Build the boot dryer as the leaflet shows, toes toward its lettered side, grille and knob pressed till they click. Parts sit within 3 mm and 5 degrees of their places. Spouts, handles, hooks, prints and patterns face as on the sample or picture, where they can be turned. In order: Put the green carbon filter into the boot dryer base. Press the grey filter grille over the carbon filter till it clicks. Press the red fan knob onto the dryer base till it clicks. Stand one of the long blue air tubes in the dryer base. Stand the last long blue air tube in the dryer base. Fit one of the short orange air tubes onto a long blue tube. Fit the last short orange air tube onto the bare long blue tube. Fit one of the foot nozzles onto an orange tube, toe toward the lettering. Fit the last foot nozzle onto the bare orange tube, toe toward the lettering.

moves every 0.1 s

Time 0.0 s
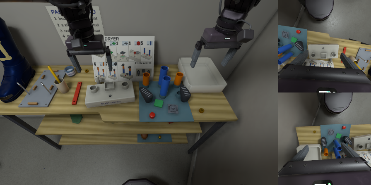C550 R569576347500600500400500492110e597499276 L461581345500600500400500492110e424501278

R499499499 L499499499
R499498498 L499498498
R500494498e498495503 L500494498e502495502
R500487498e498488503 L500487498e502489503
R500481498e497482503 L499482499e502483503
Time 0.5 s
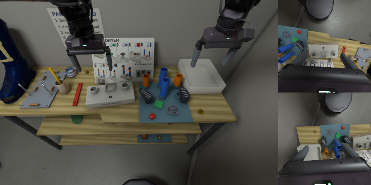C550 R569576347500600500400500492110e597500276 L461581345500600500400500492110e424502277

R499477498e496480503 L499478498e503481502
R499474499e495479503 L499475498e504480501
R499477499e496480503 L499477499e504481502
R499480499e497481504 L499479499e503481503
R499480499e498481504 L500480499e502481503
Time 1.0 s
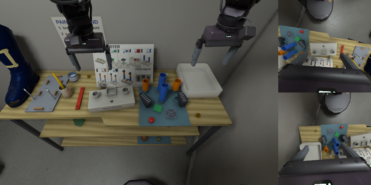C550 R569574347500600500400500492110e596500276 L461580345500600500400500492110e425502277

R500477499e497479503 L500478499e503480502
R500479498e497480503 L499479498e502481502
R499480498e497481503 L499479498e502482502
R499481498e498482504 L499481498e502483503
R499480499e497481504 L499481499e503482503
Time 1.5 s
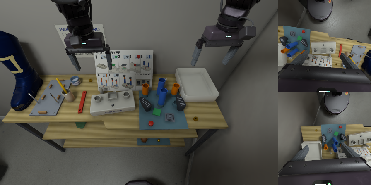C550 R569574347500600500400500492110e597500276 L461579345500600500400500492110e424501277

R499479499e497480503 L499480499e503481502
R499479499e497480503 L500479499e503481502
R499480498e498481504 L500480498e502482503
R500480498e498481504 L499480498e502481503
R500479498e497480503 L499479498e503480503
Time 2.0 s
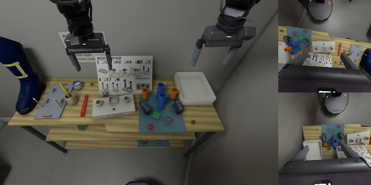C550 R569574347500600500400500492110e597500276 L461580345500600500400500492110e424502277

R499481498e498481504 L499481498e502482503
R499485498e499483505 L499486498e501484504
R499492499e499490505 L499492499e501491504
Le502498503
hold
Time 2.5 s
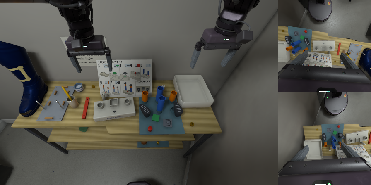C550 R569576347500600500400500492110e597499276 L461582345500600500400500492110e424501278

hold
hold
hold
B502502500
B507507502
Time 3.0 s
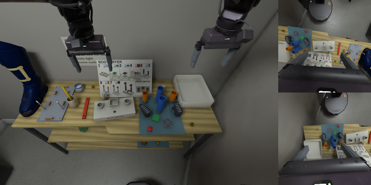C550 R568576347500600500400500492110e597499276 L460581345500600500400500492110e424501278

R499499499 B515514504
B523522507
B531530509
B536535511
L496501500 B539538511
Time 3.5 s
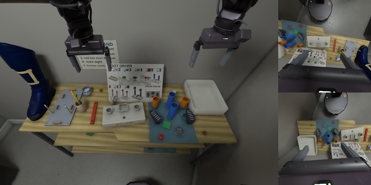C550 R568576347500600499400500492110e598499274 L460582346500600500400500492110e426501276

B541540512
B541539511
R502498495 B538537511
B534534510
B529528508
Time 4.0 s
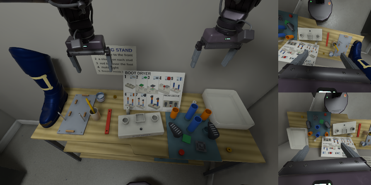C550 R569576346500600500400500492110e600499273 L461582344500600500400500492110e426501275

B523522506
B515514505
B507507502
hold
hold
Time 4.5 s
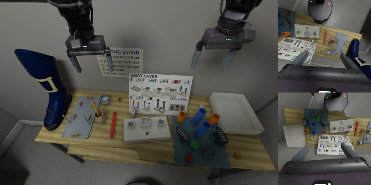C550 R569576346500600500400500492110e599499275 L461581344500600500400500492110e424501277

hold
hold
hold
hold
hold
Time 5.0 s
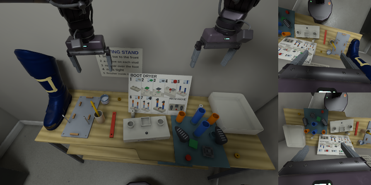C550 R569576347500600499400500492110e597499276 L461582345500600500400500492110e424501277

hold
hold
R502508493501497500476 L496501491500501499500
R502518490502493500500 L490505485500501498500
R503529486504489501500 L484509476501501497500
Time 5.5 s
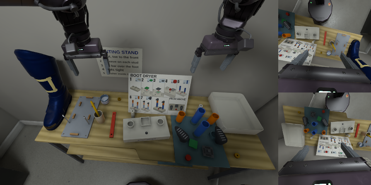C550 R569580345500600501401500487110e600501275 L459583342501600500400501493110e419502276

R504536483507486501500 L480512468501502495500
R504538481509486502500 L480513461500503494500
R503537481511486503500 L482515457500503494500e460513473
R504536483512487504500 L485516456501503495500e463515471
R505535484513487504500 L488516456500504495500
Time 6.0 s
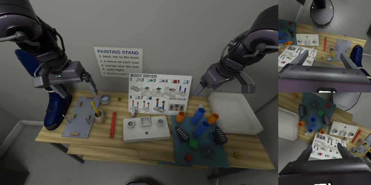C550 R572601336493598518408500462086e620515265 L450591322511599502401511498110e396509261

R505535485513487503500 L491517456500504494500e465532474
R504533486513489502500 L493516458500503494500e467535473
R502525488510492501500 L495512467500502496500
R501518490507494500500 L498508478500501497500
R503516492506495499500 L500506483499501498500
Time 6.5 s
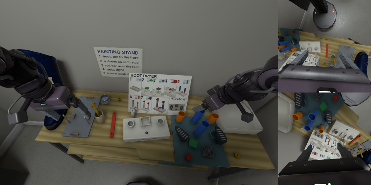C550 R574618330484592536417507445086e634541252 L447599302521598502402521503110e382524247

R502516493505494500500e506571481 L500506484499501498500
R501519491505493500500e496583479 L500505484500501498500
R504527485507492498500e487576466 L500504485500501498500
R505533481508490496500 L499504486500501499500
R507538478506489494500 L499503489500501499500
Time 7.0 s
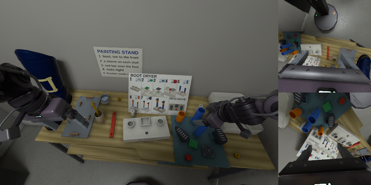C550 R575632323480588544427517433086e630581234 L447601295524597501403524506110e378530241

R507542478503488491500
R507543479499487489500
R506540482495488488500
R506535485493489488500
R505531487491490488500
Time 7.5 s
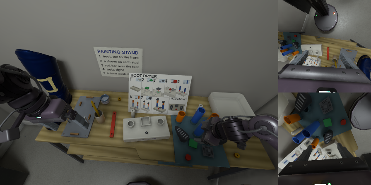C550 R579654314490593534449525418086e627585226 L447602295524597501403524506110e377531241

R505529488489491488500
R506527489488492488500
R505524491488493489500e493515535
R504523493487493490500e489518536
R503522495487493491500e487517535
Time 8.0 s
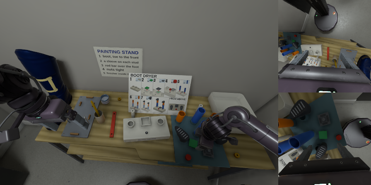C550 R582667310506599514465515408086e626588244 L447601294524597501403524506110e377531241

R501519497489493492500e488509537
R501519498489494493500e492499540
R503521499490494493500e491496539
R503526501492495494500e489500531
R502535503e489502522
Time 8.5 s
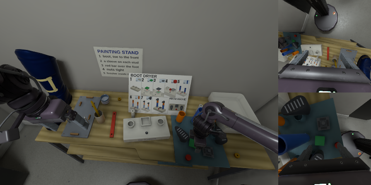C550 R584682310519598496478500403086e621590263 L447602294524597501403524506110e378531241

R501537503e491505512
R501529502
R501518501
R500508500
R500502500500500500500
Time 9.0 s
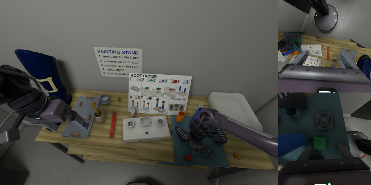C550 R584694311519598496478500403086e617592266 L447602294524597501403524506110e377531241

hold
R499499499
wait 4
R500499499 L500499498
hold
R500499498 L499499498
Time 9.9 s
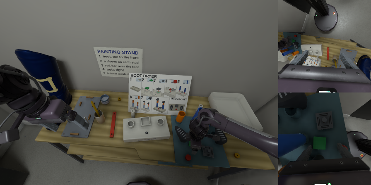C550 R584694311519598496478500403086e617593266 L447602294524597501403524506110e377531241

hold
R500499499 L500499498
hold
R502505502
R504513504
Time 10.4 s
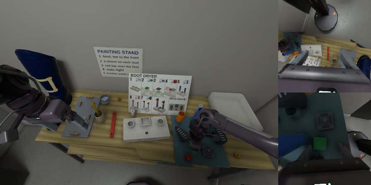C550 R584695312520598496478500403086e617593266 L447601294524597501403524506110e377531240

R504514503
R503511500
R502506498
R500502498
hold
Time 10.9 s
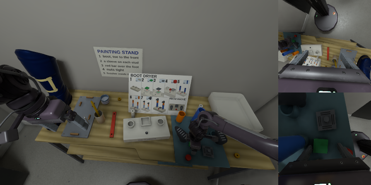C550 R585700312519598496478500403086e616594267 L447601294524597501403524506110e377531240

R500499499500500500494
hold
hold
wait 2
R500500499500500500494
hold
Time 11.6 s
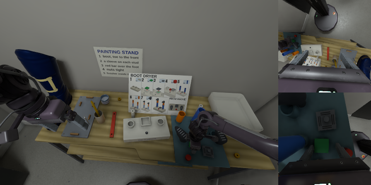C550 R586700312519598495478500403074e616595267 L447601294524597501403524506110e377531240

R500499499501500500494
R500499499
R500500499500500500494
hold
R500499499500500500494
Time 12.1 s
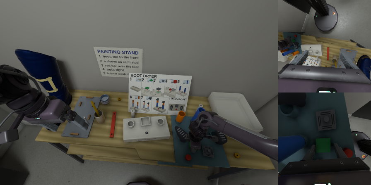C550 R585700313519598496478500403062e616595266 L447601294524597501403524506110e377531240

hold
R500499499500500500494
hold
R500499499500500500494
hold
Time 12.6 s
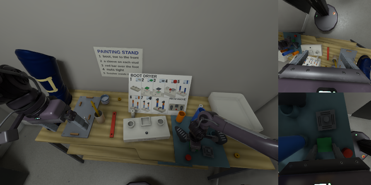C550 R585700312519598496478500403049e616594266 L447601294524597501403524506110e377531240

hold
hold
R500492499
R500482499500499500500
R500470500500498500500
R498460500500497500500
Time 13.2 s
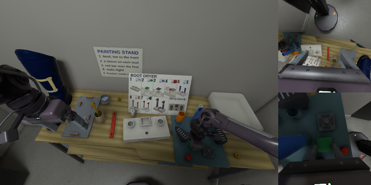C550 R585692312519598496479500402049e618592266 L447601294524597501403524506110e377531240

R495458502500497500500e507483508
R489463504500497500500e503483516
R482470508499496500500e496487522
R475477511499496500500e489487530
R468486514500496500500e483486537
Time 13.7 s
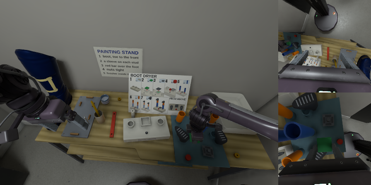C550 R577674316519598497486500401049e618583275 L447601294524597501403524506110e377531241

R463493517500496500500e476491539
R458498519500496500500e468496539
R453501520500495500500e461495540
R451503521500494500500e456491540
R452504522500494500500e453488537
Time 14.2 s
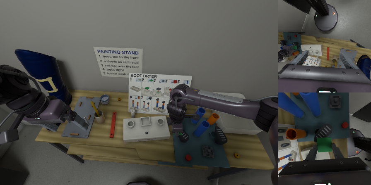C550 R554673327520598499495500400049e600578296 L447601294524597501403524506110e377531240

R452504522500495500500e449486533
R452504521500495501500e446485528
R453504521500495501500e444488522
R453504522500495500500e444497513
R455505521501495500500e444506506
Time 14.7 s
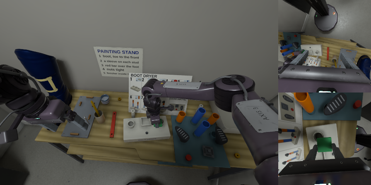C550 R527676339520598500505499400049e571572309 L447601294524597501403524506110e378531240

R458508518501496500500e445509500
R471511513500497501500
R484511507
R495508502
R500503499501500500500
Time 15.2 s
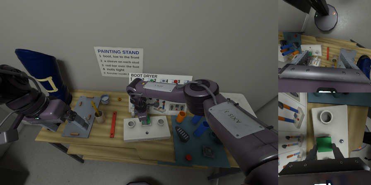C550 R513681345520598501509499400049e552576308 L447601293524597501403524506110e378531240

R502501499
hold
hold
R499501499499500499500
R498503499498499499500
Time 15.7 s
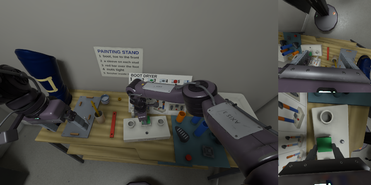C550 R513682346520598501509499400049e550577307 L447601294524597501403524506110e378531240

R499505498
R501506499
R503505499
R504507498
hold
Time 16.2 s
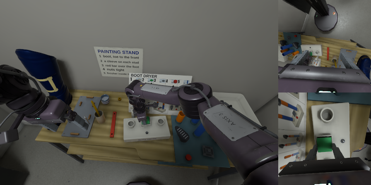C550 R512684346520598501510498401049e548578307 L447601294524597501403524506110e378531241

R504506498499500499500
hold
hold
R503503498
R504501498
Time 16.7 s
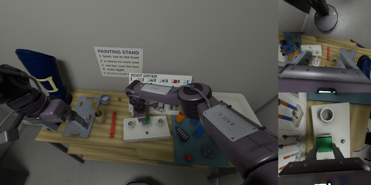C550 R512684346520598500510498401049e548579307 L447601294524597501403524506110e378531241

R504500498
hold
R504501498
R503502498
R503504498
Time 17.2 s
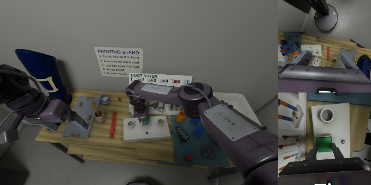C550 R513684346521598500510498401049e549578307 L447601294524597501403524506110e378531240

R503505498
hold
hold
R503501497
R503499497
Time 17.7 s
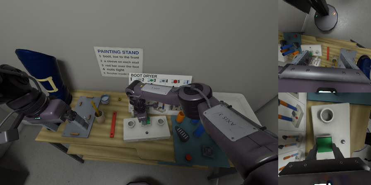C550 R513684346521598500510498401049e548579307 L447601294524597501403524506110e378531241

R503497498
R501495498
hold
hold
hold
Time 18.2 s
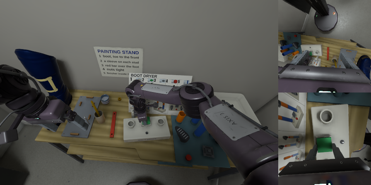C550 R513683345521598500510498401049e549578307 L447601293524597501403524506110e378531240

hold
hold
hold
R502499498
R503499498
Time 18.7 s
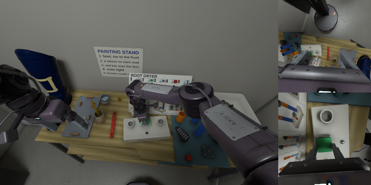C550 R513684345521598500510498401049e549578307 L447601293524597501403524506110e378531240

hold
hold
R502500499
R502502499
R502503499
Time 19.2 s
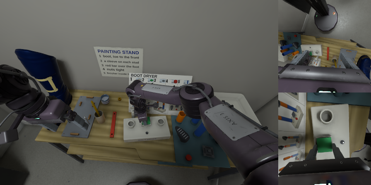C550 R513684345521598500510498401049e549578307 L447601294524597501403524506110e378531240

R502503498
R502503498
R502503498
hold
hold
hold
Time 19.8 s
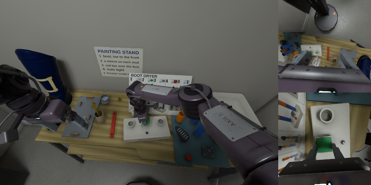C550 R513685345521598500510498401049e549579306 L447601294524597501403524506110e378531240

R501499499
hold
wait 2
R502499498500500500510
hold
hold
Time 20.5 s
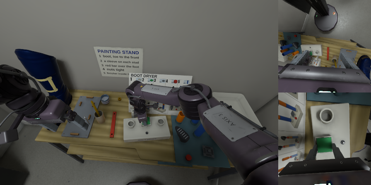C550 R513685345521598500510498401049e548579306 L447601294524597501403524506110e378531240

hold
hold
R501500499
R500499499501500501494
R502494498500500500500
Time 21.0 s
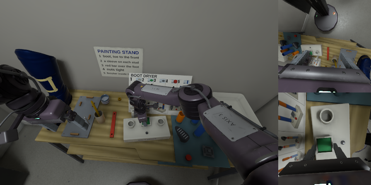C550 R513685345521598500510498401059e549579306 L447601294524597501403524506110e378531240

R505486497499499500500
R513483493499497501500
R526485488499495501494
R538490483499493501500
R545494480499491502494
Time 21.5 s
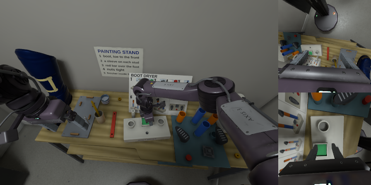C550 R524678341520598500518497402047e566574309 L447601293525597501403524506110e378531240

R547497478498490502500
R547498477498490502494
R546499478498490503500e549489486
R547500478498489503500e547487483
R547499477498488503500
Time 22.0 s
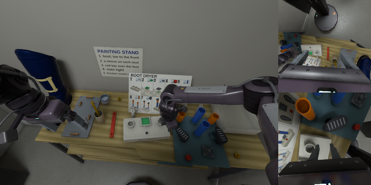C550 R546678331516599501535495406035e594568303 L447601294524597501403524506110e378532240

R548499477498488503500
R548500478498489503500
R547500478499489503497
R547499478499489503500
R547499478499489503500
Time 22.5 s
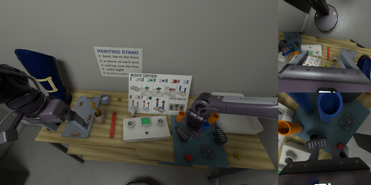C550 R575677318509600500556495418033e618562285 L447601294524597501403524506110e377531240

R546499478499489503500e527489463
R546500478499489503500e523489463
R543505479499490503500e520496462
R540510481499491503500e515501466
R532515484499492503500e507502481
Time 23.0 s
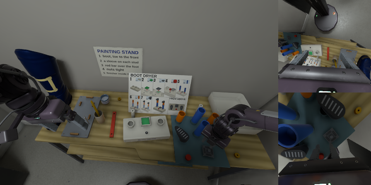C550 R599680308503600500572498430032e630559265 L447601294524597501403524506110e377531240

R523519489500494502500
R513520494500495501500
R506519496500496501500
R501512498e498508503
R500504498
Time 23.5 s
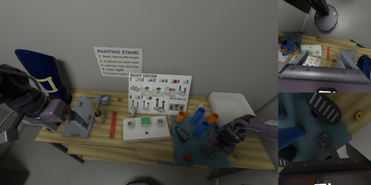C550 R606690304500600499577500437032e630562264 L447601294524597501403524506110e377531240

R500500498
hold
hold
hold
hold
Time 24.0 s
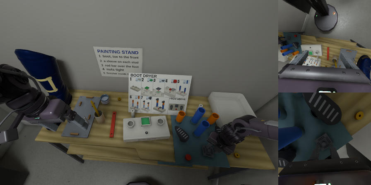C550 R606690305500600499577500436032e630562264 L447601294524597501403524506110e377531240

hold
R499499500
R498499500
hold
hold
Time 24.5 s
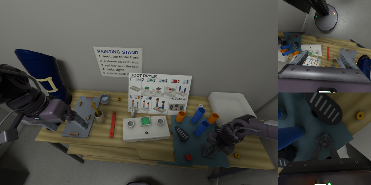C550 R606690305500600499577500436032e630562264 L447601294524597501403524506110e377531240

R499506499
R498512499501500500500
R498516498
R499516499
R499512499
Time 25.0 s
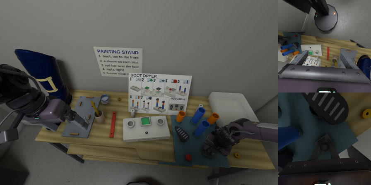C550 R605696305500600500577500436032e628565267 L447601294524597501403524506110e377531240

R500507499
R500503499
hold
hold
R500499500500500500468
hold
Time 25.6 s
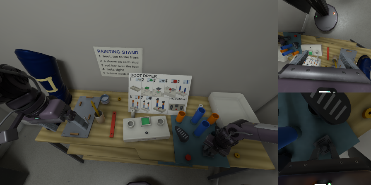C550 R606699305500600500577500436032e628567268 L447601294524597501403524506110e377531240

R499499499
hold
hold
hold
R500498499
R500489499
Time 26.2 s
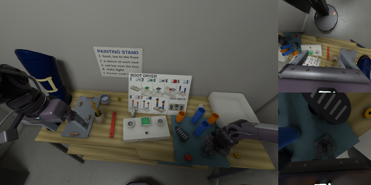C550 R605699305500600500577500436015e628566268 L447601294524597501403524506110e377531240

R499479500500499500500
R495470502500498500500
R491464503500498500500
R484465506500498500500
R476471509500497500500
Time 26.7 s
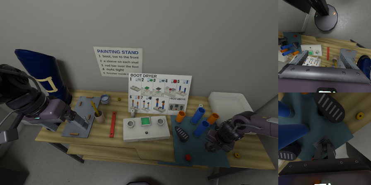C550 R603684306500600500579500438015e631560262 L447601294524597501403524506110e377531240

R467478514500497500500
R461485518500497500500e488501529
R455491520500496500500
R451495522500496500500
R450497521500496500500
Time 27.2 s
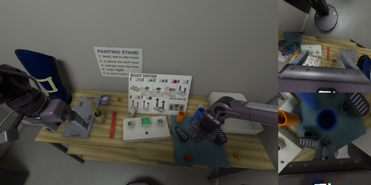C550 R579676316500600500583500444015e624562276 L447601294524597501403524506110e377531240

R450497521500496500500
R451497522500496500500
R450497522500496500500
R450497522500496500500e460505535
R450496522500496500500
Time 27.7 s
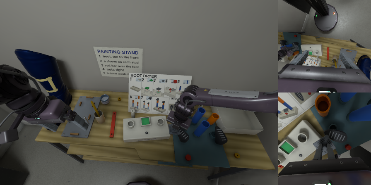C550 R552675328500600500587500451015e606566296 L447601294524597501403524506110e377531240

R451496522501496500500
R451497521501496500500
R451498522500496500500
R452500521500496500500
R457506519501496500500
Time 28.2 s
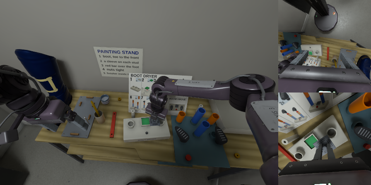C550 R524674341501600500591499458015e581570308 L447602294524597501403524506110e378531240

R465511516
R479515510500499501500
R491515503500499501500
R499509500
R502503499
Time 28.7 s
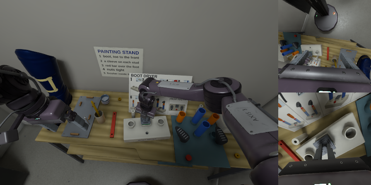C550 R513681345500600500592500460015e567575309 L447602293524597501403524506110e378531240

hold
hold
hold
hold
hold
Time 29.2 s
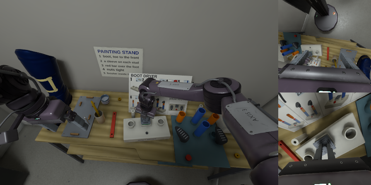C550 R513681346500600500592500460015e567575309 L447602294524597501403524506110e378532240

R503499499
hold
hold
hold
hold
R501502498
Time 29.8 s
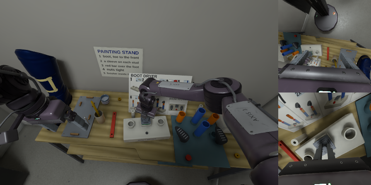C550 R514681346500600500592500460015e567575309 L447602293524597501403524506110e378532240

R502504498500499500500
R502505498
R502504499
R501504499
R501504498
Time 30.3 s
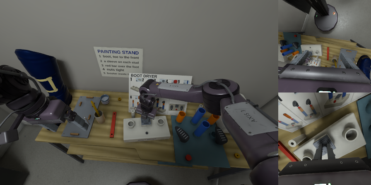C550 R514683346500600500592500461015e566576308 L447602294524597501403524506110e378532240

R501505498
R501506499
R502510499
R502512498
R502513498
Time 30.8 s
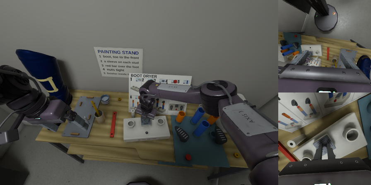C550 R514685347500600500592500461015e565577309 L447602294524597501403524506110e378532241

hold
hold
R502506498
R501500498500500500516
R501498498
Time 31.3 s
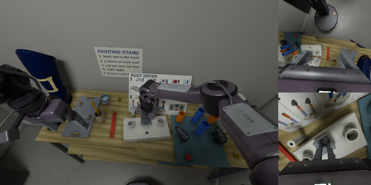C550 R514685346500600500592500461015e566577309 L447602294524597501403524506110e378531241

hold
hold
hold
hold
R502498499500500500516
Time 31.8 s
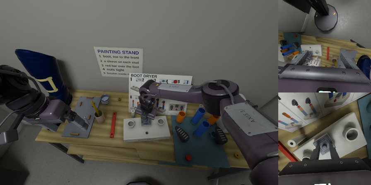C550 R514684345500600500592500461031e566577308 L447601294524597501403524506110e378532240

R502489499e500492503
R503480498
R510477491500497500500
R519480483500495500500
R529488475500494500500
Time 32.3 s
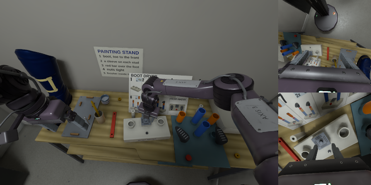C550 R519675342500600500594500465047e575570309 L447602293524597501403524506110e378531240

R537498468500492500500
R541506465500491500500
R542510464499490500500
R542511464499490500500
R541511464500490500500e536495480
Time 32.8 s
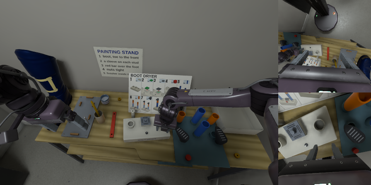C550 R540678324500600500598500481047e598568301 L447601294524597501403524506110e377532240

R541511464500490500500
R542511465500490500500
R542512464500490500500
R541512464500490500500
R539513466500491500500e528502466
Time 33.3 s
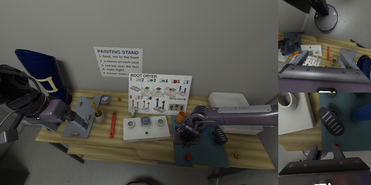C550 R563685305500600500600500500047e616566286 L447601294524597501403524506110e377532240

R535514469500493500500
R526514478500495500500
R515512487500496500500
R506508494e503506493
Re502506494
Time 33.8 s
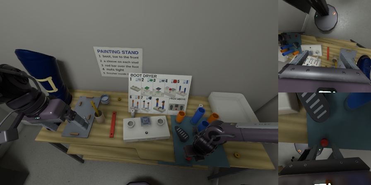C550 R574691296500600500600500510047e624568276 L447601294524597501403524506110e377531241

R500500499
hold
hold
hold
hold
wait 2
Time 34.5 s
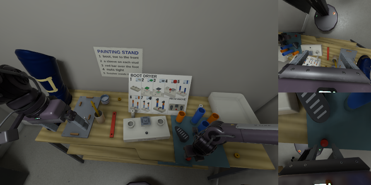C550 R575692295500600500600500510047e624568275 L447601294524597501403524506110e377531240

R499500500
hold
hold
hold
R500506499500500501500
R500512499
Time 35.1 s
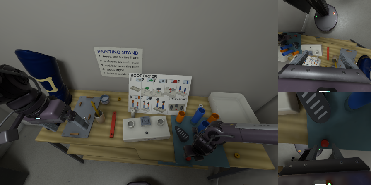C550 R574693296500600500600500509047e624569275 L447601294524597501403524506110e377531240

R500516499
R499517500
R499514499
R500508499
hold
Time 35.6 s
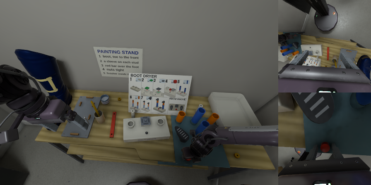C550 R574701295499600500600501510047e621573277 L447601294524597501403524506110e377531240

hold
R500500500500500500460
R500500500500500500460
R500499499500500500460
R500499499
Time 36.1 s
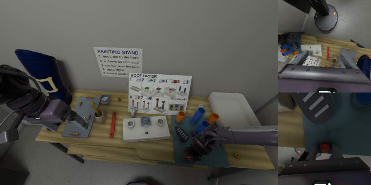C550 R574701296499600500600501510047e621574278 L447601294524597501403524506110e377531240

hold
R500500499500500500464
hold
hold
R500498499
R498492500
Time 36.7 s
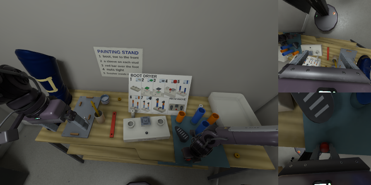C550 R574700295499600500600501510029e621573278 L447601294524597501403524506110e377531240

R495485503
R484481509
R471481515
R461483521
R456486524e472505532
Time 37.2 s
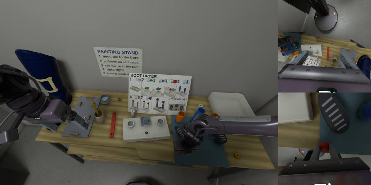C550 R560691304499600500600501510029e617573283 L447601294524597501403524506110e377531241

R455487525e468504533
R455488524
R455488524
R456488524
R456488524
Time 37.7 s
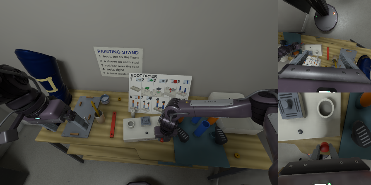C550 R535684317500600499600500510029e598575298 L447601294524597501403524506110e378531240

R456490524
R458493523
R463496520
R475501513
R488506507
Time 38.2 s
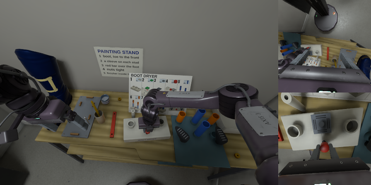C550 R517682327500600499600500510029e579577306 L447601294524597501403524506110e378531240

R497506502
hold
hold
hold
hold
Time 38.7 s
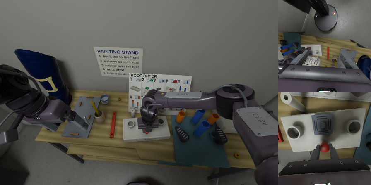C550 R515684328500600500600500510029e577578306 L447601294524597501403524506110e378531240

R501502498
R502504498
R502505498
R501504499
R501504499
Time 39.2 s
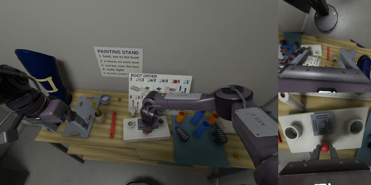C550 R516686328500600500600500510029e576580306 L447601294524597501403524506110e378531240

R501505499
R501508499
R501510499
R501511499
R501514499
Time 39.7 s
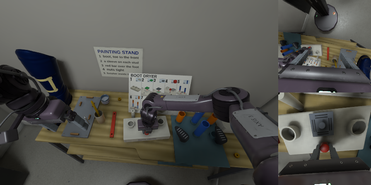C550 R515689329500600500600500510029e575581306 L447601294524597501403524506110e378532241

R501515499
hold
hold
hold
R501507499
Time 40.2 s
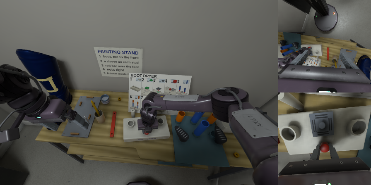C550 R515689329500600500600500510029e574581307 L447602295524597501403524506110e378531242

R501501499500500500516
R501499499
hold
hold
hold
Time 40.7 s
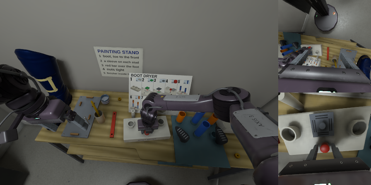C550 R516689327500600500600500510045e576581305 L447601294524597501403524506110e378531240

hold
R501498499500500500514
R501490499e501492503
R502481500
R507475499
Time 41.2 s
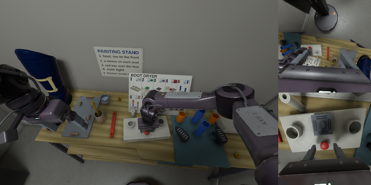C550 R516683328500600500600500510059e577578306 L447601294524597501403524506110e378531240

R514472499
R527473499
R539476499
R546480500
R549483500
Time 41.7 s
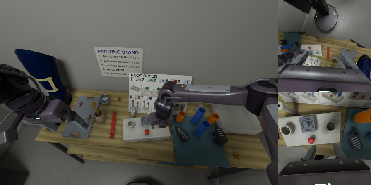C550 R534670328500600500600500510059e594569303 L447601294524597501403524506110e378531240

R550486500
R550487500
R550487500
R551487500e530484476
R551486499
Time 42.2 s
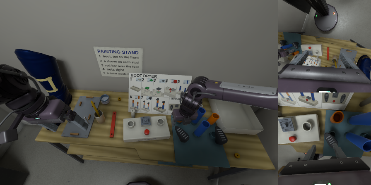C550 R562663329500600500600500510059e613562290 L447601294524597501403524506110e377532240

R550487499
R550487500
R550487501
R548490500
R544493500
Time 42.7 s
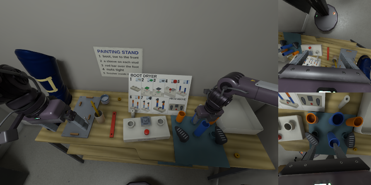C550 R586657330499600500600501510059e625557275 L447601294524597501403524506110e377531240

R532498499
R519503499
R508504499
R502502499
hold
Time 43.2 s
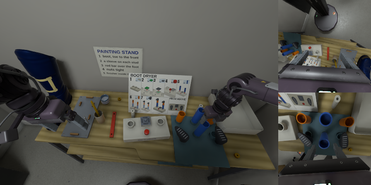C550 R597658330500600500600501510059e628556271 L447601294524597501403524506110e377531240

hold
hold
hold
R499507499501501500500
R498517500
R498523500
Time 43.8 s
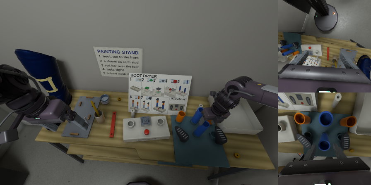C550 R596662330500600500600500509059e627558272 L447601294524597501403524506110e377531240

R498524499
R499519498
R500511499e496501507
R500504499
hold
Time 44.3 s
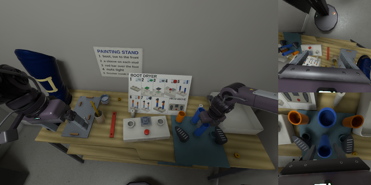C550 R596670330500600500600500509059e625560275 L447601294524597501403524506110e377531240

hold
R499499499500500500460
R499499499500500500460
R500499499500500500460
hold
R500499499500500500460
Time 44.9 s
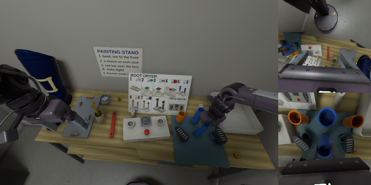C550 R596670330500600500600500509043e625560275 L447601294524597501403524506110e377531240

R500499499500500500490
R499498499500500500490
R499490499500500500490
R499480499
R498470499
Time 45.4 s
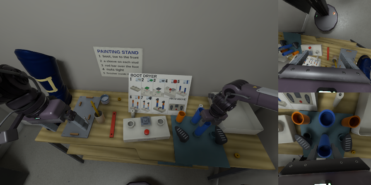C550 R596665330499600500600501509043e626558274 L447601294524597501403524506110e377531240

R494465499
R486466500
R476471502
R467478503
R460485503
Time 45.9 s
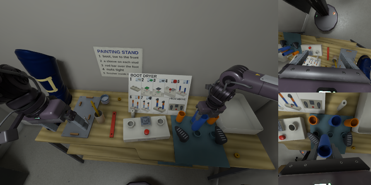C550 R584649332500600500600500509043e626555275 L447601294524597501403524506110e377531240

R453490504
R449493505e478498532
R447495504e473498535
R447495504e470497534
R448496504e467493533
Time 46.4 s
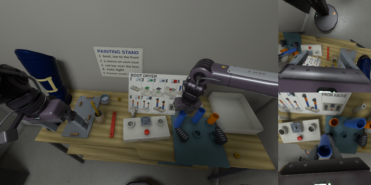C550 R559647334500600500600500509043e614554291 L447601294524597501403524506110e377531240

R448496505e464493532
R448496504e460492530 Le501499502
R448495504e457487527
R447495505e452486525
R448495505
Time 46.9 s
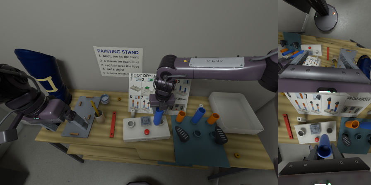C550 R527644337500600500600500509043e591548306 L447601294524597501403524506110e378532240

R448495504e451495517
R449497503e450494513
R450497505e450496509
R451500504
R457505504
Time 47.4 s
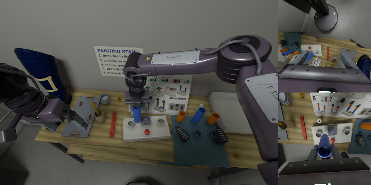C550 R498643339500600500600500509043e565545312 L447600294524597501403524506110e378531240

R466510503
R481514501
R493514500
R499509499
R501503499
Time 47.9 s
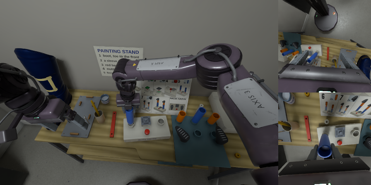C550 R490649340500600500600500509043e553551312 L447600293524597501403524506110e378531240

hold
hold
hold
hold
hold
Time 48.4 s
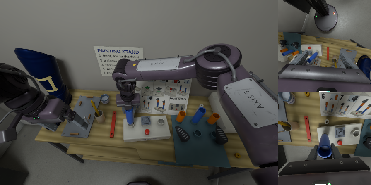C550 R490650340500600500600500509043e553551312 L447600294524597501403524506110e378531240

R503499498
hold
hold
hold
R501501498
R502504498
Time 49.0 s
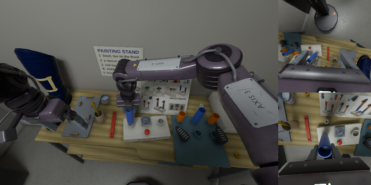C550 R491650340500600500600500509043e554551312 L447600294524597501403524506110e378531240

R502504498
R502503498
R501504498
R501505499
R501507499
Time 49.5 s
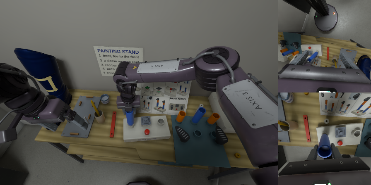C550 R491653339500600500600500509043e553552312 L447600294524597501403524506110e378531240

R502509499
R502512499
R502514499
R501514499
R501513499
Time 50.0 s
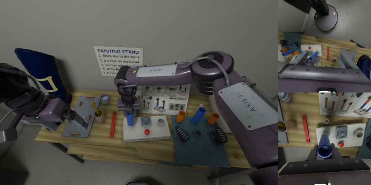C550 R491658340500600500600500509043e552556312 L447600294524597501403524506110e378531240

R502509499
R502510499
hold
hold
R502506499
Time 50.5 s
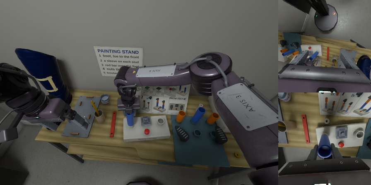C550 R491658341500600500600500509043e551556313 L447601294524597501403524506110e378531241

R502503499500500500515
R502502499
hold
hold
hold
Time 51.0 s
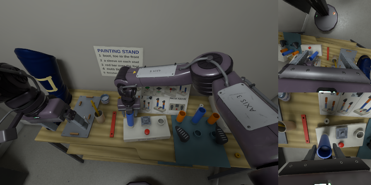C550 R491659340500600500600500509058e552556312 L447600294524597501403524506110e378531240

R501499498
R501496498
R501486498
R502476499
R505473499
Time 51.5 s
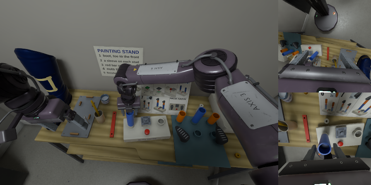C550 R491653340500600500600500509058e553553312 L447600294524597501403524506110e378531240

R511475499
R526481502
R541489504
R551496504e541490497
R555500504
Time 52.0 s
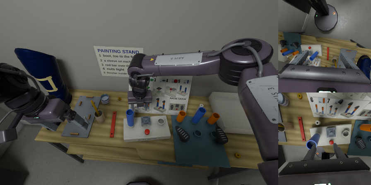C550 R507645341500600500600500509058e570546312 L447600294524597501403524506110e378531240

R555501504
R555501505
R555502505
R555502504
R555502504500499500500
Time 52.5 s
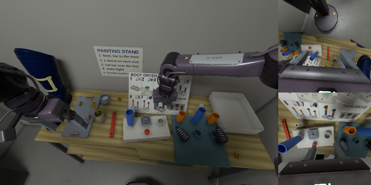C550 R537646345500600500600500509058e592545305 L447600294524597501403524506110e378531240

R555502505e528495485
R555502505
R555502505
R555502504
R555501505
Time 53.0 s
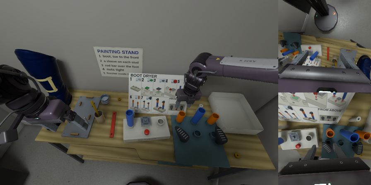C550 R567648349499600500600501510058e607544296 L447601294524597501403524506110e377531240

R555503505
R553505504
R548509503e509510492
R541513503
R527515502
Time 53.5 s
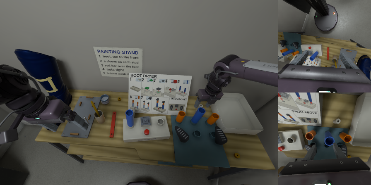C550 R594653352499600500600501510058e615548289 L447601294524597501403524506110e377531240

R512515501
R503509500
R500503499501500499500
hold
hold
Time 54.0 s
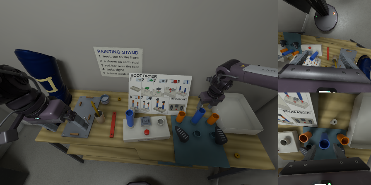C550 R598658352500600500600500510058e615550289 L447601294524597501403524506110e377531240

hold
hold
hold
hold
R498499499
hold
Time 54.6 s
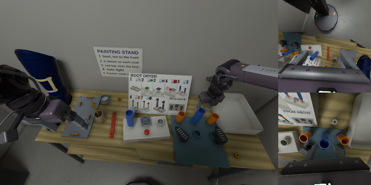C550 R597658353500600501600500510058e615550290 L447601294524597501403524506110e377531240

hold
hold
R499507498
R499517498
R499524498
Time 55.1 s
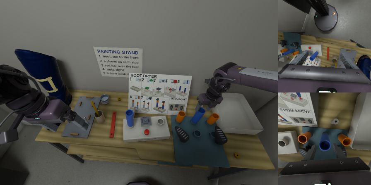C550 R597663352500600500600500510058e614552291 L447601294524597501403524506110e377531240

R500525499
R500519499500500500500
R500511499
R499504498
hold
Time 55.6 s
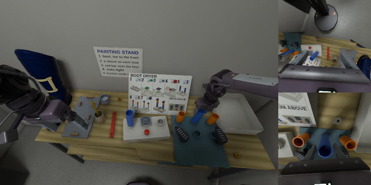C550 R597671352500600500600500510058e611557293 L447601294524597501403524506110e377531240

R500499499
R500499499500500500460
R500499499500500500460
R500499499500500500460
hold
R499499499500500500460
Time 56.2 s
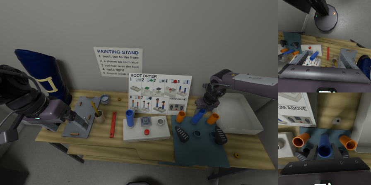C550 R597671352500600500600500510043e611557293 L447601294524597501403524506110e377531240

R499499499500500500490
R500498498500500500490
R500489498500500500490
R500478499
R498467498
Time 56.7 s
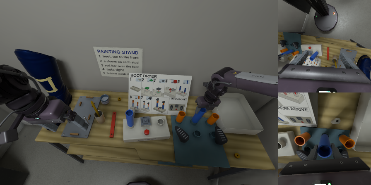C550 R597666352500600500600500510043e613554291 L447601294524597501403524506110e377531240

R494461495
R487464490
R479471485
R471481480e504490495
R464489476e500493499
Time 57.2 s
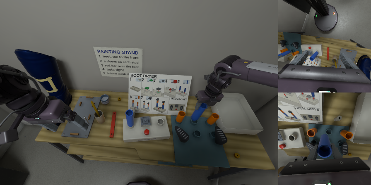C550 R588650346500600500600500510043e617547286 L447602294524597501403524506110e377532240

R458494475
R453496477
R451496485
R451497494
R450497504
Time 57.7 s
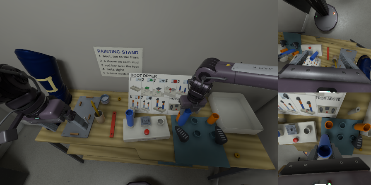C550 R563647337500600500600500510043e612546292 L447601294524597501403524506110e377531240

R449498512e464498530
R451500515
R456501514
R470506509
R485509504
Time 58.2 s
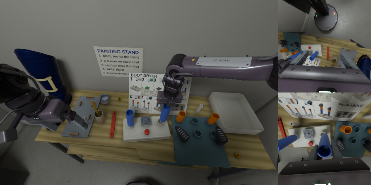C550 R539648343501600499600500510043e594547304 L447601293524597501403524506110e378531239

R496507501
hold
hold
hold
R500500499
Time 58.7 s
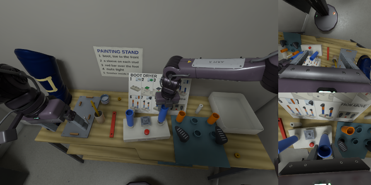C550 R538650344500600500600500510043e592548306 L447601294524597501403524506110e377531240

hold
hold
hold
hold
R502499498
hold
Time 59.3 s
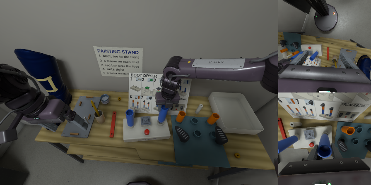C550 R538650344500600500600500510043e592548305 L447601294524597501403524506110e378531240

hold
hold
R502501500
R502504500
R502505499500500501500
R501503498
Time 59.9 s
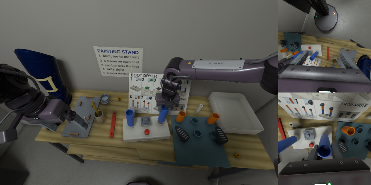C550 R538652344499600500600501510043e593549305 L447601294524597501403524506110e378531240

R501503498
R501504498
R501507499
R500510499
R501513499
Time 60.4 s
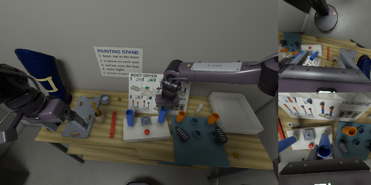C550 R538655344499600500600501510043e592551306 L447601294524597501403524506110e378531240

R501516499
R501517499
R501516499
R502511499
hold
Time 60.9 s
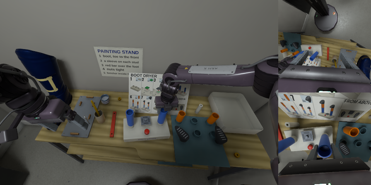C550 R538659345500600500600500510043e591553308 L447601294524597501403524506110e378531241

R502511499
hold
R502510499
R502507499
R502503499500500500514
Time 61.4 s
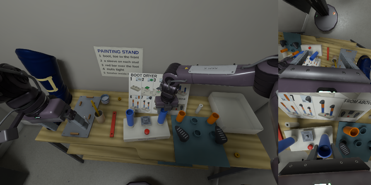C550 R538659345500600500600500510043e591553307 L447601294524597501403524506110e378531241

hold
hold
R502502498
R501500498
hold
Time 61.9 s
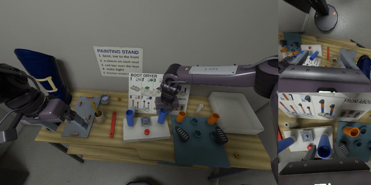C550 R538659344500600500600500510057e591553306 L447601294524597501403524506110e378531240

R501497499
R501488499
R501477499
R502470499500500500503e504482498
R505469500
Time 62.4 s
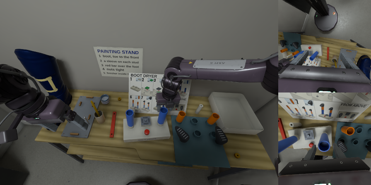C550 R539650344500600500600500510057e593549305 L447601294524597501403524506110e378532240

R517476503
R528487506
R539499508
R545508511
R544513511
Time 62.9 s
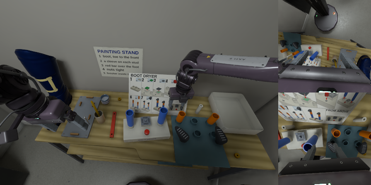C550 R557647350499600500600501510060e602546300 L447601294524597501403524506110e377532240

R539517508
R531523506
R525528505
R517534504
R511536502e490516508
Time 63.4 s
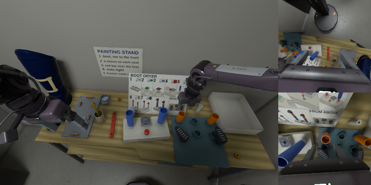C550 R570661353499600499600501510060e604553299 L447601294524597501403524506110e377532240

R506529500
R502519500
R500510499
R500503499
hold
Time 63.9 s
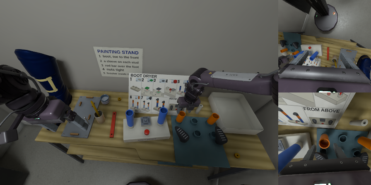C550 R572671354500600500600500510060e602557300 L447601293524597501403524506110e377532240

hold
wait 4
R499499499
hold
hold
hold
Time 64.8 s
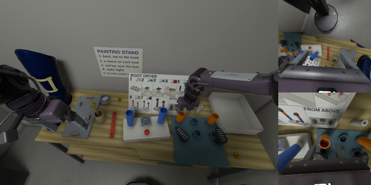C550 R572670354500600500600500510060e602557300 L447601294524597501403524506110e377531240

R500508499
R500517499501501499500
R500524498
R499526499
R500520499
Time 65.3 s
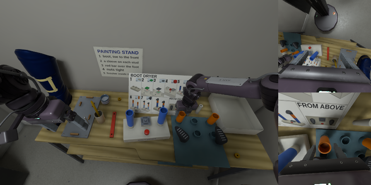C550 R572679354501600500600499509060e598563302 L447601294524597501403524506110e377531240

R500511499
R501504499
R500501498
hold
R500499499500500500460
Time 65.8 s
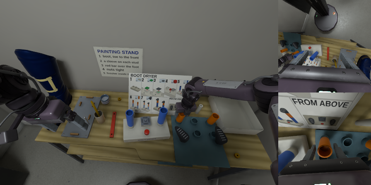C550 R572684354501600500600499509060e597565302 L447601294524597501403524506110e377532240

R500499499500500500460
R500499499500500500460
hold
hold
R500499499500500500460
R500499499500500500490
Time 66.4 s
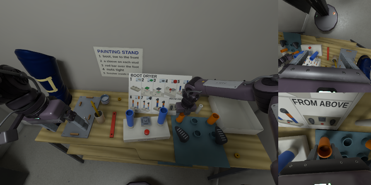C550 R572684354501600500600499509043e597565302 L447601294524597501403524506110e377531240

R500499499500500500490
R500498498500500500490
R500489498
R500479499
R496473501
R489471504
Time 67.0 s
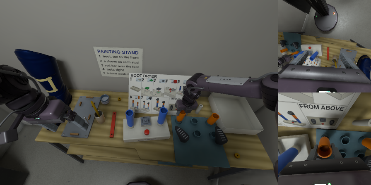C550 R571678354501600500600499509043e599561301 L447601293524597501403524506110e377532240

R476470510
R464470516500499500500
R457472519
R455474519500500500500
R455475518
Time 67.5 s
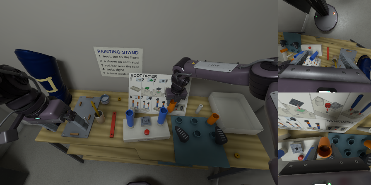C550 R551661362500600500600500510043e588555307 L447601294524597501403524506110e378531240

R456475517
R458475512e460492510
R460476506e463490506
R461475500
R460475492
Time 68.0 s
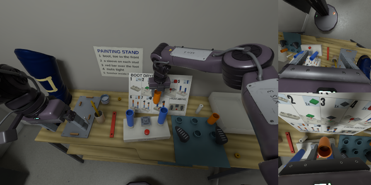C550 R528647368501600500600499509043e569550312 L447601293524597501403524506110e378531239

R460474483
R461475474
R464475469e488481499
R465475466e487478498
R465476465e484478497
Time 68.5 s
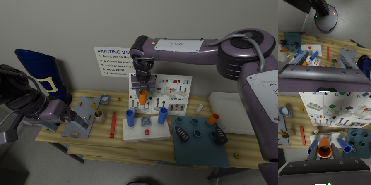C550 R506634355500600501600499509043e563541311 L447601293524597501403524506110e378531240

R465480465e480479496
R468487469e479483496
R475495474e482494498
R485505484e488504500
R494511492e492508501
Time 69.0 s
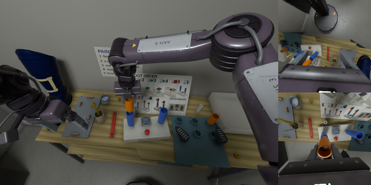C550 R491629340501600500600499509043e555534310 L447601294524597501403524506110e378531240

R500509497
hold
R501500499
hold
hold
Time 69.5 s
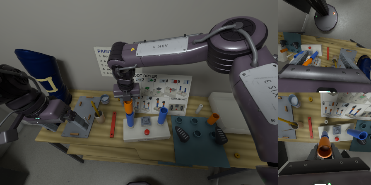C550 R490631339500600500600500509043e554536310 L447601293524597501403524506110e378531240

hold
hold
hold
R503499499
R503499498
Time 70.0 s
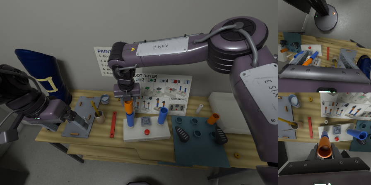C550 R491632340501600500600499509043e554536310 L447601294524597501403524506110e378531240

hold
hold
hold
R502502499
R503504499
R502504499
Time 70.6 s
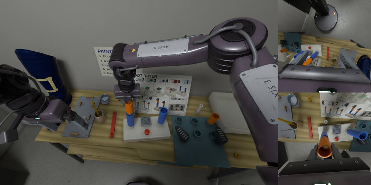C550 R491633339501600500600499509043e555536310 L447601294524597501403524506110e378531240

R502502499
R501502499
R501504499
R501507499
R501510498
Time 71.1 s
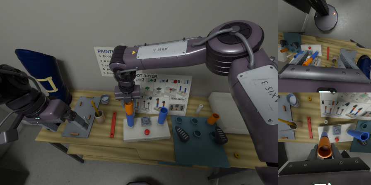C550 R491635340500600500600499509043e554538311 L447601294524597501403524506110e378531240

R502514498
R502515499
R502515499
R502514498
R502511498
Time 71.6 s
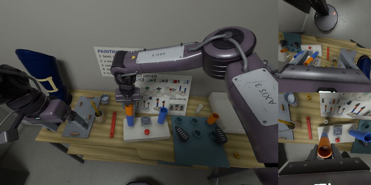C550 R491640340500600500600500509043e553541312 L447601294524597501403524506110e378531241

hold
hold
R502507499
R502503498500500500514
R502502498
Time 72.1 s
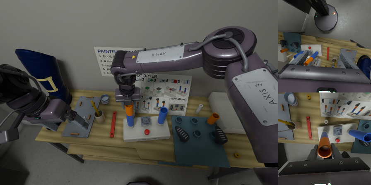C550 R491639340500600500600500509043e553541311 L447601294524597501403524506110e378531241

hold
hold
hold
hold
R501496499
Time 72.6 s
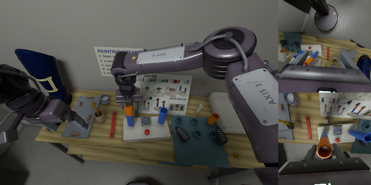C550 R491640339500600500600500509057e554541311 L447601294524597501403524506110e378531240

R501487499
R502476499
R505470499500500500503
R509469499500501500500
R522478500
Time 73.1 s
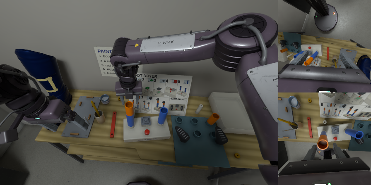C550 R494627340500600501600500509057e557534310 L447601294524597501403524506110e378531240

R534490501500501500500e527491498
R545502502500502500500e535496497
R551509502500503500500e538501496
R553513503500503500500e540504494
R552515502500503500500
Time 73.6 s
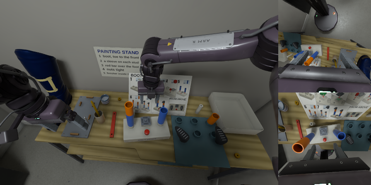C550 R519630342500600501600500504060e577532308 L447601294524597501403524506110e378531240

R552516502500503500500
R552515502500502500500
R553515502500503500500
R553516502500503500500
R552515503500503500500e525506487
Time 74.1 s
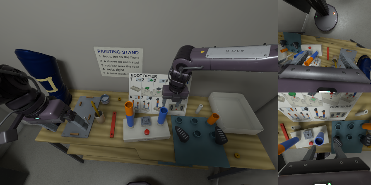C550 R547639344500600500600500499060e597537301 L447601294524597501403524506110e377532240

R552515503500503500500
R551515503500503500500e525513485
R552515502500503500500e523515485
R552515502500503500500e522516484
R552515502500503500500e519516485
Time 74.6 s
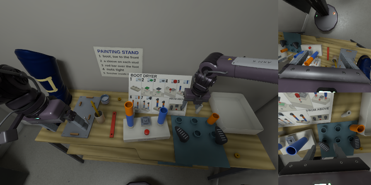C550 R573647347500600500600500494060e611543292 L447601294524597501403524506110e377531240

R552515502500503499500e514513488
R551515503500503499500
R550515502500503500500e509515491
R551515503501503500500
R551516502501503500500
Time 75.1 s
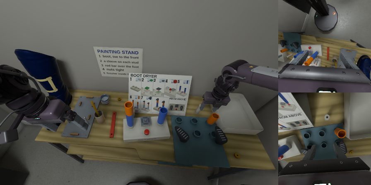C550 R604657349500600500599500487060e618550285 L447601294524597501403524506110e377531240

R549517503500503500500
R544520502e495517504
R536523501500502499500
R522522500
R510517500501501500500
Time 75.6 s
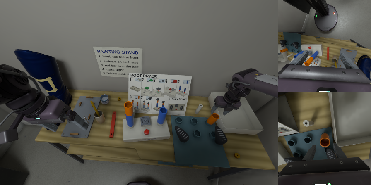C550 R623669351500600499599500484060e616558287 L447601294524597501403524506110e377531240

R503509499
hold
hold
hold
hold
hold
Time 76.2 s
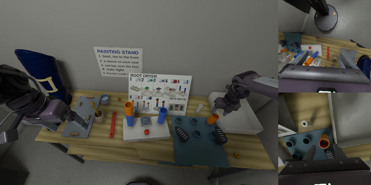C550 R624670351500600500599500483060e616560287 L447601294524597501403524506110e377531240

hold
R498499499
R497499499
hold
hold
R499500498
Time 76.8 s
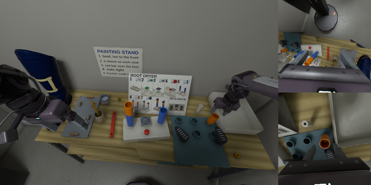C550 R623670351500600500599500483060e616560288 L447601294524597501403524506110e377531240

R498507498
R498516499
R499523499
R499525499
R499520499
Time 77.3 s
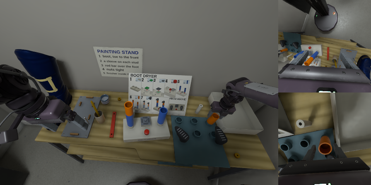C550 R623681351500600500599500483060e612565290 L447601294524597501403524506110e377531240

R499511499
R500504499501500499500
hold
hold
R499498499500500500460
R499499499500500500460
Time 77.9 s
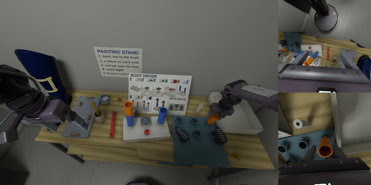C550 R623683351500600500599500483060e611568291 L447601294524597501403524506110e377531240

R499499499500500500460
hold
R500498498500500500460
R499499498500500500490
R499497498500500500490
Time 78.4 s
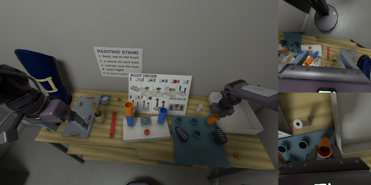C550 R623683351500600500599500483043e611568291 L447601294524597501403524506110e377531240

R499489499500500500490
R499478499
R497467498500504500500
R493460497500508500500
R484460497500511500500
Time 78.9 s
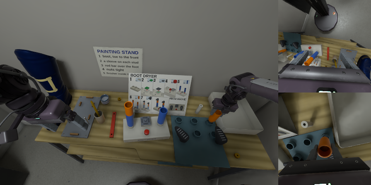C550 R621670350500600500597500478043e617560287 L447601294524597501403524506110e377531240

R475462497500514500500
R466466497499517500500
R459470497500518500500e501488500
R456474496500518500500
R455477496500519500500
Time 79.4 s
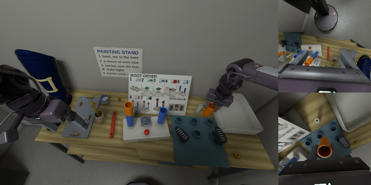C550 R605654349501600501588500452043e620553283 L447601294524597501403524506110e377531240

R456479496499519501500
R457480496500519501500
R456480496500519500500e489494513 Le501499502
R456480496500519500500e487487515
R457480496500519500500e482481518
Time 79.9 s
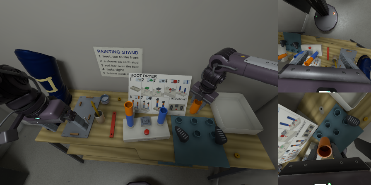C550 R578642347500600501562500421043e616549288 L447601294524597501403524506110e377531240

R457480496500519500500e479480519
R455479496500519501500e476478519
R454478496500519501500e475480518
R453478496500519500500e473482518
R453481495500518500500e470484518
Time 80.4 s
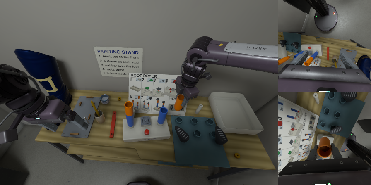C550 R554630345501600500530500405043e604537297 L447601294524597501403524506110e377531240

R456488496500515500500e471491517
R463497496500512501500e473495515
R477506497500509501500e480496510
R491511499500505501500e488499506
R498509499e494504504
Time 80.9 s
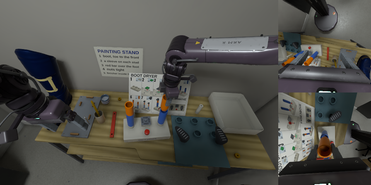C550 R538630344501600500510500401043e593534303 L447601294524597501403524506110e378531240

R501503499500501500500
hold
hold
hold
hold
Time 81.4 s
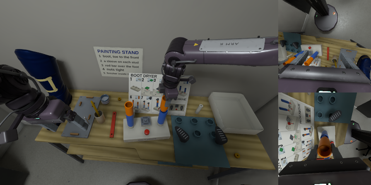C550 R537631344501600500509500400043e593534303 L447601294524597501403524506110e378531240

hold
R502500499
R503500498
hold
R501499499
hold
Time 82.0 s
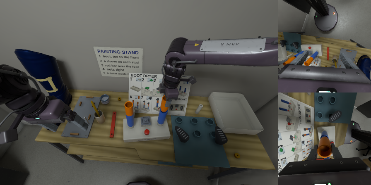C550 R538631344501600500509500400043e593535303 L447601294524597501403524506110e377531240

hold
R502502499
R503504499501500501500
R503504499
R502502499
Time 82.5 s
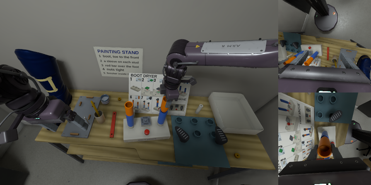C550 R538633344500600501509501400043e594535303 L447601294524597501403524506110e378531240

R501502499
R500504499
R500508499
R501510498
R501513498
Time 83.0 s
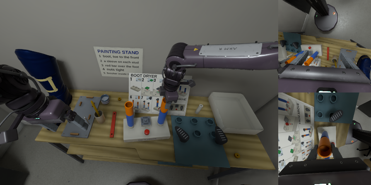C550 R538636344500600501509501400043e594537304 L447601294524597501403524506110e378531240

R501514498
R501515498
R501514499
R502511499
hold
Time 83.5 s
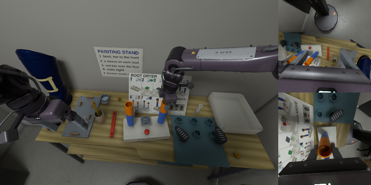C550 R538640345500600501509501400043e593540306 L447601294524597501403524506110e378532241

hold
hold
R502507498
R502503498500500500515
R501502499
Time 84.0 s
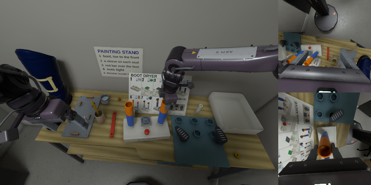C550 R538639345500600500509500400043e593539305 L447601294524597501403524506110e378531241

hold
hold
R501497497501500500510
R501486497
R501476498500500500500
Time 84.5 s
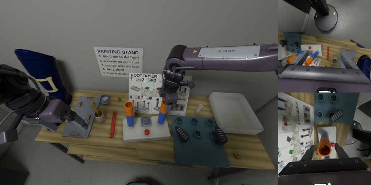C550 R538636344500600501509501400068e594538304 L447601293524597501403524506110e378531240

R503470498500502500500e502483495
R507471497500505500500
R518482494500508500500
R530497490500511500500
R541510487500515500500
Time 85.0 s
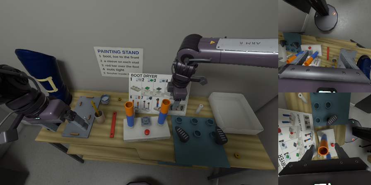C550 R548628341500600501495501400068e601533298 L447601294524597501403524506110e378531240

R547519486500519500500
R548524485499521501500
R547525485500522500500e526514478
R546525485500523500500e524511476
R545524485500524500500
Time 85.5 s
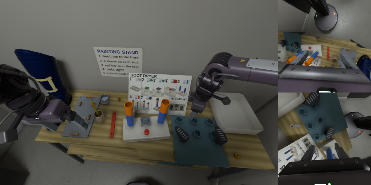C550 R573641334500600500454500411068e618541285 L447601294524597501403524506110e377531240

R546524485500524500500
R546525485500524500500
R546525485500524500500e517518474
R546525485500524500500e515518475
R546525486500523499500e511514478
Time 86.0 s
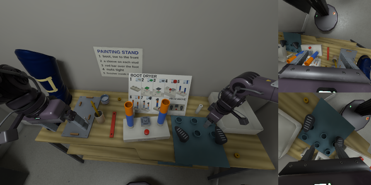C550 R599656327500600500419500441068e628551270 L447601294524597501403524506110e377531240

R546524486500523499500
R544525486500522500500
R543526486501521500500
R539529487501519500500
R533530489500517500500
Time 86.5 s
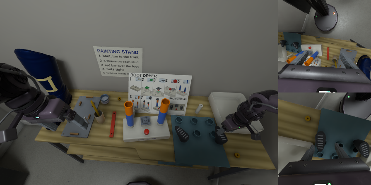C550 R623670321500600500403500477068e632555262 L447600294524597501403524506110e377531240

R521526493500512499500
R509519496500507499500
R502510498500503500500
R500503499501501500500
hold
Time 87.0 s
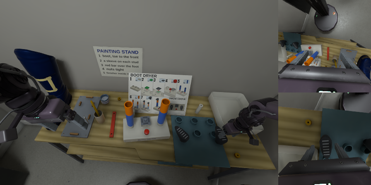C550 R627678319500600500401500487068e631557264 L447601294524597501403524506110e377531240

hold
hold
hold
hold
hold
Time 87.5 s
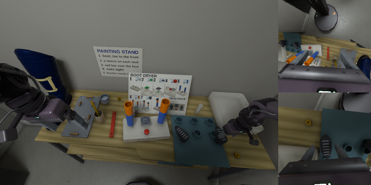C550 R627678319500600500401500487068e631557264 L447601294524597501403524506110e377531240

R498498499
R497498499
hold
hold
hold
R499509499501500501500
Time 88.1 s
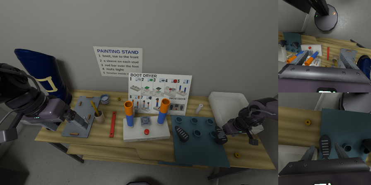C550 R626678319500600500401500487068e631557264 L447601294524597501403524506110e377531240

R498519498
R498527497501500501500
R498529499
R498522499
R499512500501500500460
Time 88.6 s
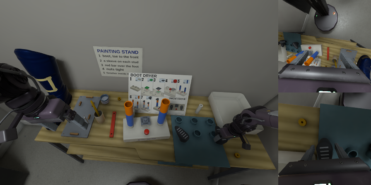C550 R626691319499600501401499487068e627563270 L447601294524597501403524506110e377531240

R499504499501500500460
R499500499500500500460
hold
R499499499500500500460
R499499499500500500490
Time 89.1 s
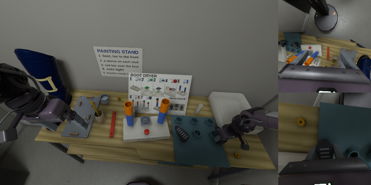C550 R626692319498600502401499487051e627564271 L447601294524597501403524506110e377531240

R500497499500500500490
R500489499500500500490
R499480499
R494471499501495500500
R488465498500488500500
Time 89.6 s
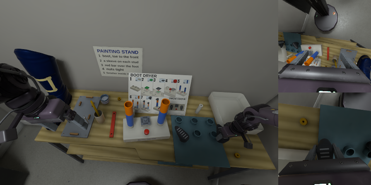C550 R625685319498600502401499484050e630560266 L447601294524597501403524506110e377531240

R477465497500482500500
R465467498500478500500
R457471497500475500500
R453474497500473500500
R451476497500471500500
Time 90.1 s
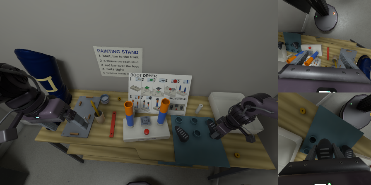C550 R609669318498600502414499449050e632555261 L447601294524597501403524506110e377531240

R450476497500470500500
R449477497500469500500e494494519
R450477497500468500500e491493524
R450477498500468500500e489493527
R450477500500467500500e486494531
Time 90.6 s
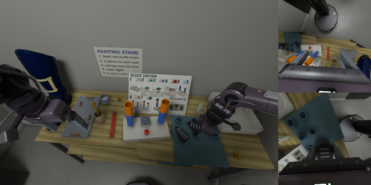C550 R579656317497600501463500407050e628553270 L447601294524597501403524506110e377531240

R451477501500467500500e481493534
R451476503500467501500e479491534
R451476505500467501500e474490536
R452477507501467500500e469487537
R452477509501467500500e465484536
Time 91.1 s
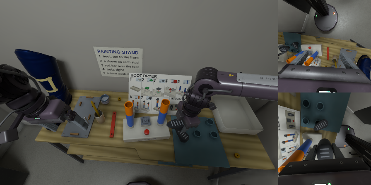C550 R552643319497600499527500404050e615548289 L447601294524597501403524506110e377531240

R452476510500467500500e460478534
R453476512500467500500e457476530
R454476514501467500500e457479525
R454477515501468500500e454477521
R455477517501470500500e451473516
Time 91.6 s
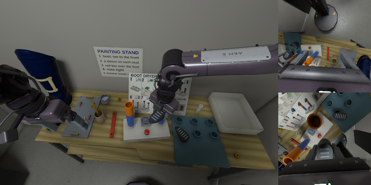C550 R526631326499600498579500438050e592535304 L447601294524597501403524506110e378531240

R455477517501470500500e451477512
R455477517501471501500e453483508
R455477517501472501500
R457480518501473500500
R462488515501478500500
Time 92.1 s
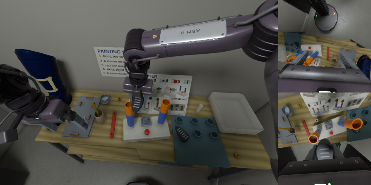C550 R500618336500600499599500489050e566525307 L447601294524597501403524506110e378531240

R468497512501483500500
R481506507501488500500
R492511503500492500500
R500508501
R502503499
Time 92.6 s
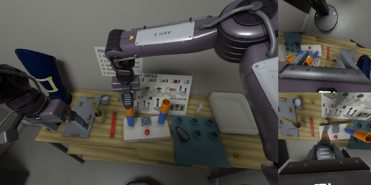C550 R491621340501600499600500510050e554527307 L447601294524597501403524506110e378531240

hold
hold
hold
hold
hold
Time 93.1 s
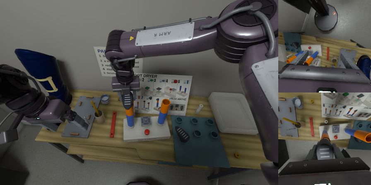C550 R490621340500600499600500510050e554527308 L447601294524597501403524506110e378531240

R503500498
R504500498
hold
hold
hold
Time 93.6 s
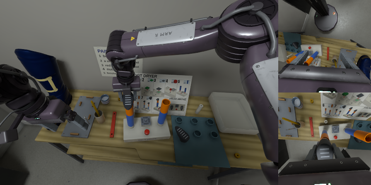C550 R491621339500600499600500509050e554527308 L447601294524597501403524506110e378531240

R502501498501499500500
R502503499502499501500
R502503499
R502502499
R502503499
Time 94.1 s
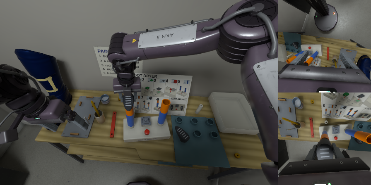C550 R491623339499600501599500510050e555527308 L447601294524597501403524506110e378531240

R501504499
R501507498
R501510498
R501512498
R501513498
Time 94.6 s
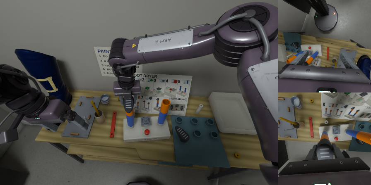C550 R491628340500600501599500510050e555530309 L447601294524597501403524506110e378531240

R502513498
R502513498
R501514498
R501519498
R501520498
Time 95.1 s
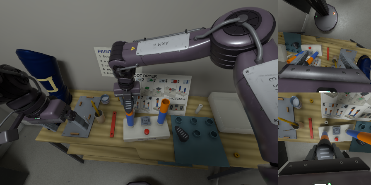C550 R490630341500600502600500510050e553532311 L447601294524597501403524506110e378531242

R502520498499499500500
hold
hold
R502514497
R502509497
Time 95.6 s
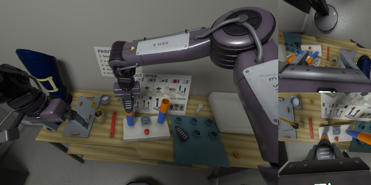C550 R490629341500600502599500510050e553532311 L447601295524597501403524506110e378531242

R502506498
R502504497
R502502497
R502502497499500500515
hold
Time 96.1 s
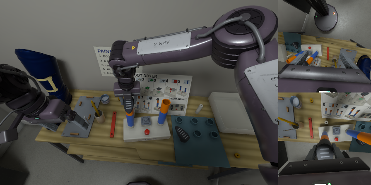C550 R491629340500600501599500510050e554531309 L447601294524597501403524506110e378531240

hold
hold
R501500498
hold
R501497498501500500503
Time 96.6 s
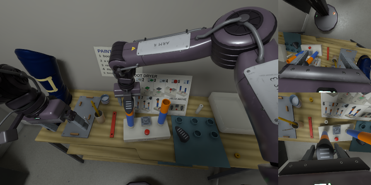C550 R491630339500600501599500510068e554532309 L447601294524597501403524506110e378531240

R502487498
R502476499e500486496
R504468499500503500500e502482494
R508466497499507500500e507483494
R520475494499512500500
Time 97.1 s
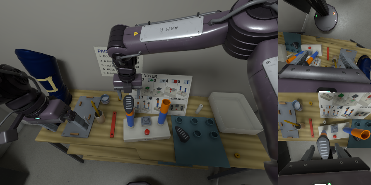C550 R492617339500600501600500505068e557524307 L447601293524597501403524506110e378531240

R532488492500517500500
R543500490500523500500
R551507488500528500500e543501495
R553511487500530500500e543499491
R552513486500531500500e543504489
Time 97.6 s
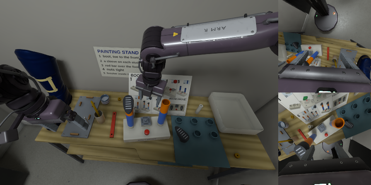C550 R518618334501600501589500455068e579523304 L447601294524597501403524506110e378531240

R551514486500533500500e543510488
R551514486500534500500
R551514487500534500500
R551514487500534500500
R551514487500534500500
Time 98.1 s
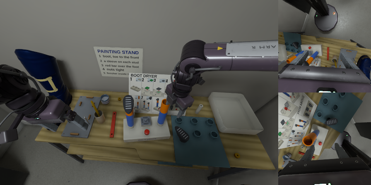C550 R546626327501600501544501410068e604530295 L447601294524597501403524506110e377532240

R549515487500534500500e533513475
R545518488499533500500
R541521489499531500500
R534527490500529499500
R526532493500527499500
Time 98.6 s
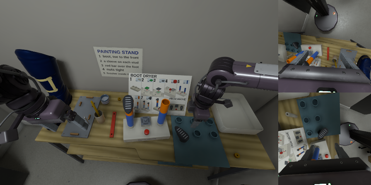C550 R566637323501600500490500401068e620540282 L447601294524597501403524506110e377531240

R518537495500526500500
R510542496500527500500
R505547497500528500500e498528507
R501550498501529500500e495532508
R500550498501527500500
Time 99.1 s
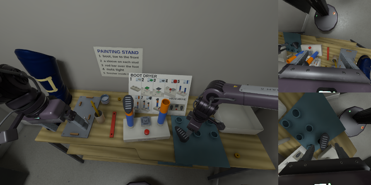C550 R572663321501600499436500423068e621552282 L447601294524597501403524506110e377531240

R500546499500524500500
R500535499500518501500
R499523498501511501500
R499511499501505500500
hold
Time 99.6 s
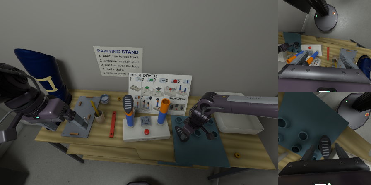C550 R572678321500600499420500440068e617561286 L447600294524597501403524506110e377531240

R500499499
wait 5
R499499499
hold
hold
hold
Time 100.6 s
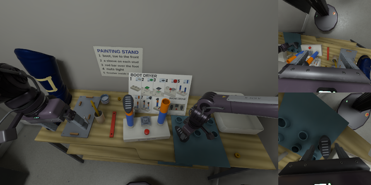C550 R572678321500600499420500440068e617561286 L447600294524597501403524506110e377531240

R499509500502500500500
R498520500504500499500
R499528499
R500529500502500500500e488513509
R501522500
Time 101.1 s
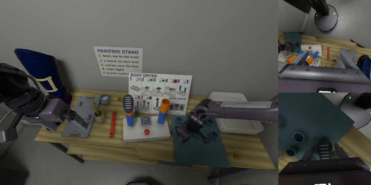C550 R571689321501600503420503440068e614566289 L447601294524597501403524506110e377531240

R500513500501500500460
R500505499500500500460
R500500499500500500460
R500499499500500500460
R500499499500500500460
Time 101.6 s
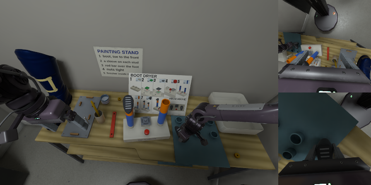C550 R571693321501600503420503440051e612568290 L447601294524597501403524506110e377531240

R500499499500500500490
R500498499500500500490
R500490499501500500490
R500480499
R501467499
R500456499
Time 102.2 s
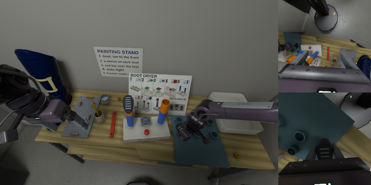C550 R571685321501600504420503440050e616564287 L447601294524597501403524506110e377531240

R500450499e513477489
R500448499e509477491
R500449499
R500451499499498500500
R500456499499486500500
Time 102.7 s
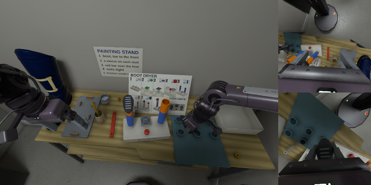C550 R571659321501600504420503440050e623553279 L447601294524597501403524506110e377531240

R499463500500474499500
R497468501500468499500
R495470502500467499500e500487500
R493472504500467499500e498487503
R490474506500467499500e495488507
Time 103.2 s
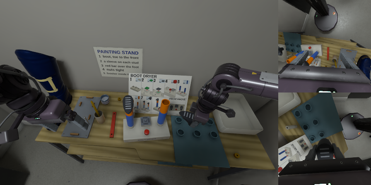C550 R569639323500600504467504406050e624547277 L447601294524597501403524506110e377531240

R489477507500467499500e492490510
R487478508500467500500e491488511
R485481509500467500500e488482513
R484483510500467499500e485481516
R483484511500467499500e485486516
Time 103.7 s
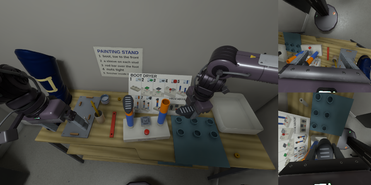C550 R562628328499600503529504404050e619538283 L447601294524597501403524506110e377531240

R482486511500467499500e484488516
R481488511500467500500e482487516
R481488512500467500500e479480515
R481488512500467499500e476480516
R481488513500468499500e476484515
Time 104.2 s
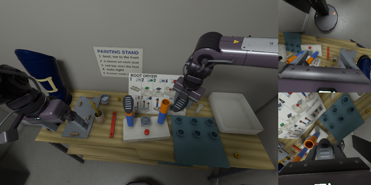C550 R551621335498600502580502441050e609530291 L447601294524597501403524506110e377531240

R480489513500468499500e476489515
R478490514500467500500e473491516
R478494514500469500500
R480500514500472499500
R487507509500478499500
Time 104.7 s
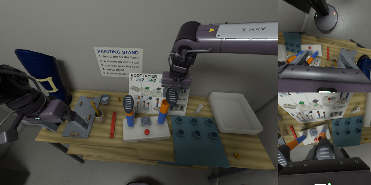C550 R541618342499600500600501491050e595525298 L447601294524597501403524506110e378531240

R494511503500485500500
R499509499500493500500e497508505
R501503498500498500500
R502500499
hold
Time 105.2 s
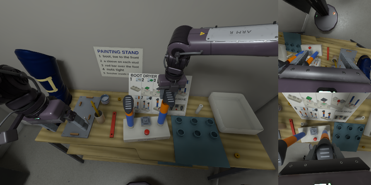C550 R538621344500600500599500510050e593527300 L447601293524597501403524506110e377532240

hold
hold
R501502498
R501504498
R502504498
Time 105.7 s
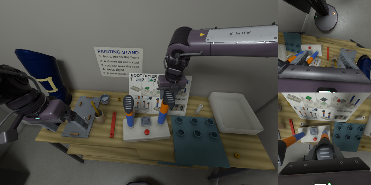C550 R538622344500600500600500510050e593527301 L447601294524597501403524506110e378531240

R501503499
R501503499500499500500
R501504499
R501507498
R501510498
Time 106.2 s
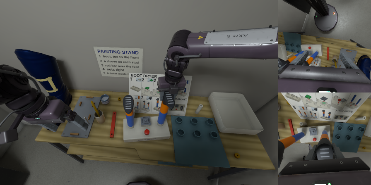C550 R538625344500600500599500511050e593528301 L447601294524597501403524506110e378531240

R501512498
R501513498
R502514498
R502514498
R501515498
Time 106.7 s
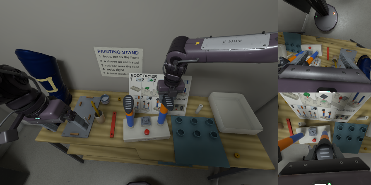C550 R538630344500600500599500511050e592531303 L447601294524597501403524506110e378532241

R502520498
hold
R503521498
hold
hold
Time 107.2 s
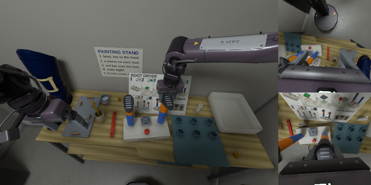C550 R538630346500600501599500510050e592532305 L447602295524597501403524506110e378531243

R503515497
R503510497
R502507498
R502504497
R502503497
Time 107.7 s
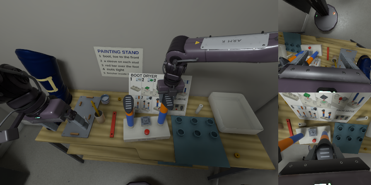C550 R538630345500600500599500510050e592531303 L447601294524597501403524506110e378531241

R502502497500500500515
hold
hold
hold
R501501498
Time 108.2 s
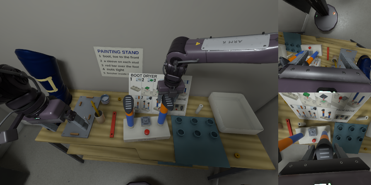C550 R538630344500600500599500510065e593531302 L447601294524597501403524506110e378531240

hold
R501497498
R501488498
R501478499500500500540
R502469500500500500540e500484494
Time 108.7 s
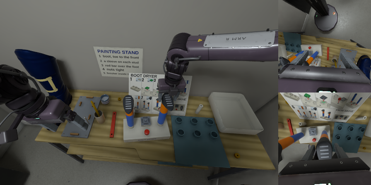C550 R538625344500600500599500511065e593529301 L447601294524597501403524506110e378531240

R505465499500500501540e501482492
R515470499500500500540
R526478500500500500529
R537487502
R546493502
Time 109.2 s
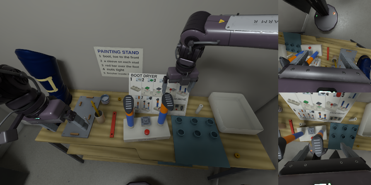C550 R549611345500600501599500511109e601523294 L447601294524597501403524506110e378531240

R548498502
R545500502
R533500501
R521499500
R510499499
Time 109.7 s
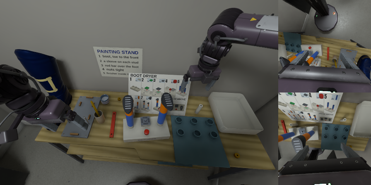C550 R568611347499600500599501511109e610525287 L447601294524597501403524506110e377531240

hold
hold
hold
hold
hold
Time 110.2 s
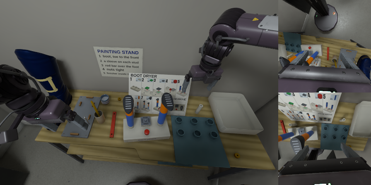C550 R569611347500600500599500511109e611525287 L447601294524597501403524506110e377531240

hold
hold
R500500499
hold
hold
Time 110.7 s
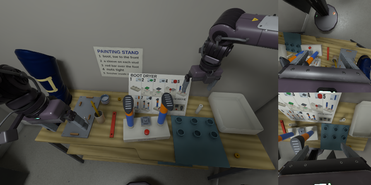C550 R569611347500600500599500511109e611525287 L447601294524597501403524506110e377531240

done
